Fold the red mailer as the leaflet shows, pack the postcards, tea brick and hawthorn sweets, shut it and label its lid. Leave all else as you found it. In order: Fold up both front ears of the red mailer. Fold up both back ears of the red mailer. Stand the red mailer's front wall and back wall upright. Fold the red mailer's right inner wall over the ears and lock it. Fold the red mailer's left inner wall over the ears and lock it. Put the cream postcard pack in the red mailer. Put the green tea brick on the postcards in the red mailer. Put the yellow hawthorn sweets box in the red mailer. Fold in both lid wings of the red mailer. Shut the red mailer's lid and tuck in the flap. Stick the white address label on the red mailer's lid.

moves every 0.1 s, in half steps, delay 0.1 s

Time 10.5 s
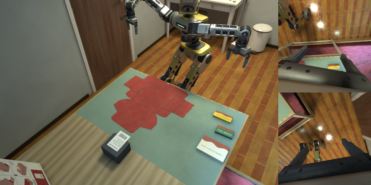C543 R472702665500600500443500582110e501647732 L643700521500600499557500418110e578650553

hold
R500496500 L500496500
R500482500e500482500 L500482500e500482500
R500466500e500464500 L500466500e500464500
R500454500e500456500 L500454500e500456500
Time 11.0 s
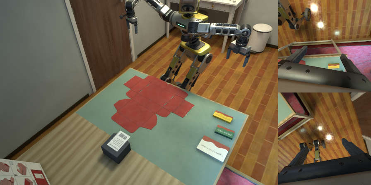C543 R472698665500600500443500582110e501643732 L643696521500600500557500418110e578646553

R500448500e502454498 L500448500e502454502
R500452500e502458500 L500454500e502458500
R500460500e500460500 L500460500e500460500
R500462500e500460500 L500462500e500460500
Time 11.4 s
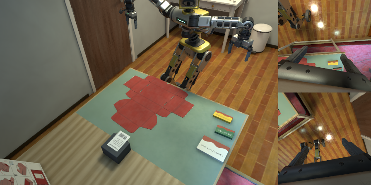C543 R472689666500600500443500582110e501636732 L643687521500600500557500418110e578639553

R500462500e500460500 L500460500e500460500
R500466500e498462500 L500466500e500462498
R500478500e496468502 L500478500e498470498
hold
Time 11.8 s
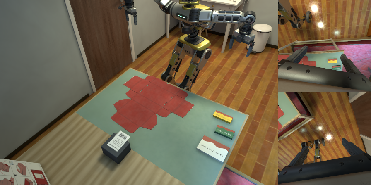C543 R472681665500600500443500582110e501626732 L643678521500600499557500418110e578629553

hold
hold
hold
hold
hold
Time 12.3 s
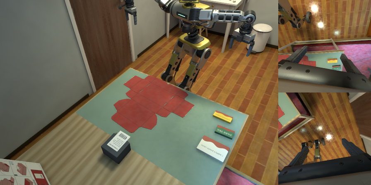C543 R472681665500600500443500582110e501625732 L643678521500600500557500418110e578629553

L502498500
L504498498498496498500
L506498499496494498500
L506496499494492495500e494512497
L508494497495488493500
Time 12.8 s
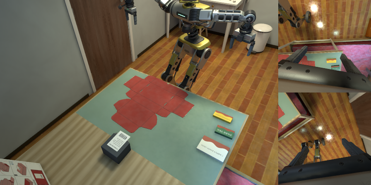C543 R472681665500600500443500582110e501625732 L644678521502600498560497420110e577630553

L512494497493486493500e493520493
L515492496489484493500e493522491
L517490496487482491500e491524493
L519486494487480489500e491526493
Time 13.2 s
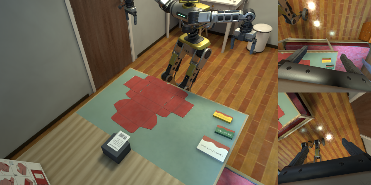C543 R472680665500600500443500582110e501625732 L646676520508599491568488428110e576634551

L519484492483478488500e491532491
L521480492481478486500e489536491
L521474492478478483500e489538493
R500500500 L521468490476476483500e489542493
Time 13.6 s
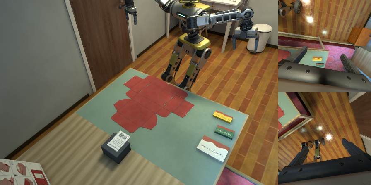C543 R472681665500600500443500582110e501625732 L650673519518597482576475440110e574640550

L519464490472476483500e489546493
L517458488468478480500e491548493
L514450485466480478500e493552493
L508442485462480478500e490558495
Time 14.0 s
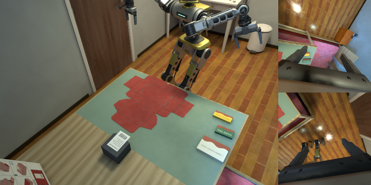C543 R472680665500600500443500582110e501625732 L655663516538586465580450465110e572652548

L500436484458484477500e494560495
L490432485456488475500e498562498
L481428486456492475500e500568498
L471430489461496474500e506568499
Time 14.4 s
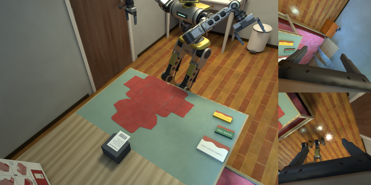C543 R472681665500600500443500582110e501625732 L654651513554566448573432490110e571662547

L468436497467498468500e514570500
L473448505480498464500e520574498
L478462516494492459500e530574497
L485472525507486456500e539574496
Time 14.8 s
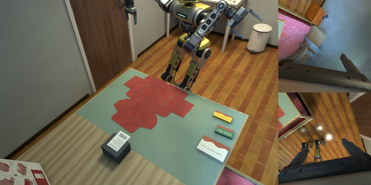C543 R472680665500600500443500582110e501625732 L647636513570534437552415511110e575682547

L489476531513480451500e547574497
L484478532516476449500e554572500
L476476534518476448500e560570503
L468476535516476445500e566564505
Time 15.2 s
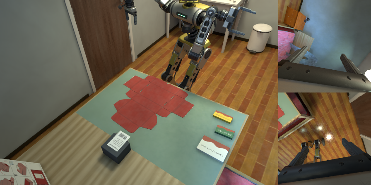C543 R472680665500600500443500582110e501625732 L643631520587510451515401507110e587698547

L458478536514476443500e569560510
L446480534512476443500e575556512
L436484533512476443500e579550515
L428492532511478441500e583544517
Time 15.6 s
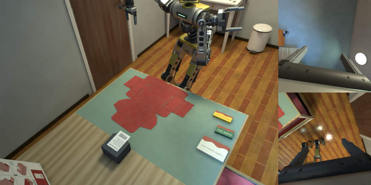C543 R472680665500600500443500582110e501625732 L633626528591475467472404495110e603711549

L420500531509480439500e584538519
L414510533507480438500e586530520
L410520534503482438500e588520522
L399532537499486434500e592512524
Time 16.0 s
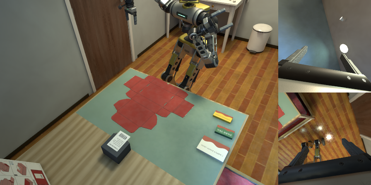C543 R472681665500600500443500582110e501625732 L617626534577441477437424484110e617717552

L372540552490494422500e591498518
L339546575477506415500e576484504
L325554591467520414500
L332574602465530414500
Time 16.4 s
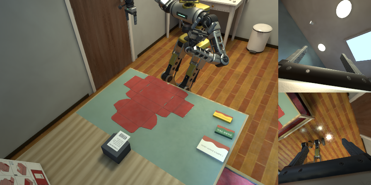C543 R472680665500600500443500582110e501625732 L584637549525404488404476489110e638716555

L347602612463534413500
L366628618463532413500
L377642611461518413500e521458474
L383620578454492425500e502456464
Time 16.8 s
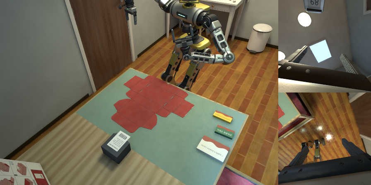C543 R472681665500600500443500582110e501625732 L553661574462409516409539509110e645709552

L390570532444466446500e482462462
L396528497436452463500e472464463
L402506479431450472500e468464464
L412498474428454476500e467464466
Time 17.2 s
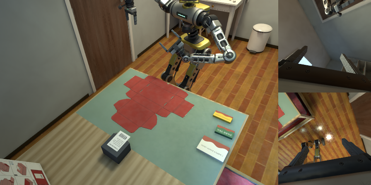C543 R472681665500600500443500582110e501625732 L532675580429437531430566472110e641703546

L424498474426460478500e469462468
L437498473424464480500e471458471
L447498472422470479500e475456473
L459498473420476477500e477456475
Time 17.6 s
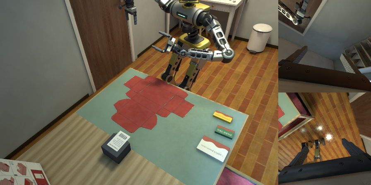C543 R472680665500600500443500582110e501625732 L514676575409473533459540418110e633693538

L471498471420482477500e480458480
L481500470422488477500e486456480
L493502475422494477500e484456484
L503502474424498478500e489458487
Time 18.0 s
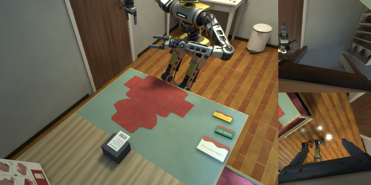C543 R472680665500600500443500582110e501625732 L508676569404503529471497404110e630686535

L515500475426504474500e489458489
L523498474428508474500e497460490
L531498475432512474500e499456492
L539498476435514473500
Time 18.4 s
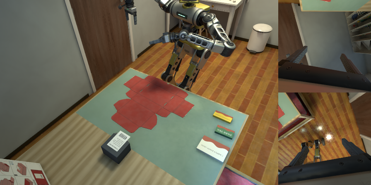C543 R472681665500600500443500582110e501625732 L511676564408534520464451421110e628677532

L545498479437518471500
L546504481441524469500
L544516487447528468500e492472497
L539532492453530469500e494478497
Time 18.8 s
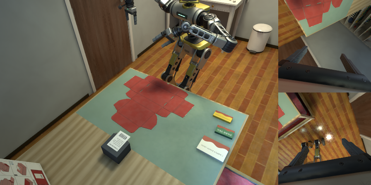C543 R472681665500600500443500582110e501625732 L522677559423563509439430462110e627668531

L534544498457534467500e488484497
L530556501463538468500e482492498
L524560505467538468500e480496496
L523564507473538469500e478496498
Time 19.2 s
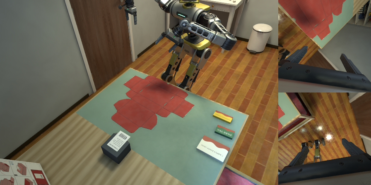C543 R472680665500600500443500582110e501625732 L528685558439579505421439497110e625666531

L523562507477540469500e478500498
L525560507479540472500e476502499
L525556507481538472500e480502498
L525550507483536474500e476498499
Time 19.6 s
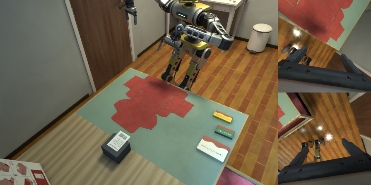C543 R472681665500600500443500582110e501625732 L534699560460592504414461533110e621665531

L526544505486534476500
L526540503488532477500
L524536503490530479500
L522532502492528481500e486500500
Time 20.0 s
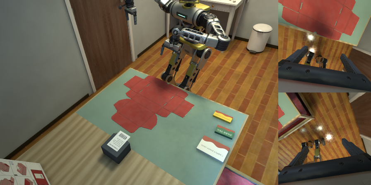C543 R472680665500600500443500582110e501626732 L540709561479598502421482558110e616666531

L522526502494524483500e488494501
L520522502494522485500
L518520500496520485500
L514516500497518488500
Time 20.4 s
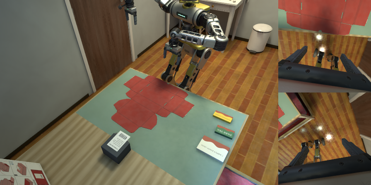C543 R472681666500600500443500582110e501626732 L544715561492600499432495573110e614666531

L512514499497514490500
L510510501499512492500
L508508501499508494500
L506504501498504496500
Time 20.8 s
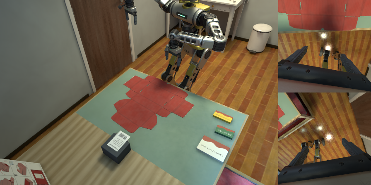C543 R472680665500600500443500582110e501625732 L547718561500600498441502581110e612667531

L502502500
L500500500500502500500
hold
hold
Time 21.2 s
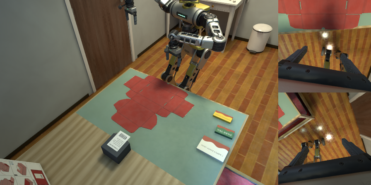C543 R472680665500600500443500582110e501625732 L548719561502600497444504583110e611667531

hold
R498500504500502500500
R495500510500504500500
R492502519500508502500
R491504527498510502500e510504521
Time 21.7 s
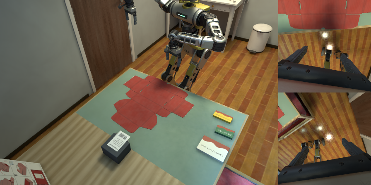C543 R472680666500600500444500583110e501626732 L548719561502600497444504583110e612667531

R488504535498512500500e513506526
R487506541498516500500e515512530
R487510545498520500500e516518534
R489514549498520500500e518522538
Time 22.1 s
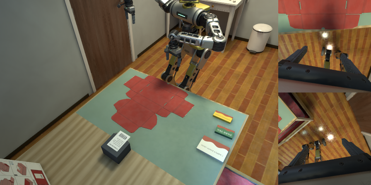C543 R469682674499600499452501588110e504628738 L548719561502600497444503582110e612667531

R490518551496520500500e518530540
R493524549494522497500e518536540
R497532546494522495500e516542538
R500540540495520493500e514546536
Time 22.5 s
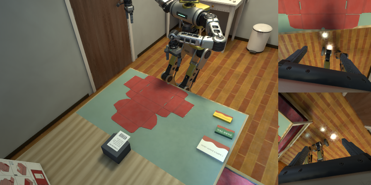C543 R467686686500600494469505595110e509637749 L548719561502600497444503582110e612667531

R504544533493518491500e511552531
R510550521493514491500e507558527
R513554507493512491500e502564520
R517556494493508489500e495566511
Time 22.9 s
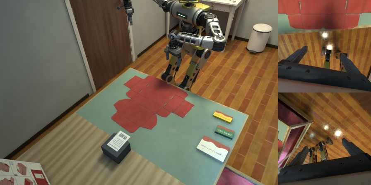C543 R468695692505599489481512597110e510647754 L548719561502600497444503582110e612667531

R518556482493504487500e488566503
R522554468493500489500e481564494
R523550454493496491500e477564485 Le500502498
R526544447495492491500e470562477
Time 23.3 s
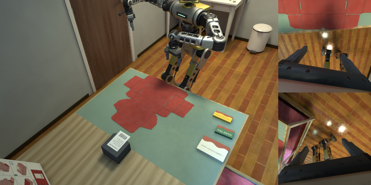C543 R472708688512598483486519597110e508661755 L548719561502600497444504582110e612667531

R527538439497490494500e467550466 Le498494498
R528530433500486498500e464542462
R528526433502484500500e461532453
R527520435502482502500e461522449
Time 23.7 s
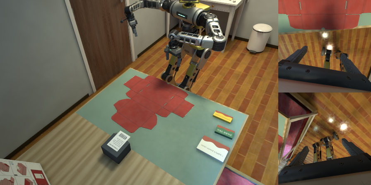C543 R478716675518597482479521595110e501673748 L548719561502600497444504582110e611666531

R527514437504482504500e463514450
R526508443505482507500e464506446
R524506448507480509500e466500446
R519502454507482511500e469490450
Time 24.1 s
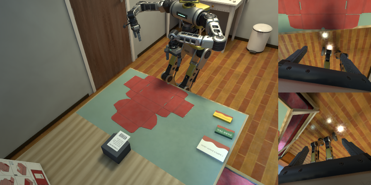C543 R484719661517598488465517592110e492676736 L548719561502600497444504582110e611666531

R517500460507484513500e473484453
R514498467507484513500e477482453
R511498473507486511500e480480458
R506498479507488513500e484478462
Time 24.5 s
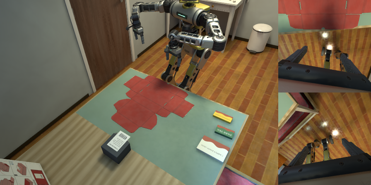C543 R488720651508600497451507587110e485672723 L548719561502600497444504582110e611666531

R506498483507490513500e487482470
R506496487505492509500e491486475
R503498490503494506500e494488483
R501498494503496506500e495490487
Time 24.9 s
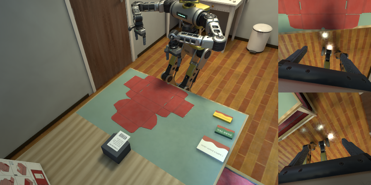C543 R489719648501600501445499583110e483669719 L548719561502600497444504582110e611666531

R500498496
hold
hold
hold
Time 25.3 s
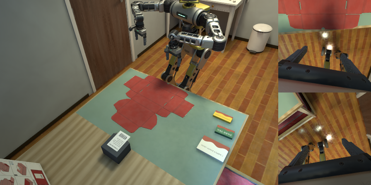C543 R489719647498600503443497582110e482668717 L548719561502600497444504582110e611666531

B500500503
B500500509
B500500516
B500500522
B500500528
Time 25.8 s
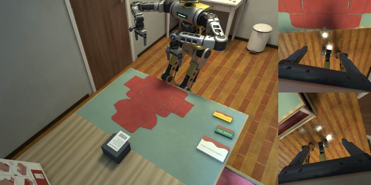C543 R489719644498600503441497581110e481668714 L550719560502600497441504581110e615666531

B500500535
R500500498 L502500500 B500500541
B500500547
B500500552
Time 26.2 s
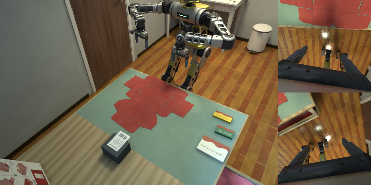C543 R491719633498600503433497574110e476668701 L561719556502600497433504575110e628666534

B500500557
B500500562
B500500567
L502500498 B500500570
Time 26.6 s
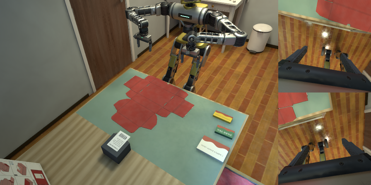C543 R497719615497600502421497562110e470668680 L579719551503600498422503562110e649666541

B500500573
B500500577
B500500580
R502500498 L500500500500498500500 B500500581
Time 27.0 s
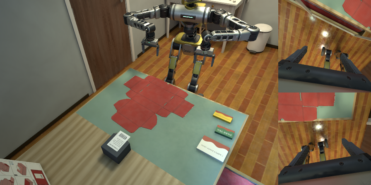C543 R509719594497600502410497543110e468668651 L604719550503600498410503543110e674666556

B500500582
R500500500 B500500583
B500500583
B500500583
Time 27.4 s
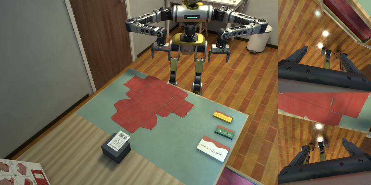C543 R531719572497600501401497516110e477668611 L634719556503600499401503515110e702666586

B500500583
B500500581
B500500579
B500500577
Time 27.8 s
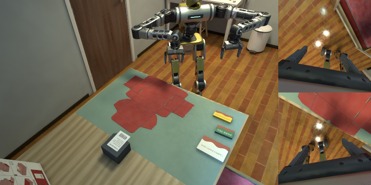C543 R555719558497600500401497490110e492668583 L658719569503600500401503490110e716666614

B500500574
B500500570
B500500567
B500500563
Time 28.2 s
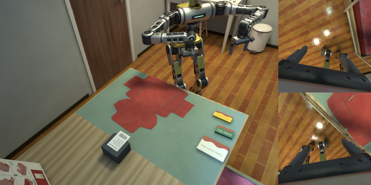C543 R575719552497600499404497471110e506668567 L674719583503600501405503470110e722666635

B500500558
R498500500 L498500500 B500500552
B500500547
B500500541
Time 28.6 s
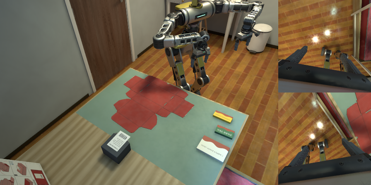C543 R594719550497600499411497454110e524668552 L687719598503600501412503453110e724666658

B500500535
B500500529
L500500498 B500500523
L500500498500502500500 B500500516
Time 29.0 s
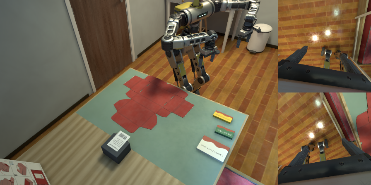C543 R607719551497600498417497444110e538668544 L693719609503600502418503443110e723666674

R498500500 B500500509
hold
hold
hold
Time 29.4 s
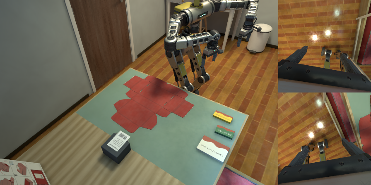C543 R609719551497600498419497442110e540668543 L694719612503600502419503442110e723666676

B501500498
B502500492
B504500484
B507500476
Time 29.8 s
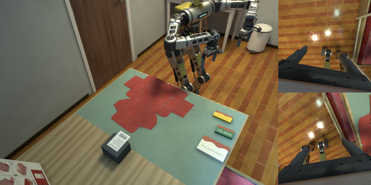C543 R608719550497600498418497443110e537668544 L694719609503600502418503443110e724666672

L500500498 B509500469
B511500462
R498500500 B513499455
L498500500 B515499449
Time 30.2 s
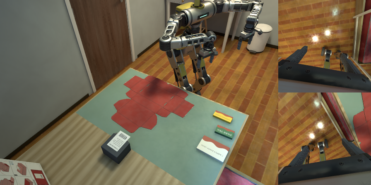C543 R601719547497600498413497451110e530668546 L691719598503600501413503451110e726666659

B516499443
B517499438
B519499433
L500500498 B520499428
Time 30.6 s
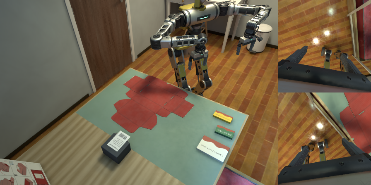C543 R585719542497600499406497466110e515668553 L683719577503600501406503466110e728666631

B521498425
R498500500 L498500500 B522498422
B522498420
B523499418
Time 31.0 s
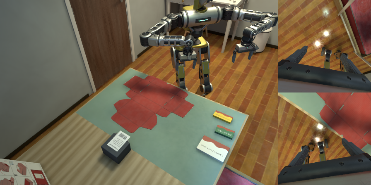C543 R563719539497600500401497488110e498668566 L667719551503600500401503488110e723666593

B523499418
B523498418
B523498418
B523498419
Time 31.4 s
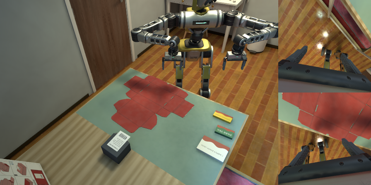C543 R540719542497600500401497514110e483668585 L643719528503600500401503514110e708666555

B522498422
B521499425
B520499428
B519499432
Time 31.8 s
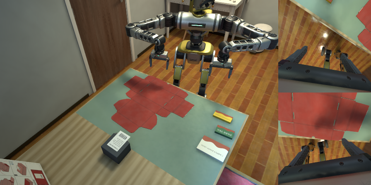C543 R516719552497600501408497540110e472668611 L611719511503600499408503540110e678666516

B518499437
B516499442
R502500500 B514499448
L502500500 B513499454
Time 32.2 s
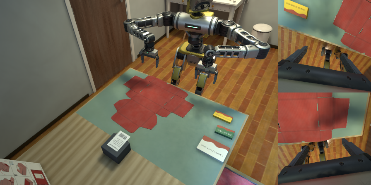C543 R503719561497600502416497555110e470668624 L590719504503600498416503555110e660666501

B511500460
B509500467
B507500475
B505500483
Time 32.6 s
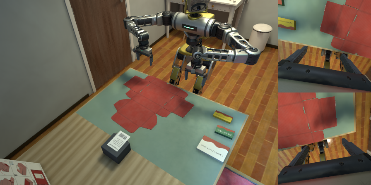C543 R494719570498600502424497565110e470668637 L572719502503600498424503565110e640666489

R500500498 L502500500 B503500490
hold
hold
R500546504500500500460 L496546504500500500460
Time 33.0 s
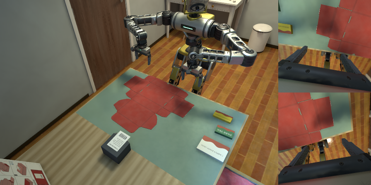C543 R492719572498600502426497567110e470668639 L569719502502600498426503567110e638666487

R497590508500502500460 L493590505500502500460
R497600506500502500460 L491598505500502500460
R502582502500500500460 L493582505500500500460
R504552500500498500460 L498554504500500500460
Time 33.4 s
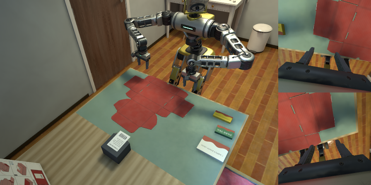C543 R492734573498600503427497568069e470674640 L568734503503600498427504568056e636673488

R502526500500500500463 L498524502500500500470
L500508500
R500502500 L500502500
hold
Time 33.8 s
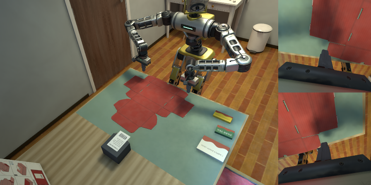C543 R492741573498600503427496568000e471678639 L567741503503600498427504568000e635676488

hold
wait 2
R504540496 L502540504
R509578493500498500500e506530483 L503578506500498500500
R509572493e504522484 L501572506
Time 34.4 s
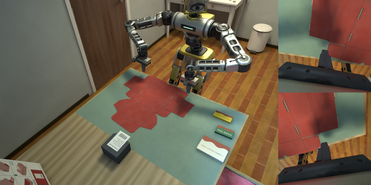C543 R492745572498600503427496568000e471679638 L568745504503600498426504568000e635677488

R507542495e503516490 L497542506
R507518495 L493518507
R509504493 L491506507
R507494495 L493494505
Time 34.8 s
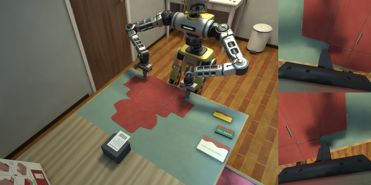C543 R494756571497600503426496567000e472683635 L567756505503600498426504567000e633682489

R505486494498500500500 L496486504
R505478494 L493480505e500486496
R509474493 L493476505
R511470491 L491470509
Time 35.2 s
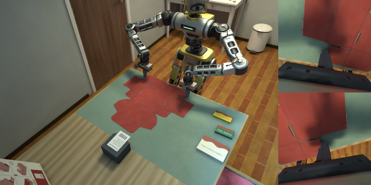C543 R494753571497600503426495567000e472682635 L567753505504600497426505567000e632681489

R513466487 L489464511
R518464484 L482462516
R518466486 L484466514
R496484504 L504486496
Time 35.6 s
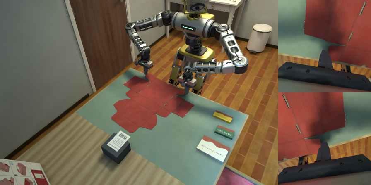C543 R496746569497600503426495567000e471680633 L565746507504600497426505567000e631678488

R473510523 L527510477
R478544520 L522544480
R495568506 L505568494
R502550500 L498550502
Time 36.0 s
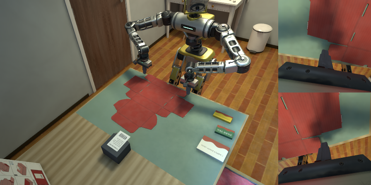C543 R493748571497600502426496567000e471681637 L568748504503600498426504567000e635679488

R500516500
L500500500
L500500500
R502500498 L500500500500500502500
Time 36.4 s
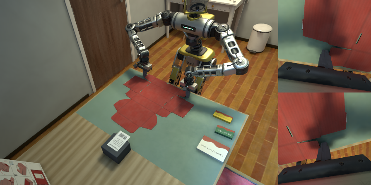C543 R494755571497600502426496567000e472684636 L568755505503600498426504567000e634682489

R507500495496500498500 L495500506502500504500
R511498491494500495500e498492500 L491498509506500505500
R511484489496500496500e497486494 L487484511
R516468486e497488488 L482468514502500502500
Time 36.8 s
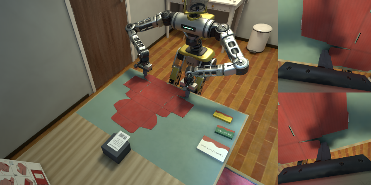C543 R495754570499600500426499567000e472682636 L567754505501600500426501567000e634681489

R524460479e498492478 L473460523
R533460471e500494468 L467460529
R540468466 L460468536
R542478462 L456478537
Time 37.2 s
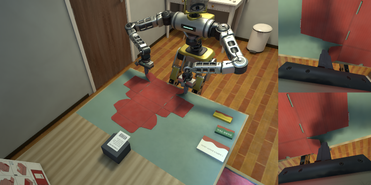C543 R498746567499600500426499567000e471680633 L563746509501600499426501567000e630679488

R540490464 L458490538
R540492464 L460492534
R538500466496500496500 L464500532504500504500
R534508469493500491500 L467508529507500509500e479506504
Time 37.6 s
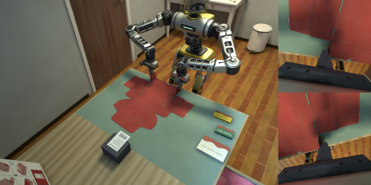C543 R508743558500600500426500567000e473682621 L553743518500600500426500567000e618681489

R529518473491500491500 L471516527509500511500
R529524475493500491500 L473522525507500509500
R524532479493500493500 L478532522507500507500
R518536484493498493500 L480536518505500507500
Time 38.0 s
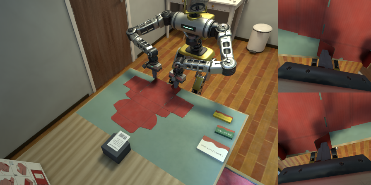C543 R514746553506600495426508567000e474685618 L548746523494600505426492567000e616683490

R511536489495500493500 L487536511503500506500
R507532495 L491532507504500504500
R504520496498500498500 L498520502
R500500500500500500500 L500500500
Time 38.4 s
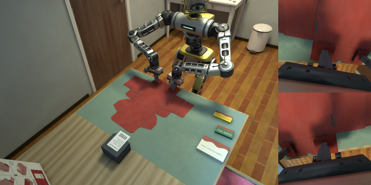C543 R517754550510599491427514567000e476690618 L544754525490599509427487567000e615687491

R496466504504500504500 L504466496496500496500
R491428507507500509500e490458485 L509428493493500491500
R489404511511500513500 L513404489489500487500
R477406512512500515500 L515404475485500486500
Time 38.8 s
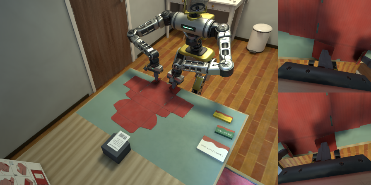C543 R516746551507600493426510567000e475685616 L545746525493600506426490567000e614684490

R430438492502500518500 L500438430480500496500
R382478471492500521500 L483478381479500508500e525468491
R361500461488500519500 L475502358481498512500
R362510459486500517500 L473508358481498512500
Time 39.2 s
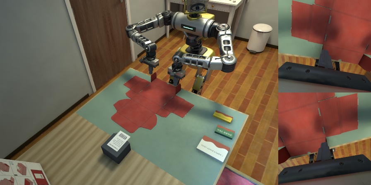C543 R497733548492599494426498567000e472676618 L544733506494599491426501567000e617674488

R368522455489500513500e500500504 L470520366485500508500
R377534450493500509500e504502484 L466534372491500505500
R383544445 L463546377
R395546450 L464548389
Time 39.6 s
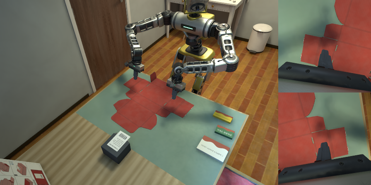C543 R473737540484598487426497567000e472676618 L538737480489598483425503566000e616675488

R431532468 L476532429
R469514487 L487514470
R492504495 L495502493
R498502498 L498502500
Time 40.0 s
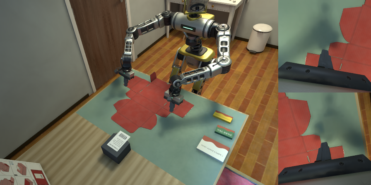C543 R457744533484598487426497567000e475679611 L533744464489598483425503566000e608678490

R500502498 L502502498498500500500
hold
R502506498 L500506500
R500532498 L492532503
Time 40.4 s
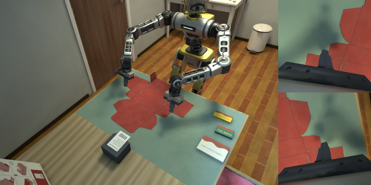C543 R457744533483598487426497567000e475679611 L533744464489598482425504566000e608678490

R498558496 L487558505
R500558496 L490556503
R505538494 L494538503
R507518493 L495518506
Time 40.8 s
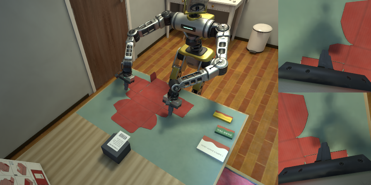C543 R457754532484598487426497567000e477685608 L531754464489598482425504566000e605684493

R509506491 L493506507
R507494493 L495494506
R507486495 L496486504
R507480495 L494478503
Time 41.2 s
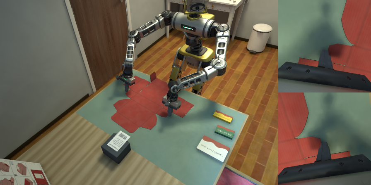C543 R458755531483598487426496568000e478685607 L531755465490598482425504566000e604684493

R509476493 L493474505e500482496
R511470491 L491470509
R513464489 L487466513
R518462486e497478492 L480464518
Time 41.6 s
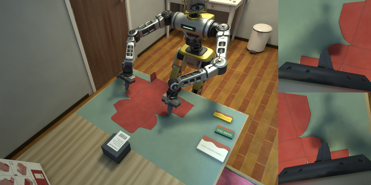C543 R458750530483598487426496568000e477683608 L530750465490598482425504566000e604681492

R518466486 L482466516502502502500
R498484504 L502484498
R476510521 L526510479
R476544519 L522544480
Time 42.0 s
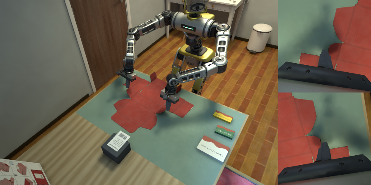C543 R460744529483598487426496567000e476680607 L528744467489598482426504567000e604678491

R496568504 L504568496
R509550493498500498500 L493552505502500502500
R511514489494500495500 L491514507504502504500
R513482487 L487482511504502504500
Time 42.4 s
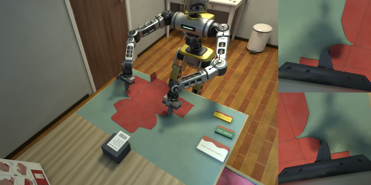C543 R458755531484598486426497567000e478685608 L531755465488598483426502567000e605684493

R518468486498498498500 L482468516
R524460479 L475460523
R533462471 L469460529
R540466466 L460468536
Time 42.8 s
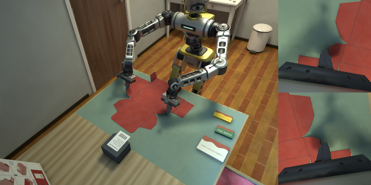C543 R461748528485598485426499568000e477682606 L527748468487598484426501567000e603680492

R545478461e512484467 L458478538e467484508
R545490461 L458488538
R540490464 L460490536
R536498468496498496500 L464500534504500504500
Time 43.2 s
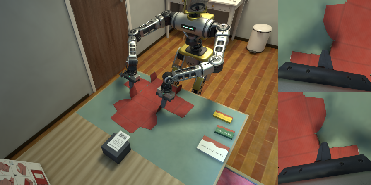C543 R468743521486598485426500567000e479680601 L520743475486598485426500567000e598678494

R531508471493498491500 L467508529507502509500
R531518473491498491500 L469516527507502509500
R529524475493498493500 L471524525507502509500
R522530480495498493500 L476530521507502507500
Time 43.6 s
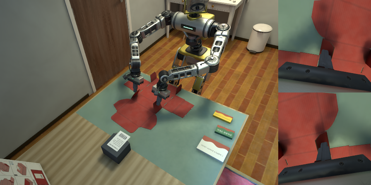C543 R476745515491598480425506566000e482682597 L512745481482598489427494568000e593680497

R518536484495498493500 L482536516505502507500
R513538489495498493500 L487536511503502506500
R507532493 L493534507504502504500
R502520496498500498500 L496520504
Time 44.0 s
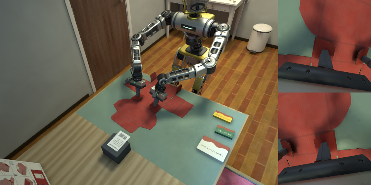C543 R480753511496597476425513565000e486687595 L508753485476597493429487569000e591686500

R502502498 L500502500
R498470502504500504500 L504470496496498496500
R493432505507502509500e486460496 L509432493493496491500
R487402513511504513500e484442496 L513402489489496487500
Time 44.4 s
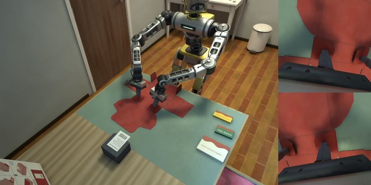C543 R480749511494597477425511565000e484683595 L508749485478597492428489568000e591682498

R484404514513504513500e489440493 L515404488488496485500
R489440511509502509500e495464493 L509440491491498489500e492458497
hold
L500500500
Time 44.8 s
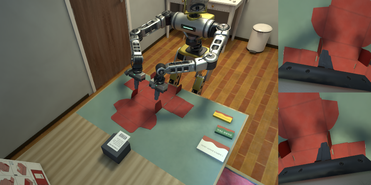C543 R478733513486598484426501567000e483675594 L511733483486598485426500567000e590674497

hold
hold
hold
hold
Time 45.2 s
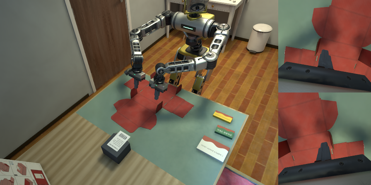C543 R477733513486598484426500567000e483675594 L511733483486598485426500567000e590674497

R527498543502502500532 L506498487504500496532
R556496591502502498500 L511498471509500493500
R568496614e456500586 L511504471509502491500
R572496618502502498500e465498585 L507514475509502491500
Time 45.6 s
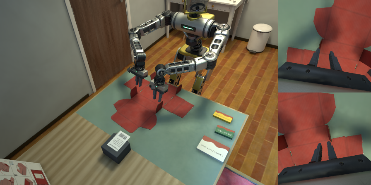C543 R483733523486598485426500567032e478676602 L512733480489599488426500567032e589674497

R574508613495502506500e473506580 L504526482507500495500
R573524601484500516500 L499532490502500498500
R569538586473500525500 L496536496
R562544573469500529500 L496536496500500500500
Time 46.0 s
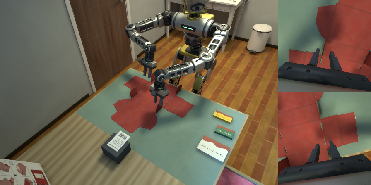C543 R501735548478595477426499568032e472680622 L513739476493600493427500568032e585677501

R552548556469500529500 L494536495500500498500
R540550539469500527500 L494536497
R524534521478500518500 L496526500500500500500
R509512507
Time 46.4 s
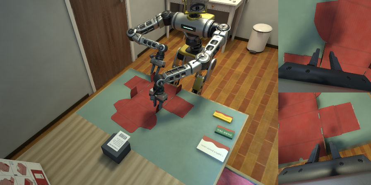C543 R512746560460581457427500568032e475692624 L512747475494600493427500568032e581680504

hold
L500500498
hold
R500500500500500500468 L500500500500500500468
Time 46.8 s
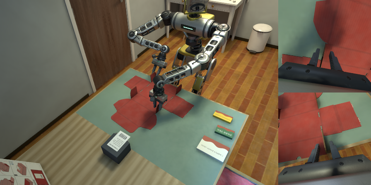C543 R512746560458579455427500568032e476692624 L512747475494600493427500568032e581680504

hold
R500500500
hold
hold
R498498498507500495500 L500496500493500505500
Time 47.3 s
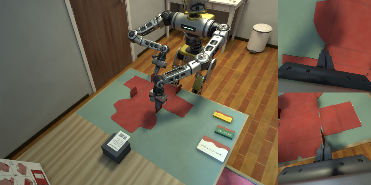C543 R512746560458579455427500568002e476692624 L512747475494600493427500568002e581680504

R494496495513500487500 L504492502485500512500
R491494493522498480500e488464499 L508488505478500522500
R489492491531500473500 L511484509471500529500
R487490487538500468500 L513484511466500533500e579490460
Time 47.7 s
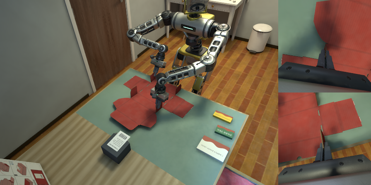C543 R511745559466586462426500568002e474688624 L512746476485597483426501568002e590680498

R486490484540500464500 L516484516462502534500
R482492484540502462500 L516486520460502536500
R482494482540502464500 L518488522462502536500
R482498480538502466500 L518490522464504534500
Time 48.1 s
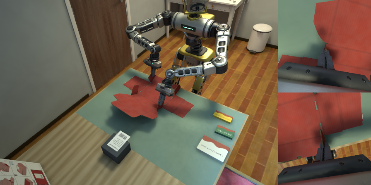C543 R507742555495600494426500567002e473680619 L516742479459578453426501567002e609681491

R482500482534502469500 L514494522466504533500
R487502487522502480500 L508496517478504522500
hold
L497500506500502500500
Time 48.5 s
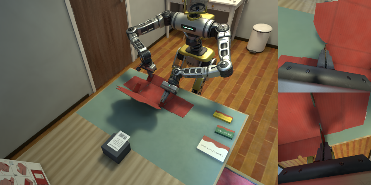C543 R505741552515598516426500567002e475681612 L519740482445557439426500567002e614686491

hold
R498506496500502500505 L500502504502502500505
R491508489 L503504510511502491500
R482514478 L510510519522502480500
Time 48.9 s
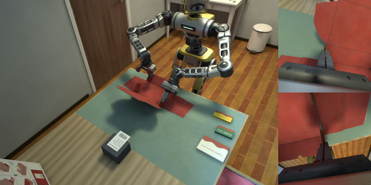C543 R505741552515598516426500567002e475681612 L520740483445557439426500567002e614686491

R473520469 L513514528534504469500
R472524465 L516518536542506462505
R473528467496502504505 L518520538544506463500
R475534469 L518522538542504464500
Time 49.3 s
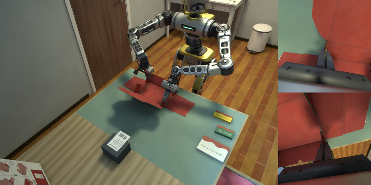C543 R500743548516597518426500567003e476681608 L523742485458577452425501566004e612681490

R483534476 L514522536533504471500
R488530483 L512522534526506479500
R493526487 L511526529511506493500
R499522492 L509528527491504511500
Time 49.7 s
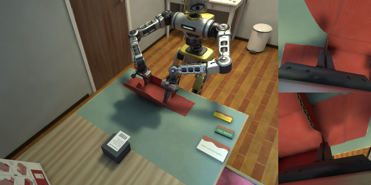C543 R496748543515597517426500567003e479684604 L527744490475592470425501567004e610679490

R500518496 L509530525482504518500
R502514498 L506532521482506520500
L502530516486506517500
L500528514493504511500
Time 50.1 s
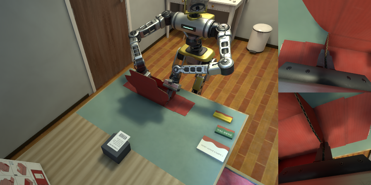C543 R495749542515598516426500567003e479684604 L529747493463583457425501566004e614682490

L499522510498504504500
hold
L497514508
R502508496
hold
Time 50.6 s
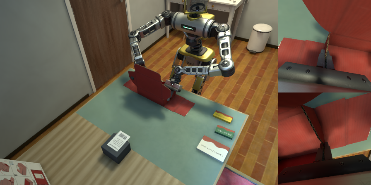C543 R495749542515598516426500567003e479684604 L530749493459578453425500567003e615685490

hold
hold
R502508498498502502540 L499514506502504500490
R502508498498502502540
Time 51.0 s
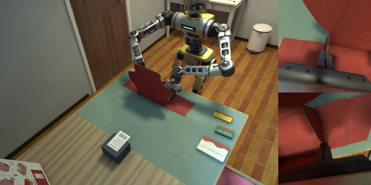C543 R495749542515598516426500567005e479684604 L530749494459578453425500567003e615685490

R500506500500500502540
R498502500500500500519
Re498492500
hold
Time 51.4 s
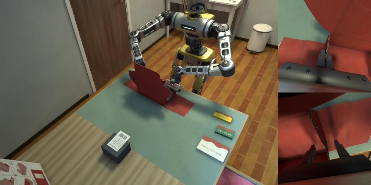C543 R496751542514598515426500568062e479684604 L530749494458579454426500567002e615685490

R500490500498500504500
R500458500487500513500
R498426500480500518500 L500514502
R494412503485500512500
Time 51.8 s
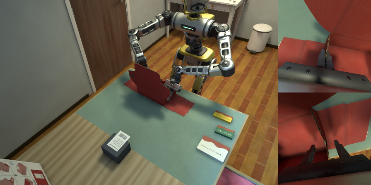C543 R496744542508599509426500568062e477682606 L530749494458579454426500567002e615685490

R480422514493500505500
R444456534498500502500
R408490554500500502500
R394506565500500502500e482486576
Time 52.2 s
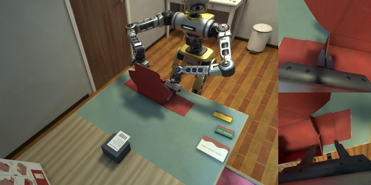C543 R487731548503600503426500568062e473674615 L530749494458579455426500568002e615685490

R398514567498500502500
R406526564498500504500
R415542563499500506500
R423552562501500506500
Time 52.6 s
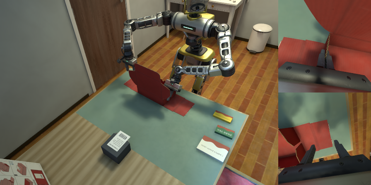C543 R463736564500600501426499568062e470674635 L530749494458579455426500568002e615685490

R433554559501500506500
R458536538
R482516516
R496504502
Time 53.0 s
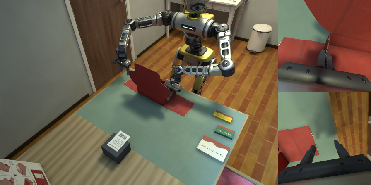C543 R454744573498600502426497568062e471676641 L530749494458579455426500568002e615685490

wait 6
R500502498
hold
hold
R498504500
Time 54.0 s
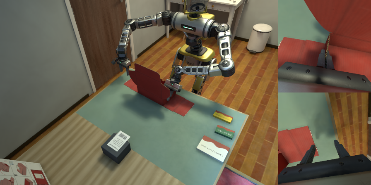C543 R454744573498600502426497568062e471676641 L530749494458579455426500568002e615685490

R498528500500498500500
R500552502500496500500
R502554498
R505540494
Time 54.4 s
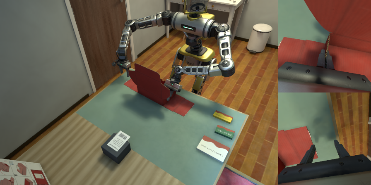C543 R454750573498600502425497566062e471678640 L530749494458579455426500568002e615685490

R509522493e499500488
R511508491e499496492
R507496491
R507490491
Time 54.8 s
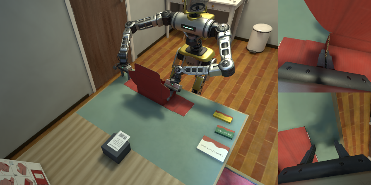C543 R455756572497600502425496567061e471680638 L530749494458579455426500568002e615685490

R507482491
R509476491
R511472489498498498500
R514468485
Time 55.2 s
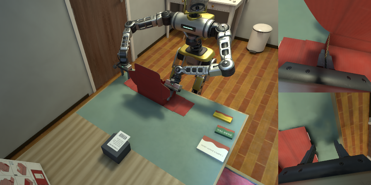C543 R455752572497600503425496567060e471678638 L530749494458579455426500568002e615685490

R518466484
R520466480
R524470479496500496500
R527474477493500491500
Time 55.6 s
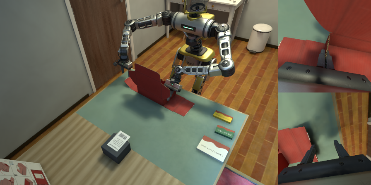C543 R458744569497600503425496566060e470676638 L530749494458579454426500567002e615685490

R529484473487498487500
R531496471486498482500
R534508469484500480500
R536516470482500480500
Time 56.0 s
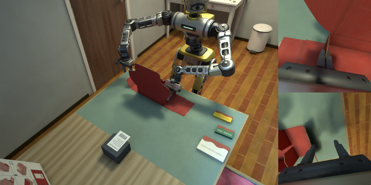C543 R463741564507600494425509566062e471677638 L530749494458579454426500567002e615685490

R529524477484500482500
R520530482488500485500
R516530486493500491500
R513522487496500498500
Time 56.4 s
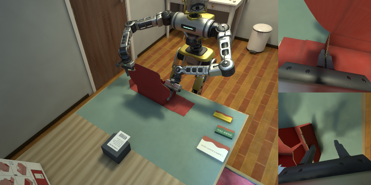C543 R469746560519597483428525564062e471681639 L530749494458579454426500567002e615685490

R511494489491500507500
R511468487484500514500
R518454480484500520500e496474518
R525452473485502523500e496476504
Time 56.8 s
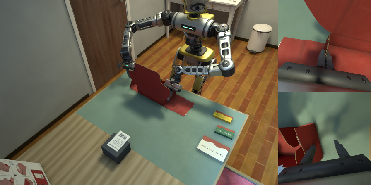C543 R471744558514596477426526562062e471680641 L530749494458579455426500568002e615685490

R538454462487502525500
R547458455489502525500
R552472449491504529500
R550488451489506531500
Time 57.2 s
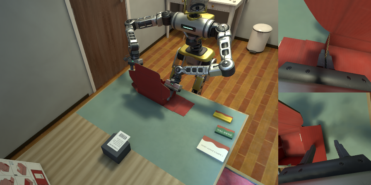C543 R479734550496594467423518561062e470676639 L530749494458579455426500568002e616685490

R545498455489506527500
R541506460494506521500
R534516467500506516500
R525524475505506511500
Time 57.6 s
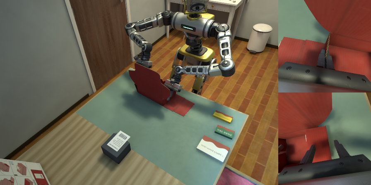C543 R489733540475589461423506564062e471679626 L530749494458579455426500568002e615685490

R512532485506504505500
R501540494
R492546499
R490550503e503514506
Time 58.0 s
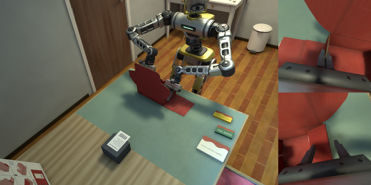C543 R492739537469588465425500566062e474683618 L530749494458579455426500568002e615685490

R489550505
R491546505
R496530504
hold
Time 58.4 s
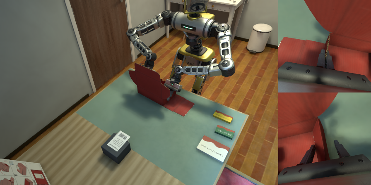C543 R490749537469588464425501566062e475687620 L530749494458579455426500568002e615684490

hold
hold
R498502500502500502460
R498502500502500502460
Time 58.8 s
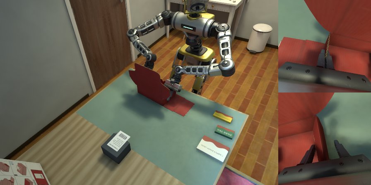C543 R491750537469588464425501566061e475687620 L530749494458579455426500568002e615684490

R494500503502500500460
R492500503502500500490
R502498496500500500494
R500498498500500502484
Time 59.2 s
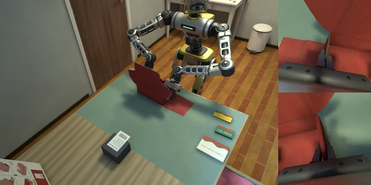C543 R490751538469588465425500566016e475687620 L529749495457579455427499568002e615685490

hold
hold
hold
hold
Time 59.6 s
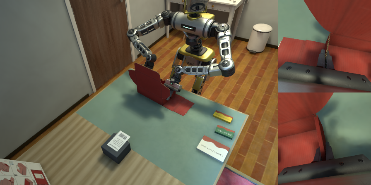C543 R490751538468588465425499566009e475687620 L529749495457579455427499568002e615685490

R505508494498500498507
R505518494
R504524496
R504532496
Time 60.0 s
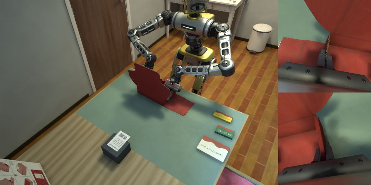C543 R490751537468588464425500566010e475688620 L529749495458579455427500568002e615684490

R504538498
R504542498
R504542496
R504540496
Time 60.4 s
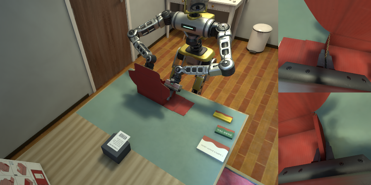C543 R490753538469588465425500567010e475689619 L530749495458579455427500568002e615684490

R504538496498498500507
hold
hold
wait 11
R502524496498498502490 L500514498500500498540
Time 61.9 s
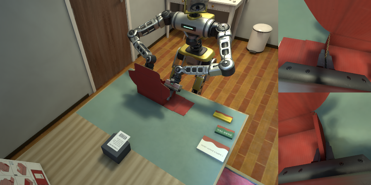C543 R490753538469589466425500566010e476689619 L530749495458579455427500568002e615685490

R502512496 L502508498502500498540
R502510496 L506476503511496489540
L508436505520494482527
L510414505522498478500
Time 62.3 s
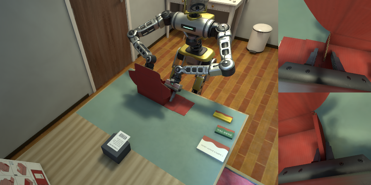C543 R490753537470589465425500566009e475689619 L531747495462582458426500567042e615683490

R500510500498502502500 L521420496522500480500
L553450472520500482500
L590484448520500482500
L605506437520500482500
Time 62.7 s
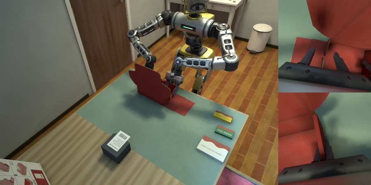C543 R490753537470589465425500566009e476689619 L537731493474592471425500566062e619672487

L603512437520500482500
L596526436520500480500
L588542435519500478500
R500510500 L577554438519500478500e520506504
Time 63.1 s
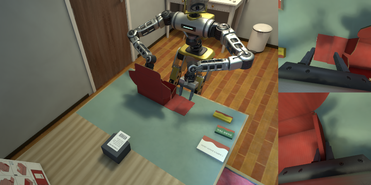C543 R490753537470589465425500566009e475689619 L559734479488598486425500566062e638671487

L567556443516500480500e502504500
Re500500498 L542538462510500485500e498506498
R502510498 L520516484
L505504494500498498500
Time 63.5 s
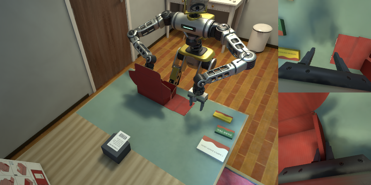C543 R490753537470589466425500566009e475689619 L573744468502600497425503566062e640672488

hold
L498502500500500500500
R500510500
L500506500
L504528504500498500500
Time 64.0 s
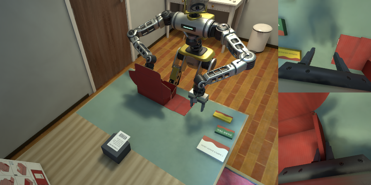C543 R490753537470589466425500566009e475688619 L574744467503600498425503566062e640672488

L507552509500496500500
L503554508
L495540508
L489522507
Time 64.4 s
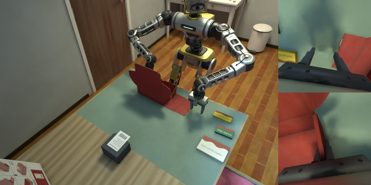C543 R490753537470589466425500566009e475688619 L575754469503600498424503565062e639676488

L487508509
L489496507
R500510500 L491490507
L491482507
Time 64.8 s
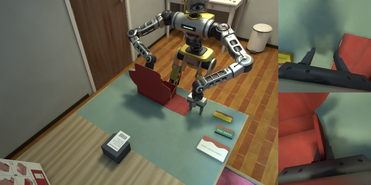C543 R490753537470589466425500566009e475688619 L574755470503600497423504564060e638677488

L489478507
L487472511
L487468513
L482466516
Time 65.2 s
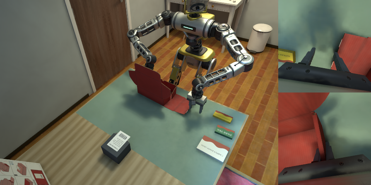C543 R490753537469589466425500566009e475688619 L573750470504600497424505564060e638675488

L480468518
L476470521506500505500
L473474523507500509500
L471484525511502513500
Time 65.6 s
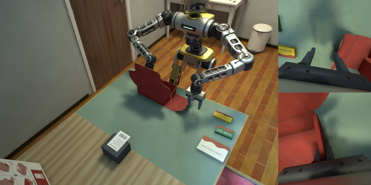C543 R490753537470589466425500566009e475688619 L570744473503600498423503564060e638673488

L469496527516502516500e502498500
L465506528518500520500
L464518530518500520500
L469534527516500518500
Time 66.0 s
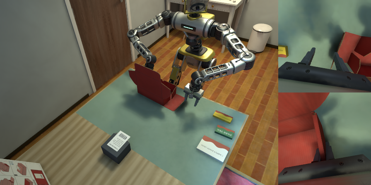C543 R490753537470589466425500566009e475688619 L564740477491599508424488564061e639673488

L478548520513500513500
L485552512
L485522510500500502500
L487492511491500505500
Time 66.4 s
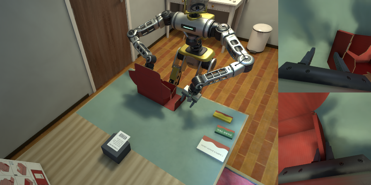C543 R490753537469589466425500566009e475688619 L559747482480596517426474562061e638677488

L487468511485500510500
L478454514479500512500
L469452523477500510500
L454452531475498507500
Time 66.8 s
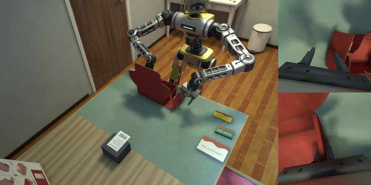C543 R490753537470589466425500566009e475688619 L556742484474596507428476565061e641675489

L444458538473496507500
L440472538471496505500e441488491
L440486536469496505500
L442498532473494505500
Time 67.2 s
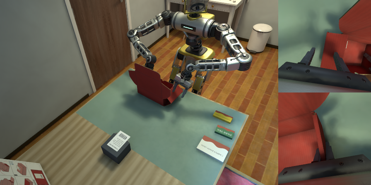C543 R490753537470589466425500566009e475688619 L544733493469594483427488567062e628673487

L449508529477494504500
L459516522484494496500
L468522515491494493500
L479530506
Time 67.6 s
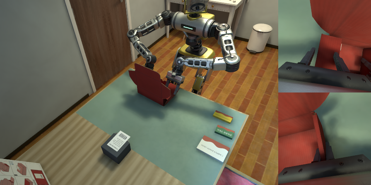C543 R490753537469589466425500566009e475688619 L534734499469590469425497566062e617674488

L490540497
L497546488500500498500
L502554484
L506566481
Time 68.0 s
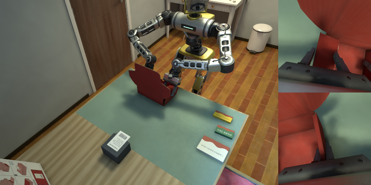C543 R490753537470589466425500566009e475688619 L531739500470590467424498565063e612678489

L510568479
L508542485
R500510498 L502510496
hold
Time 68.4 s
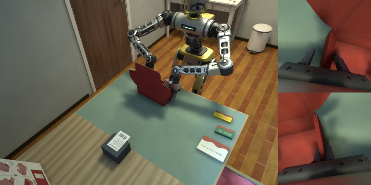C543 R490753537470589466425500567009e475688619 L532750497471590467424499565062e613682490

hold
L502502498498500500460
L502502498500500500460
L502502496500498498460
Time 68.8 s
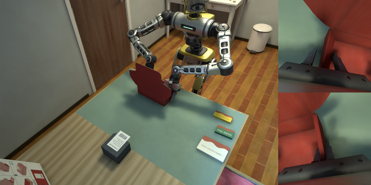C543 R491753536470589465424501565009e475688618 L532750498471590468424499565025e613682490

R491510507 L503502492498498498475
hold
hold
L498500502
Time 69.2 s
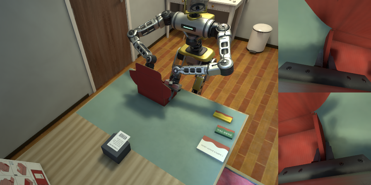C543 R491753537470589465425500566009e475688619 L532751497472590467424500565010e613682490

hold
hold
R494514499498498504507 L496510502500498500507
R494516497498496504500 L496518502
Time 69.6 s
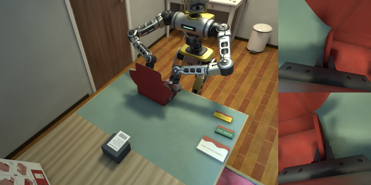C543 R491753537470589466425500566009e475688619 L532751497472590467424500565009e613682490

R494520497 L496528502
R494526497 L496538504500500500507
R494530497 L496542504
R494534497 L496546504
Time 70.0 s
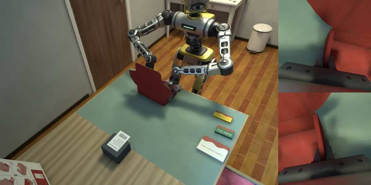C543 R491753537470589466425500566009e476688618 L532752497473591468423500564010e612683491

R494536497 L496544502
R494536497498496502500 L494542501
hold
hold
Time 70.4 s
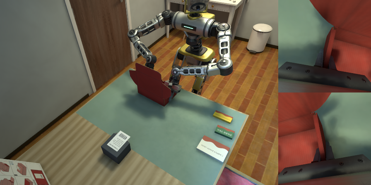C543 R491753537470589465424500566009e476689618 L533753497474591469423500564010e612684491

hold
hold
hold
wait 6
R494536497498496502535 L494538499493502505534
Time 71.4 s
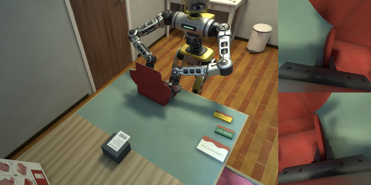C543 R491753537470589465424500565009e476689618 L532753497474591469423500564010e612684491

hold
L496538498494500503500
R492536497
R492536499 L496536496
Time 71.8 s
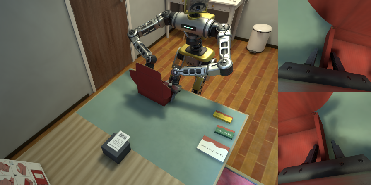C543 R491753537471589465424501564044e476689618 L532753497474592471424499565044e612684491

hold
hold
R492512497 L497512494489498505540
R494484497 L501484494489498505540
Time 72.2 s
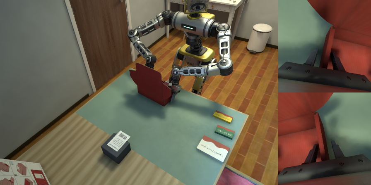C543 R491753537472589465423501564044e475689619 L532753498474592471424499565044e612684491

R500450500 L504450498489496507540
R509422509e487464509 L507422507491498507530
R514410520e485456512 L517410514496500504500e513450489
R509410525498496502500e485456523 L529412513498498502500e521450488
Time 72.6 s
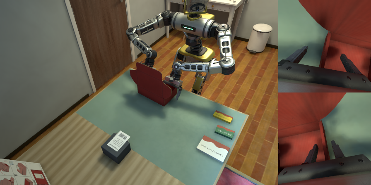C543 R493738539470588464423500564044e473682620 L535739499472590467424500565110e615676488

R489430529494474499500 L564436483490482503500
R465454528488452499500 L600466449483468506500
R455466529486440498500 L615484426481462508500
R454466531486438498500 L610492413481464508500
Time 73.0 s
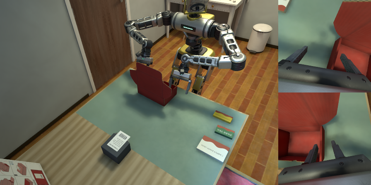C543 R488727544481586453410504543044e470676633 L550729492475586455414502552110e626672487

R456466531484440498500 L591502403485470506500
R457468529486444498500 L572510395487476505500
R457468527486444498500 L554516389490482503500
R459466524486444498500 L543520384494488501500
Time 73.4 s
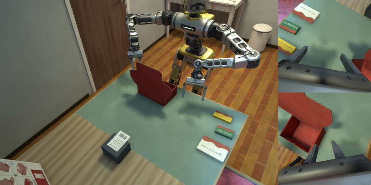C543 R479719551506580441400507500044e472671654 L569729470481579441405502532110e647671489

R460468514486442500500 L535524379494490501500
R462468496484440500500 L536526375494488503500e508498503
R465468474484440498500 L536526371494488503500
R469468452486444498500 L536524369494488503500
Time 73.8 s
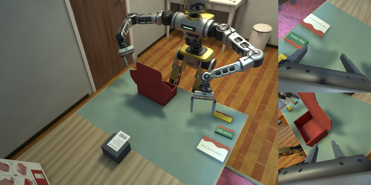C543 R470712552533573440410506457044e473671656 L577734443486576436403501523110e652671491

R473472439488448499500e486504386 L536526371494490503500
R473476435488452501500 L534526371494490503500
R479482451490466501500 L523518402496492502500
R491494475496484500500 L509508451496496502500
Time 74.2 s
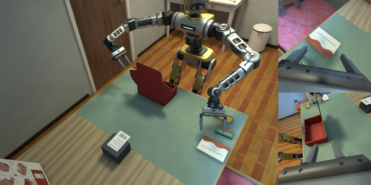C543 R464705539556567451434501425044e470672627 L585740413490573432401500515110e646674490

R495498493 L500500486
R498500500500500502500
L498502500500500500500
R500502498 L500502500
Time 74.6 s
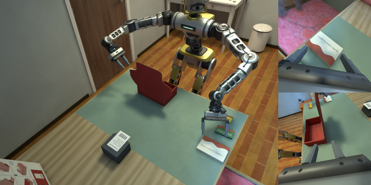C543 R463704538557567452436500423044e470672625 L585740411490572431401500514110e645675489

hold
hold
R498502502 L498500502
R496502504
L498500500
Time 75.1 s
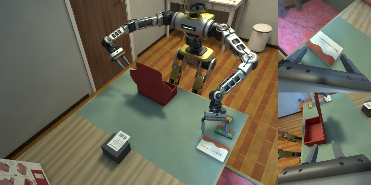C543 R463705538557567452436500424044e470672625 L585740412490572431401500514110e645675489

R500500502
hold
hold
L498518480
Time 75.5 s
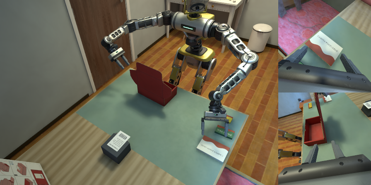C543 R463705538557567452435500424044e470672625 L585740412490572431401500514110e645675489

L494534459
L493540453
L495536455500498500500
L499536472
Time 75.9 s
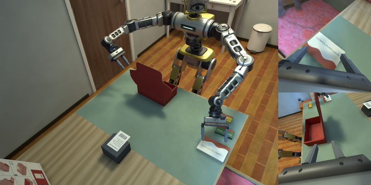C543 R463705538557567452435500424044e470672625 L584747403490572431401500514110e634680488

R500500498 L497532494
L481520512
L463508526
R498502500 L445508540
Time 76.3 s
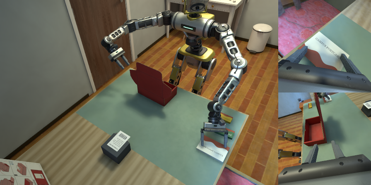C543 R463705538557567452435500424044e470672625 L583751402491571431401500513110e631682489

L440508550
R500502500 L441508560
L444508566e490496499
R500500500 L450508573e492494499
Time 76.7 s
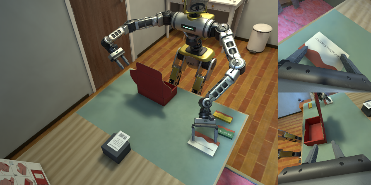C543 R463705538557567452436500424044e470672625 L570751413491571430401500513110e629682489

L457508578
R500500498 L469508581
L477508582
L483508581
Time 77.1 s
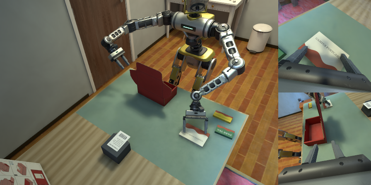C543 R463705538557567452435500424044e470672625 L562751430491571430401500513110e629682489

R500500500 L490508577
L497508568
L502506557
L502496534
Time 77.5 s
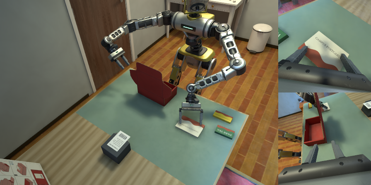C543 R463705538557567452436500424044e470672625 L560751445491571430401500513110e631682489

L500480514504498500500
L500452502510490503500
L502436498517478508500
L502452496533456514500
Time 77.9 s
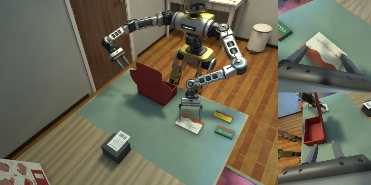C543 R463705538557567452435500424044e470672625 L560744448493575434400498508110e632679488

L500478496550436520500
L496494500556426522500e458492497
L498500502556424524500
L496500502558424524500
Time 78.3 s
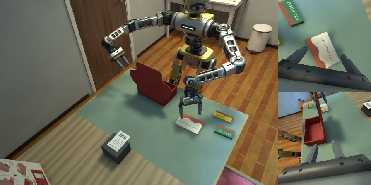C543 R463705538557567452435500424044e470672625 L560739447505591460407490465110e626677488

L494500501554430522500
L494500501537454514500
L496500502517478506500
R500500502
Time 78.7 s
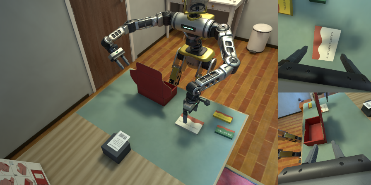C543 R463705538557567452435500424044e470672625 L559739447501600498436499423110e618678488

hold
hold
hold
hold
hold
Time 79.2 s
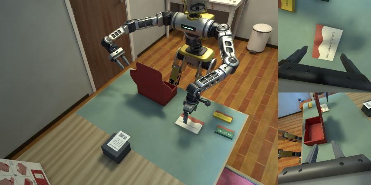C543 R463705538557567452435500424044e470672625 L559739448501600500438500421110e618678488

hold
L502500498
hold
R500500498
R500500500
R500500500 L500504500
L500522498500498502500
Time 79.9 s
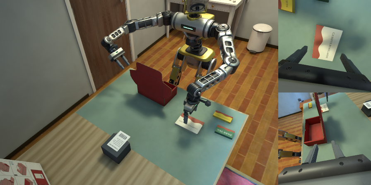C543 R463705538557567452436500424044e470672625 L559739447501600500438500421110e618678488

L500540496
L501548494
L501550494
L500550496
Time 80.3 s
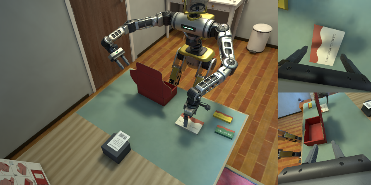C543 R463705538557567452435500424044e470672625 L559748446500600500439500421110e617682489

L500546500
L500528500500498500500
L502510500
hold
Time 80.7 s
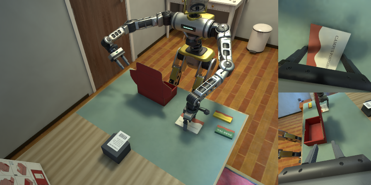C543 R463705538557567452435500424044e470672625 L559756446500600500440500420110e614686491

L500500500
L498500500500500500460
L498500500500500500460
L500498500500500500460
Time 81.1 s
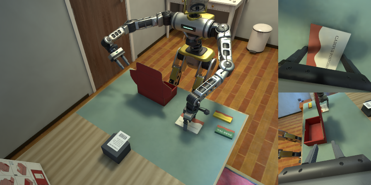C543 R463705538557567452435500424044e470672625 L559756446500600500440500420103e614686491

L500498500500500500490
L500498500500500500490
L500498500500500500490
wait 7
L498498500
hold
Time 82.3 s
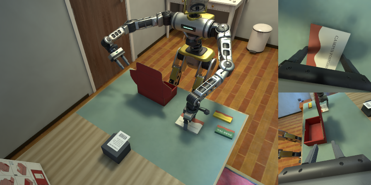C543 R463705538557567452435500424044e470672625 L559756446500600500440500420102e614686491

hold
L500500500
L502494500
L502458502
L501422508e528464487
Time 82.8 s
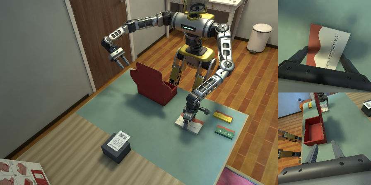C543 R463705538557567452435500424044e470672625 L559754446500600500440500420102e614686491

L506414537500502500500e548460485
L510426570500504500500e566470489
L515440598500504500500e569480493
L517450621502504498500
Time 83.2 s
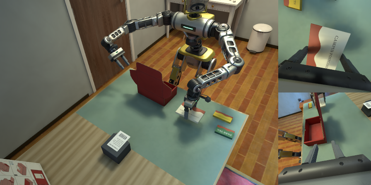C543 R463705538557567452436500424044e470672625 L561735460499600499438499421102e628677488

L502460631502504498500
L478468630502504500500
L449482619502504500500
L420492604
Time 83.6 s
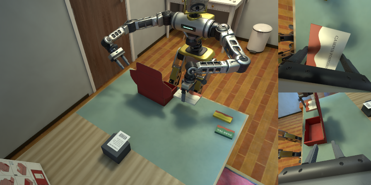C543 R463705538557567452436500424044e470672625 L557728487500600499436499423102e630677488

L402500590e395508507
R500500500 L397502581502500500500e386504516
L395504577e387506526
L395506577e387504536
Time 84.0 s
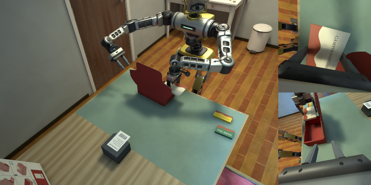C543 R463705538557567452435500424044e470672625 L538729504500600500436500423102e612678489

L395510573
L402518570
L432546549
L468576521
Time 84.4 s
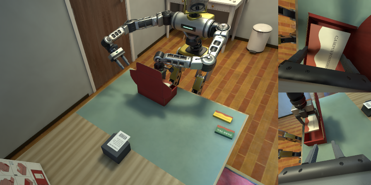C543 R463705538557567452435500424044e470672625 L517732519500600500436500423102e588680499

L492592501
L498594496
L500570498
L500538500
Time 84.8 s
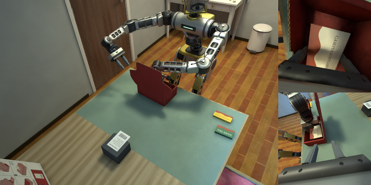C543 R463705538557567452435500424044e470672625 L514752520500600500436500423102e585688505

L500514500
hold
hold
L500500500500500500510
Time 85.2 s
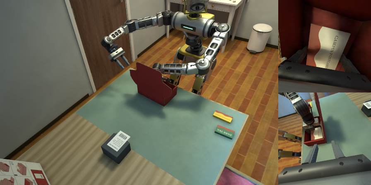C543 R463705538557567452435500424044e470672625 L514755520500600500436500423102e585691506

L502500498
hold
hold
L498498500
L498466500
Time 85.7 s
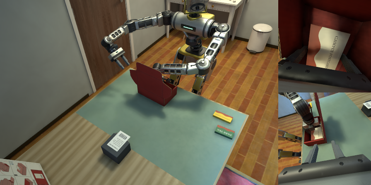C543 R463705538557567452435500424044e470672625 L515755520500600500436500423110e585691506

L500426502e498460484
L508398499
L519390492
L554420466500498498500
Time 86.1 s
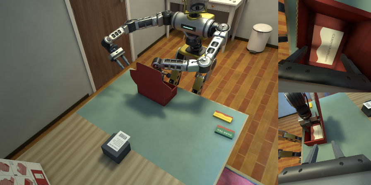C543 R463705538557567452435500424044e470672625 L515738520499600500436499423110e586681501

L594462434498496496500
L618486414497496494500
L622492411497496494500e615486456
L620492413497496494500e618482467
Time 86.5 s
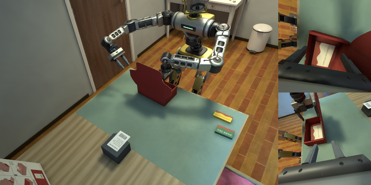C543 R463705538557567452436500424044e470672625 L532729508501600498437499422110e602679493

L620492413497496494500e619482479
L617496408497496494500
L613502402499496494500
L604512395499496494500
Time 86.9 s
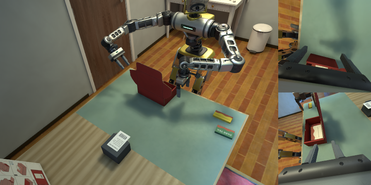C543 R463705538557567452436500424044e470672625 L558727488505600496440500420110e627676487

L597518388496496496500
L589522385
L587524383496498496500
L585524383496496496500e520496504
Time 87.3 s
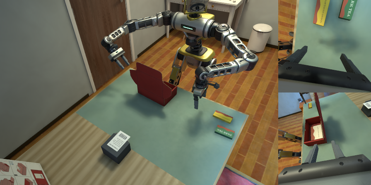C543 R463705538557567452435500424044e470672625 L582731460508600495442500419110e645675489

L585526383e508494501
L585524383496498498500
L583524386496498496500
L557518420
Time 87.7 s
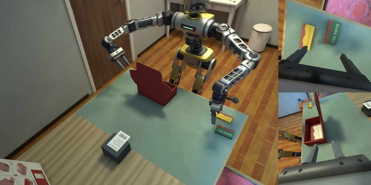C543 R463705538557567452435500424044e470672625 L601737435511599494444501417110e644675489

L524510462
L505502489
L498500498
R500500500
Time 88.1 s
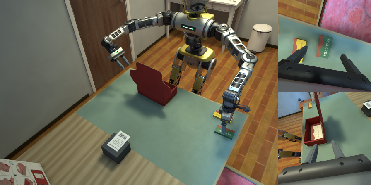C543 R463705538557567452435500424044e470672625 L607738427512599493444501417110e642675489

hold
hold
hold
L500540500500500500470
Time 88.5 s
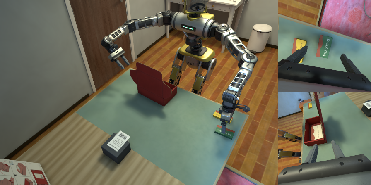C543 R463705538557567452435500424044e470672625 L606739427512599493444500417110e642675489

L502578500
L502580500
L502558500498498500500
R500500500 L500530500
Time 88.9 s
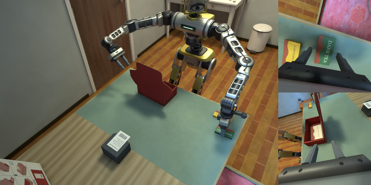C543 R463705538557567452435500424044e470672625 L607752427512599493444501417080e639680489

L500510500
hold
hold
L500500500500502500460
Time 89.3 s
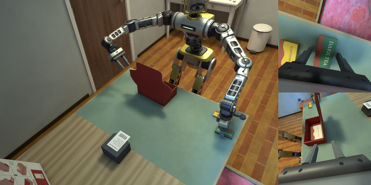C543 R463705538557567452435500424044e470672625 L607755427512599492445500417080e638682490

L498500500500502500460
L500500500500500500460
L500500500500500500490
L500500500500500500490
L500500500500500500490
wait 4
L500458500
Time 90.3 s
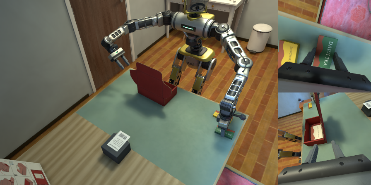C543 R463705538557567452435500424044e470672625 L607755427512599492444500417055e638682490

L495420508
L474414533e534460500
R500500502 L449432565502504500500e532468503
L430452589502506500500e520482502
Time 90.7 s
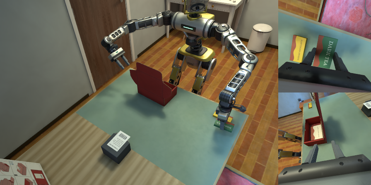C543 R463705538557567452436500424044e470672625 L603741432512599491444500417055e643676489

L418468604502506500500e506492501
R500500498 L416476609502508500500
L416476609502508500500
L414476609502506500500
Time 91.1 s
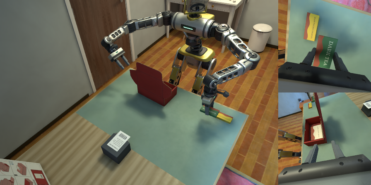C543 R463705538557567452435500424044e470672625 L586733454511599491439500421055e646674489

L414476607502506500500
L410480605500506500500e437504491
L409486601500506500500e424500492
R500500502 L403492594502504500500
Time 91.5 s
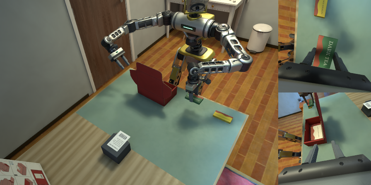C543 R463705538557567452435500424044e470672625 L564728480511599490435500424055e630675487

L400496588
L398500583
L399502579
L397504577
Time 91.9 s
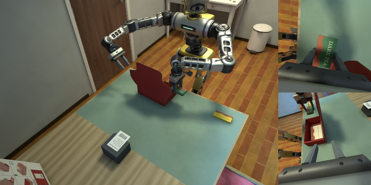C543 R463705538557567452435500424044e470672625 L542728499511599491435501424055e607677490

L395506577500502502500
L395506577e394498553
L401510574e401494560
L426536554
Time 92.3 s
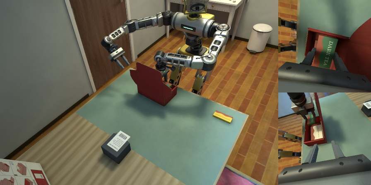C543 R463705538557567452435500424044e470672625 L520730516511599491434501425055e583678502

L457566529
R500500498 L481586508
L494588499
R500500500 L498564498
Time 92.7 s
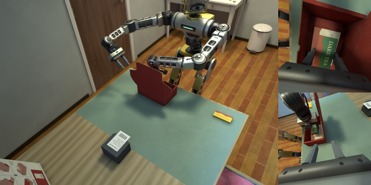C543 R463705538557567452435500424044e470672625 L514746520511599491434500425055e578685509

L500532500
R500500502 L500512500
hold
hold
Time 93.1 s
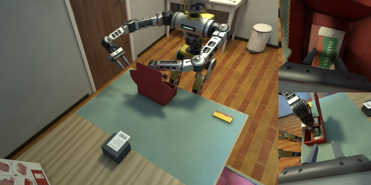C543 R463705538557567452435500424044e470672625 L514751520510599491434500425055e578687510

R500500498 L500500498
L500500498500500500525
hold
hold
hold
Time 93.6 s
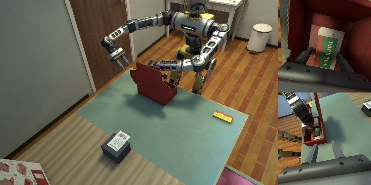C543 R463705538557567452435500424044e470672625 L514751520511599491434500425080e578687510

R500500502 L500496500
L500466500
L502434500
L508412499
L521408490e517456472
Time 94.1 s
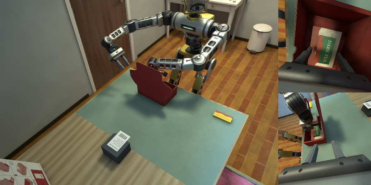C543 R463705538557567452435500424044e470672625 L514743520510599491434500425080e578684508

R500500498 L557438460502498500500e556466448
L590474433504498502500e598490432
L605492421504498504500
L607492421504498502500
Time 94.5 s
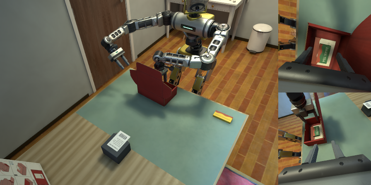C543 R463705538557567452435500424044e470672625 L525730512509599492435500424080e590678498

R500500502 L605492421504498502500
L605494421504498502500
L607496421504498502500
L609500423504498502500
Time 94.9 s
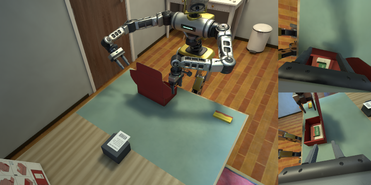C543 R463705538557567452435500424044e470672625 L548728494506600494436499423080e616678488

L611508428504498502500e616488505
L612514430504498502500e609482512
L612520434502498502500
L612524436502498502500
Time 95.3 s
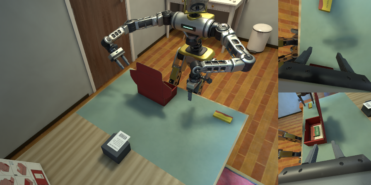C543 R463705538557567452435500424044e470672625 L572729478503600497437500423080e642675489

L611528438502500502500
L613530438502498502500
L613528438502498502500
L607526441502498502500
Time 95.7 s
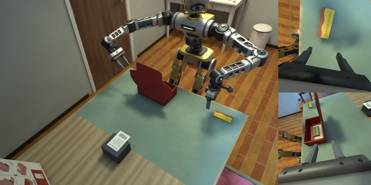C543 R463705538557567452435500424044e470672625 L597735464501600499438500422080e661673495

L571518461
L528508483500500500500
L504500496
L500500500
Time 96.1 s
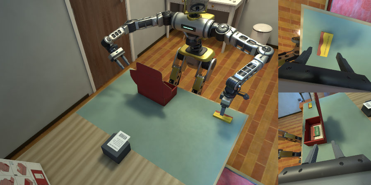C543 R463705538557567452435500424044e470672625 L613739455500600500438500421080e668671499

L502500500
hold
L500506502500500500494
L500540502
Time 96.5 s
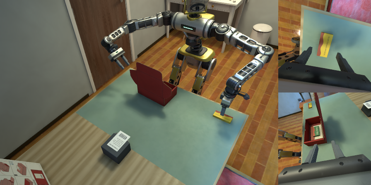C543 R463705538557567452435500424044e470672625 L613739455500600500438500421080e669671499

L500576502
L500578502
L500558502
L502530500
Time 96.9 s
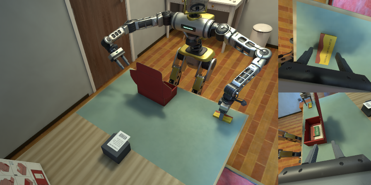C543 R463705538557567452435500424044e470672625 L613753456500600500438500421074e667675499

hold
L500500500
hold
L500500500500500500460
L500500500500500500460
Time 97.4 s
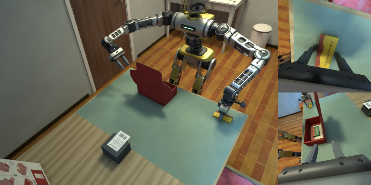C543 R463705538557567452435500424044e470672625 L613755456500600500438500421074e666676498

L498500500500500500460
L498500500500500500490
L500500500500500500490
L500500500500498500490
hold
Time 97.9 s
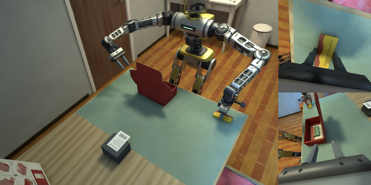C543 R463705538557567452435500424044e470672625 L613755456500600500438500421049e666676498

hold
L502500500
L500500500
L500500500
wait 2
L498460500
L492422503
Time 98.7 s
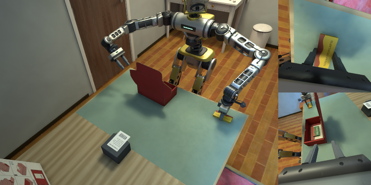C543 R463705538557567452435500424044e470672625 L613752456500600500439500421049e667675499

L466414518500502500500e502476498
L434430535e481484486
L404448550500504500500e458502475
L389464558500504500500e441512469
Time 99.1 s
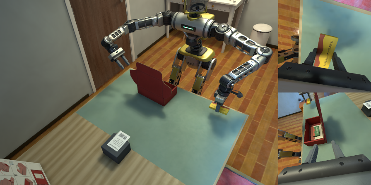C543 R463705538557567452435500424044e470672625 L603738461500600500438500422049e666672498

L386470564500504500500
L386472564500504500500
L386474564502504500500
L386478564
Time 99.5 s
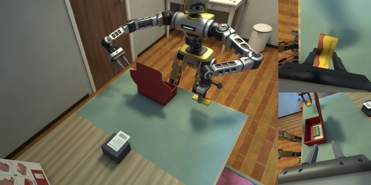C543 R463705538557567452435500424044e470672625 L578731475500600500435500424049e651674491

L388484566500502500500
L392490571
L395498573500502502500e400506499
L397504573e399504507
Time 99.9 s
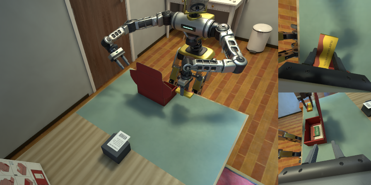C543 R463705538557567452435500424044e470672625 L554728491501600500434500425049e628678488

L399504575
L399504577
L399504575
L402508572
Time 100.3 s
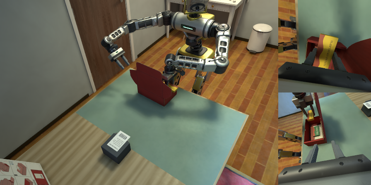C543 R463705538557567452435500424044e470672625 L529729509500600500434500425049e599679494

L415524563
L432544549
L461566526
L485578504e490530517
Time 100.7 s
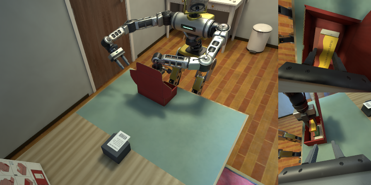C543 R463705538557567452435500424044e470672625 L514736520500600500434500425049e585682502

L498562496e501522506
L500534498
hold
L502504500
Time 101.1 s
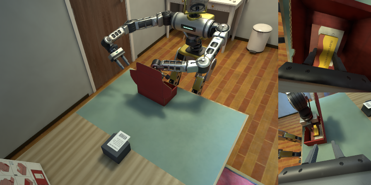C543 R463705538557567452435500424044e470672625 L514747520500600500434500425049e584687504

hold
hold
L500500498500500500525
hold
hold
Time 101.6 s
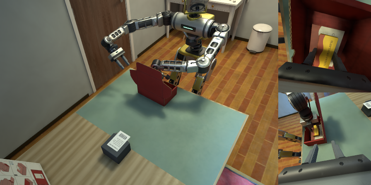C543 R463705538557567452435500424044e470672625 L514747520500600500434500425066e584687504

hold
L500496502
L500474502
L502446500
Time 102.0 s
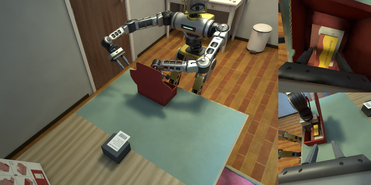C543 R463705538557567452435500424044e470672625 L514745520500600500434500425074e584686504

L508428497
L519422490502500500500
L546436465511500509500
L573456438518500520500
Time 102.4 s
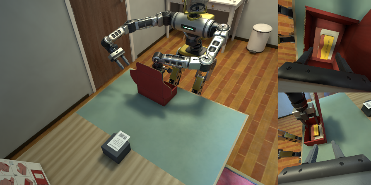C543 R463705538557567452435500424044e470672625 L517731518498600501434500425074e586681501

L584466427521500524500e639502445
L584466427523500525500e639498461
L582464429523500525500
L584464427523500525500
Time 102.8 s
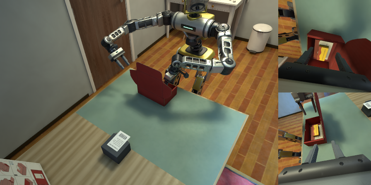C543 R463705538557567452435500424044e470672625 L535723502480596518434500425074e613680490

L582462427521500524500
L575460426523500527500
L537456422527500529500
L489454420529500531500
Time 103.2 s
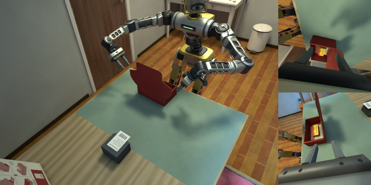C543 R463705538557567452435500424044e470672625 L551712483459583536434500425074e640680489

L443458429527500531500
L424462443523500527500
R500500500 L447478470512500515500
hold
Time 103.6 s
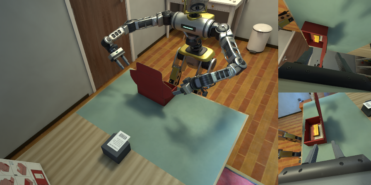C543 R463705538557567452435500424044e470672625 L540705472445567549434500425074e628681488

hold
hold
L498502500500500500500
L498500500
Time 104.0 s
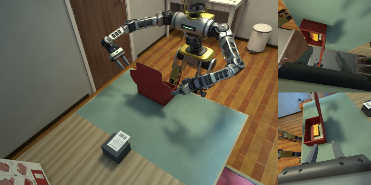C543 R463705538557567452435500424044e470672625 L539705471444567549434500425074e626681488

R507508495500500500494 L491508507500500500464
R520524486500502500500 L478524520
R528538479500504500500 L469538529e490514503
R533542473 L464542530e487516505
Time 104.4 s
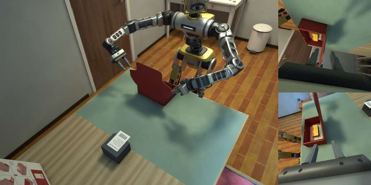C543 R466708536556567452435500424044e471673625 L536708474444567549434500425038e625683489

R531538473 L467538527e485516504
R527532477 L476532521
R518520484 L484520514
L493508505
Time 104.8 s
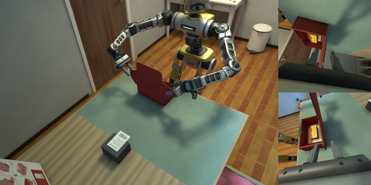C543 R472716530556567451434500425038e472678623 L530716480444567549434500425038e622686490

L498502502
R500500502
hold
hold
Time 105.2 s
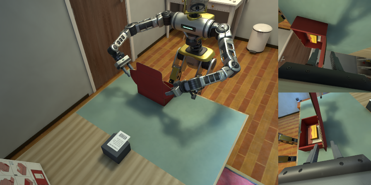C543 R472716530556567451434500425038e472678623 L529716480444567549434500425038e622687490

R500500498
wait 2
R500500502
R500500502500500500462 L500500500500500500462
hold
R500500498
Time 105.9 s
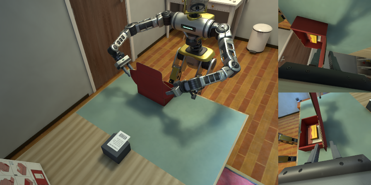C543 R472716530556567451434500425003e472678623 L529716480444567549434500425003e622687490

L500500498
R502502500500508500500 L502502500500492500500
R506504505498520500500 L506504505500478500500
R513506511498538502500e492494574 L511504513498462502500
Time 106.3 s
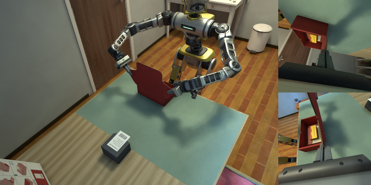C543 R473716531552567447429500430002e471678627 L530716481441567545440500420002e626687490

R518506516498554504500e494484594 L512506519496446504500
R522508517496560504500e498482588 L514506524498442504500
R521508512496554502500e501478564 L510506523498446504500
R519508510496548502500e503480547 L508506523498452504500
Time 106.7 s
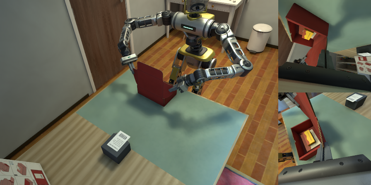C543 R477717534528565430409496459002e471675641 L532716485427566519472496404002e640688491

R519508508496544502500e503484528 L506508521497458506500e531512513
R519510506496542502500 L504508521499460506500
R517510506496540500500 L500508520500462504500
R518510504496540500500e504532502 L500508522499462506500
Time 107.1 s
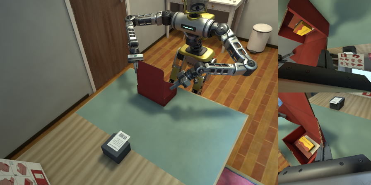C543 R481717536500561421400493495002e471673650 L533717490422561489509493401002e648690494

R522512502494546499500e509562489 L497510524499456508500
R522512500492552499500e513578475 L495510526499452508500
R524514499490556499500 L493512527499446512500
R525514495486560498500 L489514527500440514500
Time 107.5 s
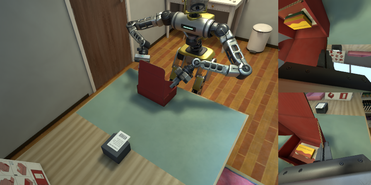C543 R486718536474555421404493527002e473684648 L533718494426555463540493409002e645699497

R525514493484564498500 L487514527500438516500
R523514490482564496500 L485514527502440518500
R520520498477546504500e541564436 L493518523493458523500
R515526508472520517500e527540491 L506526521481484526500
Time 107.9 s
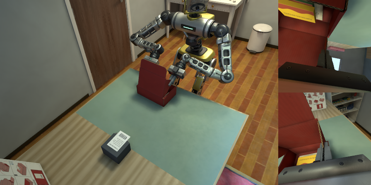C543 R492721535437541434428502570002e482705627 L531720500444541428579502439002e625720511

R512532515469504525500e520532522 L512530517473498525500
R512532517471500527500 L514534516471500525500e540514520
R512534515471500527500 L513534513471500525500e530512519
R511532511473502523500 L511532513473500523500e520512518
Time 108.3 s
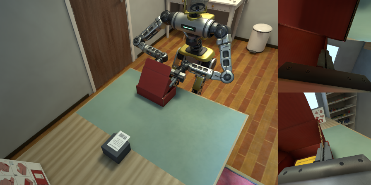C543 R494726538431514429428504570002e485710631 L534726503439514422579504439002e632723515

R507522507482502514500 L507524509484500514500
R504510502495500506500 L504512504495500506500
hold
R500502500502500498500 L502504502
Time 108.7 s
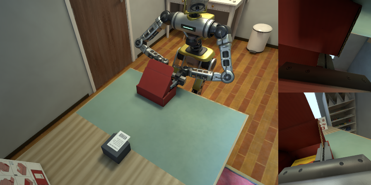C543 R496730539431499428428505569002e489714632 L535729504438499422578504438002e634724518

hold
R500502500502500498540
R500502500502500498540
R500502500502500498540
R500498500500500500526
L500504502
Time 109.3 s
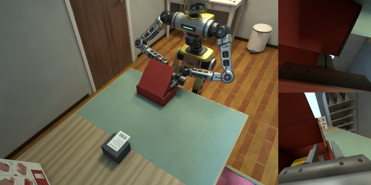C543 R496730539431500428428505569042e489714633 L535729504438499422578505438002e634724518

hold
hold
R511498513
R527498529
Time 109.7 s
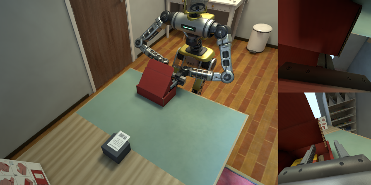C543 R496730539431500428428505569061e489714633 L535729504438499421578505438002e634724518

R538498540
R541498545
R518500542506498499500
R484502538516492498500e469464543
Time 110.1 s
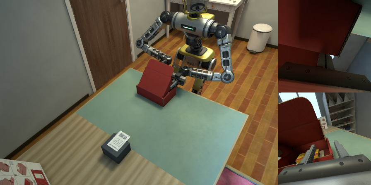C543 R504729548431501428428505569061e491716637 L535729504438499421578505438002e634724518

R447498539525490489500e449432559
R419490537531494477500e446408573
R417478519540494480500e454404555
R432470493549488489500e459410524
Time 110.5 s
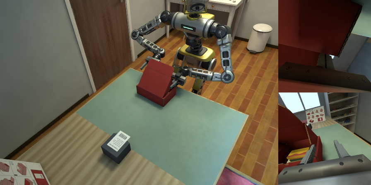C543 R491728556436523426424499565061e482703649 L535729505438499421579505438002e634725518

R444468478555484494500
R450464476557480496500
R458462479559478496500
R462462482559476496500
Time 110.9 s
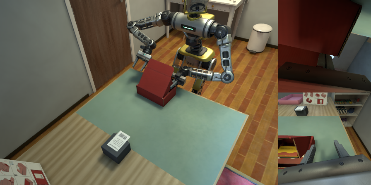C543 R479720552447554435416478550061e474685651 L535729505438499421578505438002e634725518

R486450484561468495500
R519432488563454495500
R547420491565442495500
R561416493567436493500
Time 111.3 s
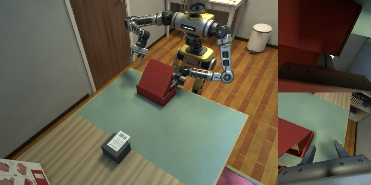C543 R478707549465581454407466510061e470672642 L535729505438499421579505438002e634725518

R573428478563436493500
R581452455551438494500e520450375
R584480435539446494500e534466371
R581500424527456493500e543482380
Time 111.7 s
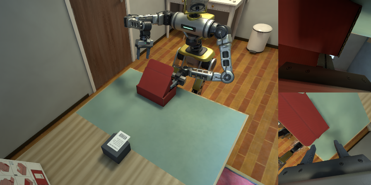C543 R497693539487598483416480449061e473657612 L535729505438499421579504438002e634725518

R580510416521460492500e553492387
R578512416519460494500e562496394
R567518443513470495500e551504423
R545530489504486496500e517512476
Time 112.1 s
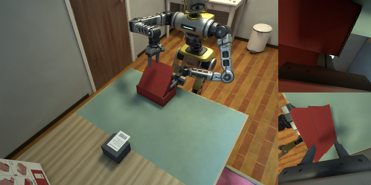C543 R512694524494600494432492427061e483656593 L535729505438499421578505438002e634724518

R526538519e493520505
R517540524
R514544518
R509550511
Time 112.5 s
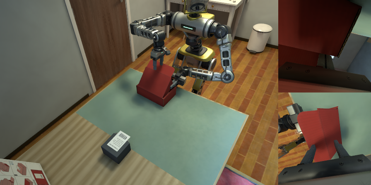C543 R518702527496600495435493425061e484659590 L535729505438498421578505438002e634724518

R504552504495500506500
R498548498489500511500
R493540491482502516500
R487534487478502518500
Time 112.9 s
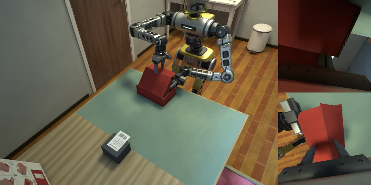C543 R519711528491599490435487425061e483664592 L535729505438499421579505438002e634724518

R482534480
R477536473504500496500 L500502500
R478530478513500489500
R487516487509502491500
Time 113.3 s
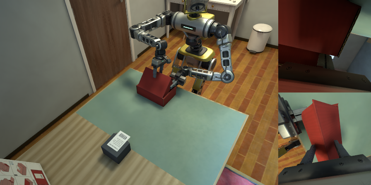C543 R515718524489598487436483425061e483667592 L535729505438499421579504438002e634724518

R498500502502502498500
R510484515491500507500
R514476520493500505500
R512476515507502495500
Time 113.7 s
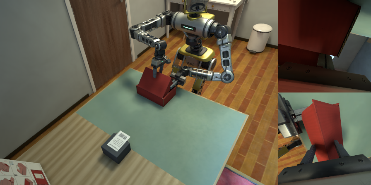C543 R517716526489599487435483426061e483667592 L535729505438499421579504438002e634724518

R507482509511502489500
R504492504507500495500
hold
R500500500
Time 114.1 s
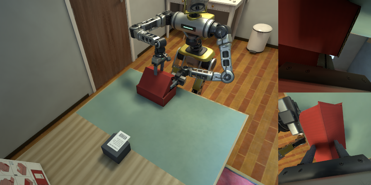C543 R518713527494599492434490425061e483666592 L535729505438499421579504438002e634724518

hold
hold
hold
R500502498
Re500490498
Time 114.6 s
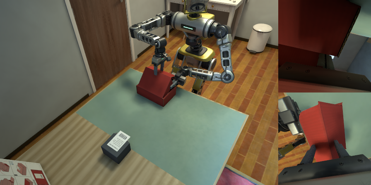C543 R518713527493599492434490425061e483666592 L535729505438499421579504438002e634724518

hold
hold
hold
L500502500502500498514
hold
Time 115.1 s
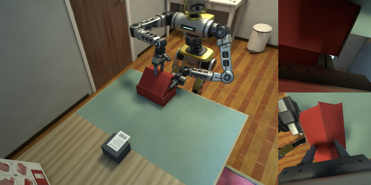C543 R518713527493599492435490425061e483665592 L535729505438499421579504438002e634725518

hold
hold
L504498502
L514498518
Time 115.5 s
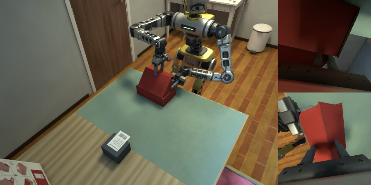C543 R518713527493599492435490425061e483665592 L535730505438500421579504438016e635725518

L526496535
L535498544
L540500543e525500513
L538502516503506492500
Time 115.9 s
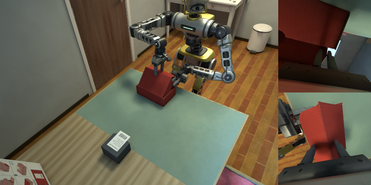C543 R518713527493599492434490425061e483665592 L541729513438501422578504438016e639726521

L534502484508514483500
L514510461523524474500
L491518455537534472500e550434445
L483526468541528472500e529446457
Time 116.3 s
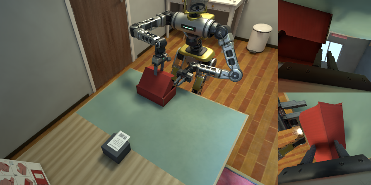C543 R518713527493599492434490425061e483665592 L546731508429519432570502428016e650715511

L494532485539512472500
R494510495496500504500 L498526498526502479500
R491524489489500511500
R488534485 L500508502
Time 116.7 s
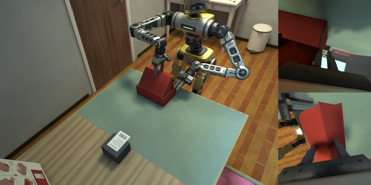C543 R518715526491599490435487425061e483665592 L545735505429545446564508423016e650710507

R484540484500500498500 L500506502502500498500
R489542491496500502500
R498538502484500514500
R505536509476500521500
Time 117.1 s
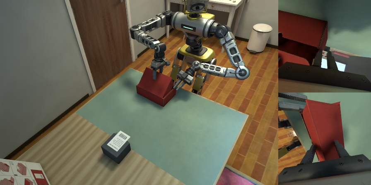C543 R516723524488598485435481426061e483669593 L545735505429546446564508424016e650710507

R505534509473500523500
R505530507476500521500
R505528507478502520500
R505522507502502498500
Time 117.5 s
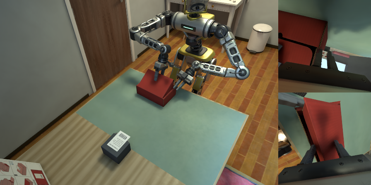C543 R517729526472590468441457432061e482673594 L545735505429546446564508424016e650710507

R507512507537500470500
R507508507555500454500
R505510507558500450500
R506512505549500455500
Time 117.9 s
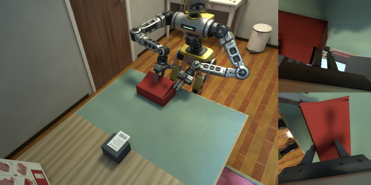C543 R519731528492599493434489425061e484674591 L544735505429546446564508424016e650710507

R504514502536500466500
R504520502520500480500
R502524502509500491500
R502518500
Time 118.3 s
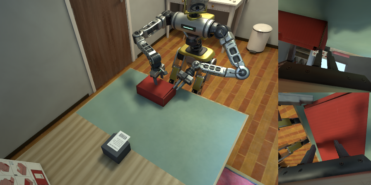C543 R519734528512598514435519426061e487677588 L544735505429546446564508423016e650710507

R502510500
hold
hold
R502476500502500498474 L505474470486490480514
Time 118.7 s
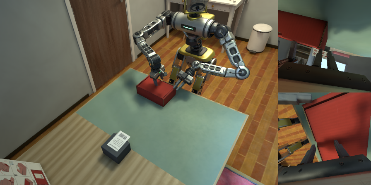C543 R519735528513598515435519427060e488678588 L544735505429546446564508424016e650710507

R496446498500500498500 L509442439470486461500
R473432487494508503500e487458507 L497428415457506449500
R446438478489518511500 L478430405450530440500
R425448470484526514500 L457428417440540441500
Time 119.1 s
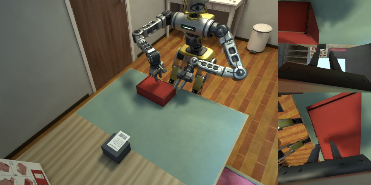C543 R515725526511599511431516429034e486670589 L544723491443550435560470425030e641701498

R413456464482530516500 L440424441431544446500e452440463
R407460464480532516500 L428422460427546450500e447442468
R407460464480532518500 L425422466425544450500e449444472
R409460464480530518500 L423424469425544452500e454442477
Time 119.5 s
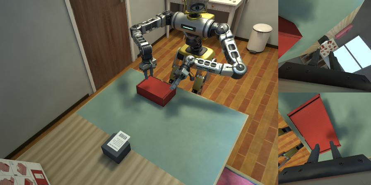C543 R496715519500600496416498446034e483664592 L530707479438538431513419443030e630689491

R415462465482528516500 L431428470430542456500
R448476478489518511500 L460454482457526471500
R485492492 L486484496
hold
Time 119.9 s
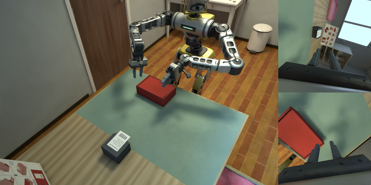C543 R482709513489599487409485461034e483662592 L519695473431528433480404480030e626680488

hold
L500502500
hold
L500502500
L500504500
hold
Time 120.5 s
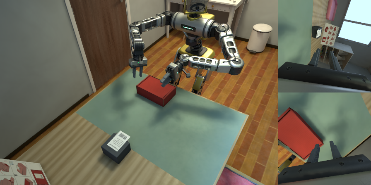C543 R482708513489598487409484461034e483662592 L518695474431528434480404481030e625680488

R502500500
hold
hold
B500500497
B500500490
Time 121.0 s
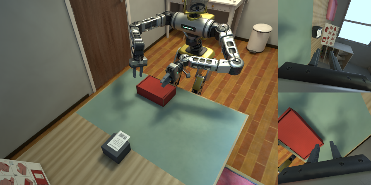C543 R482708513489598487409484461034e483662592 L518695474431528434480404481030e625681488

B500500480
B500500469
R498500502 B500500459
B500500451
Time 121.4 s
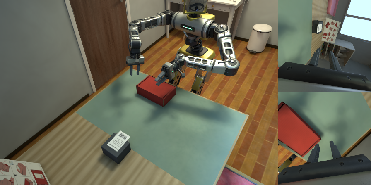C543 R474708524487598488406484470034e482662602 L507695481425528440478404482030e614681486

L498500502 B500500443
B500500436
B500500430
R500500502 B500500426
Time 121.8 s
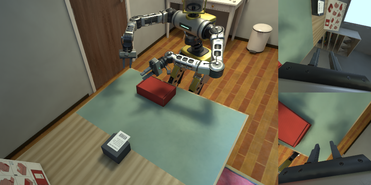C543 R462708545486598490402484485034e482662618 L487695497416528453476404486030e597681484

B500500423
R500500502500502500500 L500500502500502500500 B500500422
B500500422
B500500424
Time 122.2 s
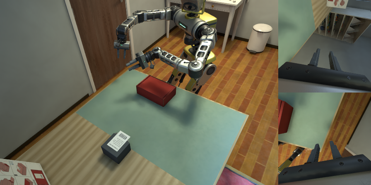C543 R450708582483598494402484513034e490662650 L462695530407528478473404493030e561681489

B500500427
B500500431
R500500498 L500498498 B500500437
B500500444
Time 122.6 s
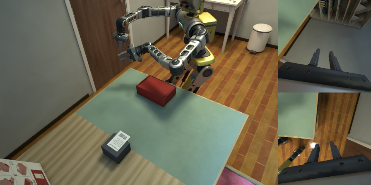C543 R448708610483598497406484531034e499662667 L449695556404528496472404499030e542681496

B500500452
B500500461
L500500498 B500500470
R500500498 B500500481
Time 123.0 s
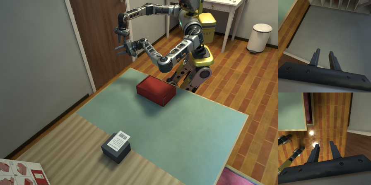C543 R449708630483598500411484544034e509662680 L444695576404528509472404503030e526681504

B500500491
R498500496500498500500 L502502496500498500500
hold
L500500500
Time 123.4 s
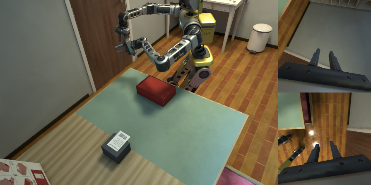C543 R450708633483598500412484545034e511662683 L443695580405528511472404503030e522681507

hold
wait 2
L511510441500492496500
L519520381503484492500
L524524356503480492500
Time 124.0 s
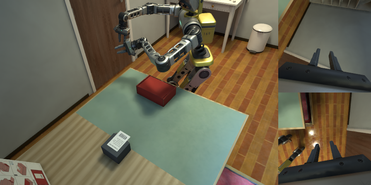C543 R450709633483598500412485545034e511662683 L444696575405529509471404502030e525680504

L524524358503480492500
L523524362503480492500e581472440
L523524360501480490500
L523522360501480490500
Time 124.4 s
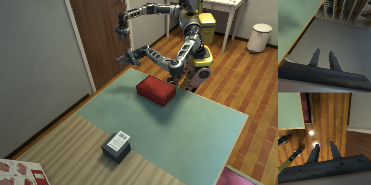C543 R450709633483598500412484545034e511662683 L449701544406535495466406495030e543677488

L523524360503480492500
L523524362503478492500
L525524362501480490500
L525524362501480490500
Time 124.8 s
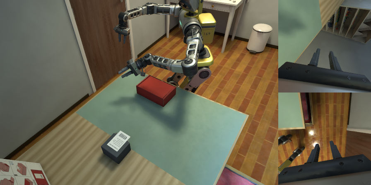C543 R450708633483598500412484545034e511662683 L454707509411542480460409487030e563669480

L525524360503480492500
L523524360503480492500
L525522362501480490500
L525522362501480490500
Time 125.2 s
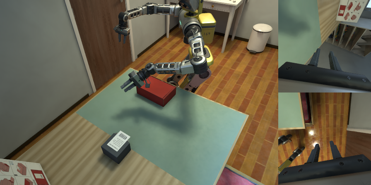C543 R450708633483598500412484545034e511662683 L460712478418548468457412479030e572665478

L527524362503480492500
L527524362503480492500
L527522362501478492500
L525522364501480492500
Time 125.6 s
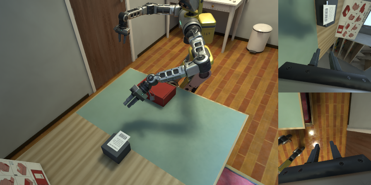C543 R450708633483598500412484545034e511662683 L465717451426553458455415472030e574665478

L524522372503482492500
L517514417503488494500
L506506466500494496500
hold
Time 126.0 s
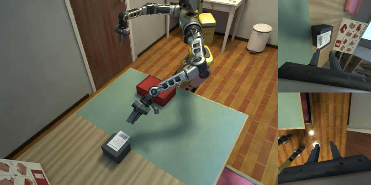C543 R450708633483598500412484545034e511662683 L470721426435557451455418465030e570667478

L500500500
hold
hold
hold
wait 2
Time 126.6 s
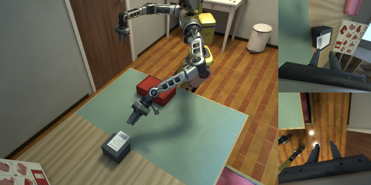C543 R450708633483598500412484545034e511662683 L470721425436558450454418465030e569668478

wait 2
L500510498493498507500
L498520496488498515500
L496526498488500517500
L498528500488500517500
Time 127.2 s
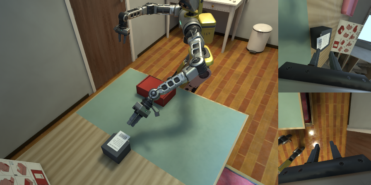C543 R450708633483598500412484545034e511662683 L469724424432550446461413469030e569668478

L498528500486500517500
L498528498484500518500
L496530498484500520500
L496530498485500523500
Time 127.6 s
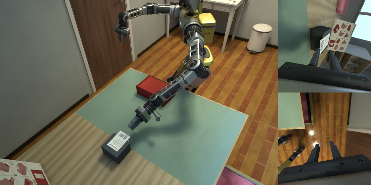C543 R450708633483598500412484545034e511662683 L469730424427535441472406479030e567673479

L489526493488500519500
L478520483491500513500e464542518
L468512476493500509500
L467504474
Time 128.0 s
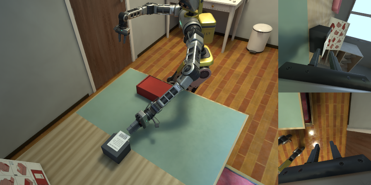C543 R450708633483598500412484545034e511662683 L465735421423520439484402487030e561682482

L478504481
L489500491
hold
hold
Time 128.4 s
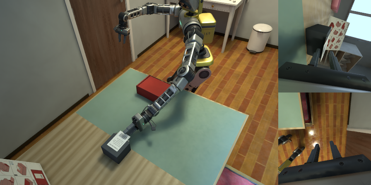C543 R450709633483598500412484545034e511662683 L461736418423519439485402488030e555688486

hold
hold
hold
L502498498
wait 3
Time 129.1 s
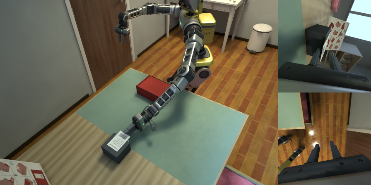C543 R450708633483598500412484545034e511662683 L462736418423519439485402488030e555688486

L500500500500500500470
hold
hold
L500500500
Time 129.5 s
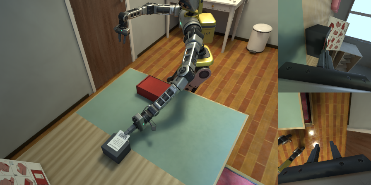C543 R450708633483598500412484545034e511662683 L462736418423519439486402488000e555688486

L500496500
L504476504
L511452511
L529436525
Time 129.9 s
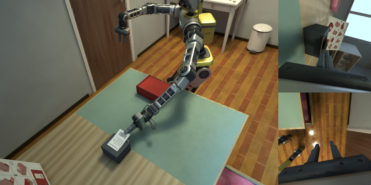C543 R450709633483598500412484545034e511662683 L462732419423519439486402488000e556686485

L546436537
L557438545
L554444544
L531468526
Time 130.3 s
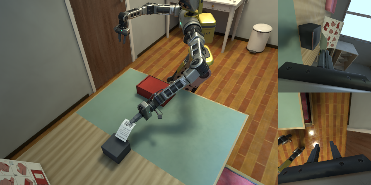C543 R450708633483598500412484545034e511662683 L474717428423519439485402488000e574666478

L509492507
hold
hold
L486490559500510498500
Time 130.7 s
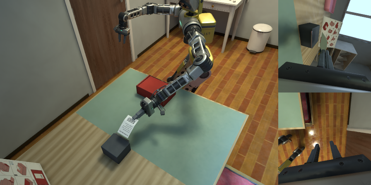C543 R450708633483598500412484545034e511662683 L475716429423519439485402488000e575664478

L471482618500518498500
L469478639500520498500
L467480637500520498500
L467480637500522498500
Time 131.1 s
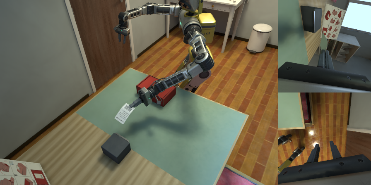C543 R450708633483598500412484545034e511662683 L470712453417521449482402490000e576662478

L467480639500522498500
L467480637500522498500
L469480637502522498500
L469480637502520500500
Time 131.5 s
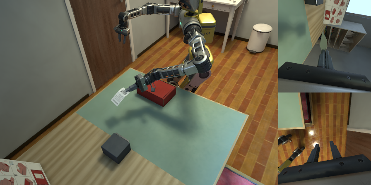C543 R450708633483598500412484545034e511662683 L462708487409523465478403493000e572666478

L469480637500520500500
L469482635500522498500e446544514
L469480635500522498500e438542519
L469480637500520498500e429546526
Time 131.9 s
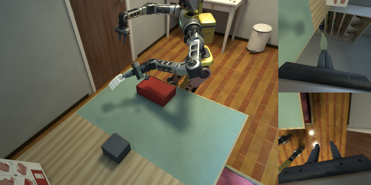C543 R450708633483598500412484545034e511662683 L456703517405524479476403496000e561676481

L471482638502520498500e424544534
L471480638502520498500
L471480636500522498500
L471480636500522498500
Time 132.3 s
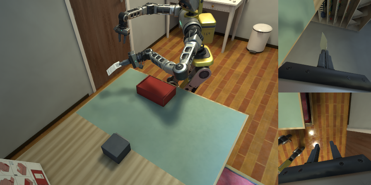C543 R450708633483598500412484545034e511662683 L449699547404526495474403499000e543685490

L471482636502520498500
L471482638502520498500
L474482628500520498500e430506573
L485488579
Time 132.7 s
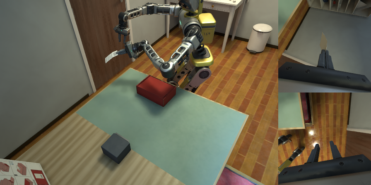C543 R450708633483598500412484545034e511662683 L443695577404527509473404503000e526690507

L497496524500504500500
L500500498
hold
hold
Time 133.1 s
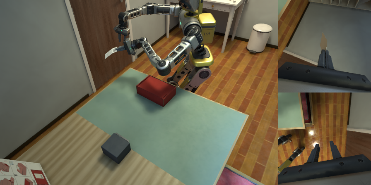C543 R450708633483598500412484545034e511662683 L443694580404527511473404503000e524690509

hold
hold
hold
hold
B500500503
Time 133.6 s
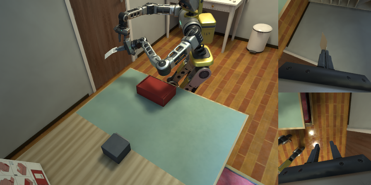C543 R450708633483598500412484545034e511662683 L443694580404527511473404503000e524690509

B500500511
B500500523
R500500498 L498502496 B500500534
R500500496 B500500545
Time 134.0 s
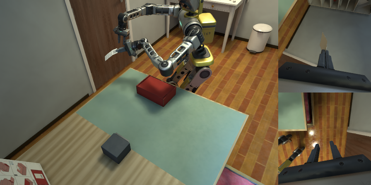C543 R449709626483598499410484541034e509662680 L444694573404527506473404502000e528690506

L500500498 B500500555
B500500563
R500500498 B500500568
B500500573
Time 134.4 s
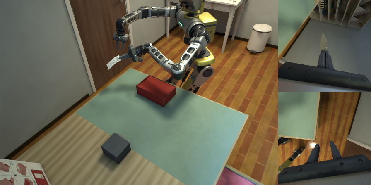C543 R448709600483598496404484524034e498662665 L453695547404528490473404497000e545690497

L500500498 B500500576
B500500576
B500500575
B500500572
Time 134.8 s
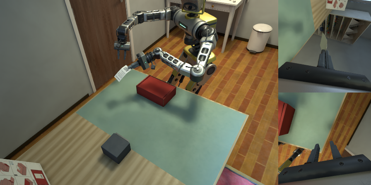C543 R453709567484598493401484502034e487662641 L470695515409527468474404491000e572690488

B500500567
L500500502 B500500561
B500500553
B500500542
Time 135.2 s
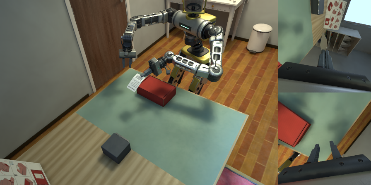C543 R466709537486598489403484480034e482662614 L493695491418527449477404485000e602690487

R498500502 B500500531
L498500502 B500500520
B500500509
R498500502 L498500502
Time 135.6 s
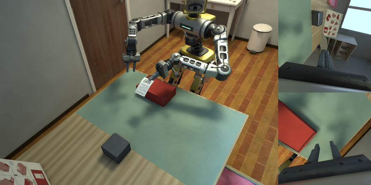C543 R470709529487598488405484474034e482662607 L501695485422527444478404484000e609690488

hold
R500500502
hold
hold
R510512503500528496500 L517524548500500502500
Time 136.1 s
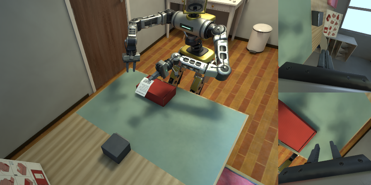C543 R470709529487598488405484474034e482662607 L501695485422527444478404484000e609690488

R517524508499554490500 L536548596500500504500
R521528508499562490500 L542556615501500506500
R521528508499564490500 L542554613501500506500
R523530509499564488500 L542556613501500506500e484560538
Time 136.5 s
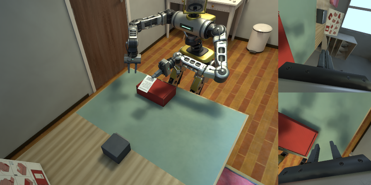C543 R474713531490599492401490511034e482666607 L508704505421525444481403484000e608702493

R521530508499564488500 L540558611501500506500e479558544
R521528508499564490500 L534562596
R528526503499560490500e502514498 L524564573500500504500
R553522474501538494500e517504470 L512562540
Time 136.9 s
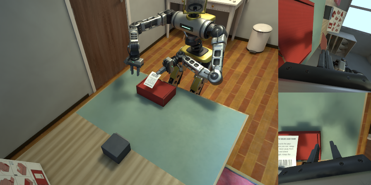C543 R478719532494600495414498552034e482669607 L516715525420523444484403483000e606711500

R581518440 L502560514
R592526428 L498558500
R588536433 L496548498
R563550457 L498532500
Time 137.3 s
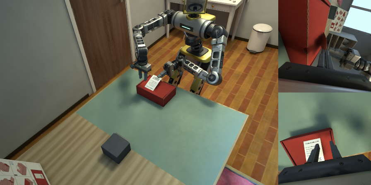C543 R493724522496600497424499565034e489671596 L517728530420521444486402484000e607717505

R535556478
R513554491
R504542496
R500522500
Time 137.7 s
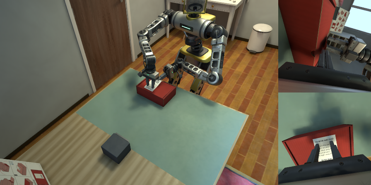C543 R503735516496600497424499565034e497677589 L517732530420522444485402484000e608718506

hold
hold
L500500500500500500514
hold
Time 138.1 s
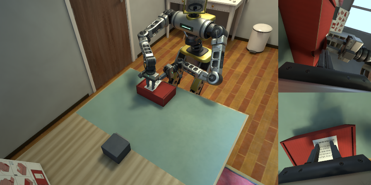C543 R503737515496600496424500565034e497678589 L517732530420522444485402484000e608718506

hold
hold
L506502503
L515500510
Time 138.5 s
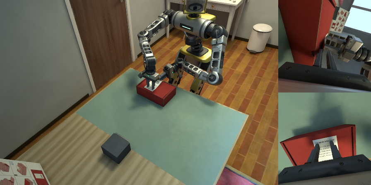C543 R503737515496600496424500565034e497678589 L517732530420521444485402484014e608718506

L524500517
L530498521e508504505
R502506504 L540496502500498498500e521496492
R505490511 L556496468498498498500e551480471
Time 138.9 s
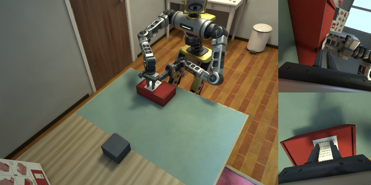C543 R503737515496600496424500565034e497678589 L523732534420522444485402484014e612718506

R518484522 L566498447496498496500e575466460
R529486533 L569496439e581454461
R528504535e479500524 L565496435498498498500e583444463
R516526522 L560494426498496496500e580436467
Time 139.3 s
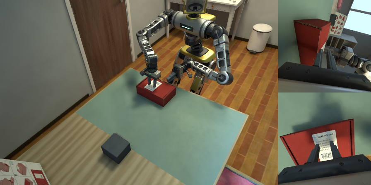C543 R507735521496600496424500565034e492678594 L537731522421523443483403485014e629709497

R507526509 L551492419501496492500e576428470
R502514502 L540488410505494490500e569422475
R505506507 L533486403507492491500e562420483
R509490511 L529484405509492489500e560420488
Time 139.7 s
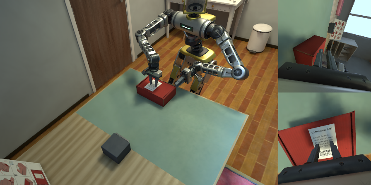C543 R508737522496600495424500565034e492678595 L548729503425528440478404482014e645692492

R518480522 L526476408514494483500
R527482531 L525464414519494476500
R529498533 L524458428523494470500
R516516520 L520458444527496471500
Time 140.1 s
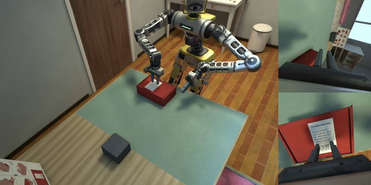C543 R512734527496600496424500565034e490677597 L553724485432542440468409472014e653678492

R507528509 L519460454527498471500
R504524504 L513468469523498476500
R502512502 L507486489
hold
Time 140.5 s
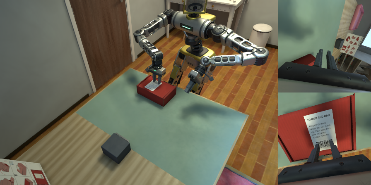C543 R515737530496600496424500565034e489680599 L556715475444565449452424456014e658669493

L500504500
hold
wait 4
L498500500
hold
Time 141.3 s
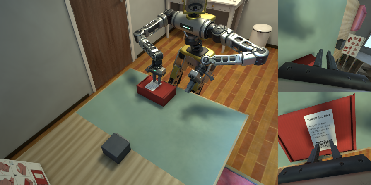C543 R515737530496600496424500565034e489680599 L557715475445567450451426455014e658669493

L498500500
hold
hold
R500474504500500498540 L500502500500500500540
R495438510500500498540 L500502500500500500540
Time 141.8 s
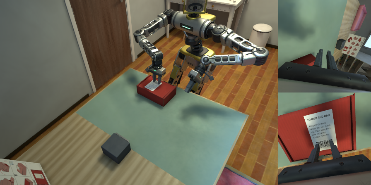C543 R515737530496600496424500565034e489680599 L556715475445567450451425455014e657669492

R471420525500500500540 L500500500500500500540
R445432544500500500513e463460548 L500498500500500500527
R423450558500500500500 L500500500
R412462565
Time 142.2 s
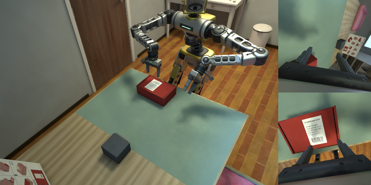C543 R504721539497600495424501565080e481671609 L556715475445567450451426455080e658669492

R410466569 L500500500
R410468571
R408468570
R415470563e484478571
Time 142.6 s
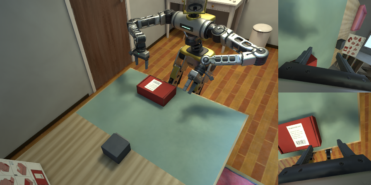C543 R487714552497600495424501565080e476669623 L556715475445567450451426455080e658669492

R449482539e493484542 Le498500500
R485494512
hold
hold
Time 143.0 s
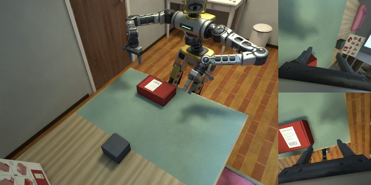C543 R478711559497600496424501565080e474666633 L556715475445567450451426455080e658669492

R500500500
hold
hold
hold
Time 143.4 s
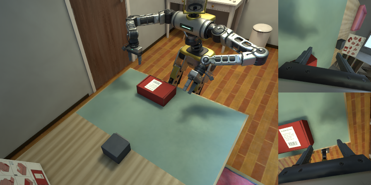C543 R478711559497600496424500565080e474666633 L556715475445567450451426455080e658669492

hold
hold
hold
hold
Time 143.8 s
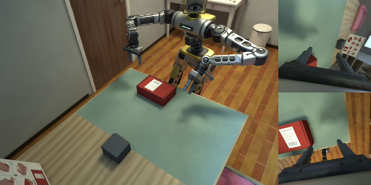C543 R478711559497600496424500565080e474666633 L556715475445567450451426455080e657669492

done
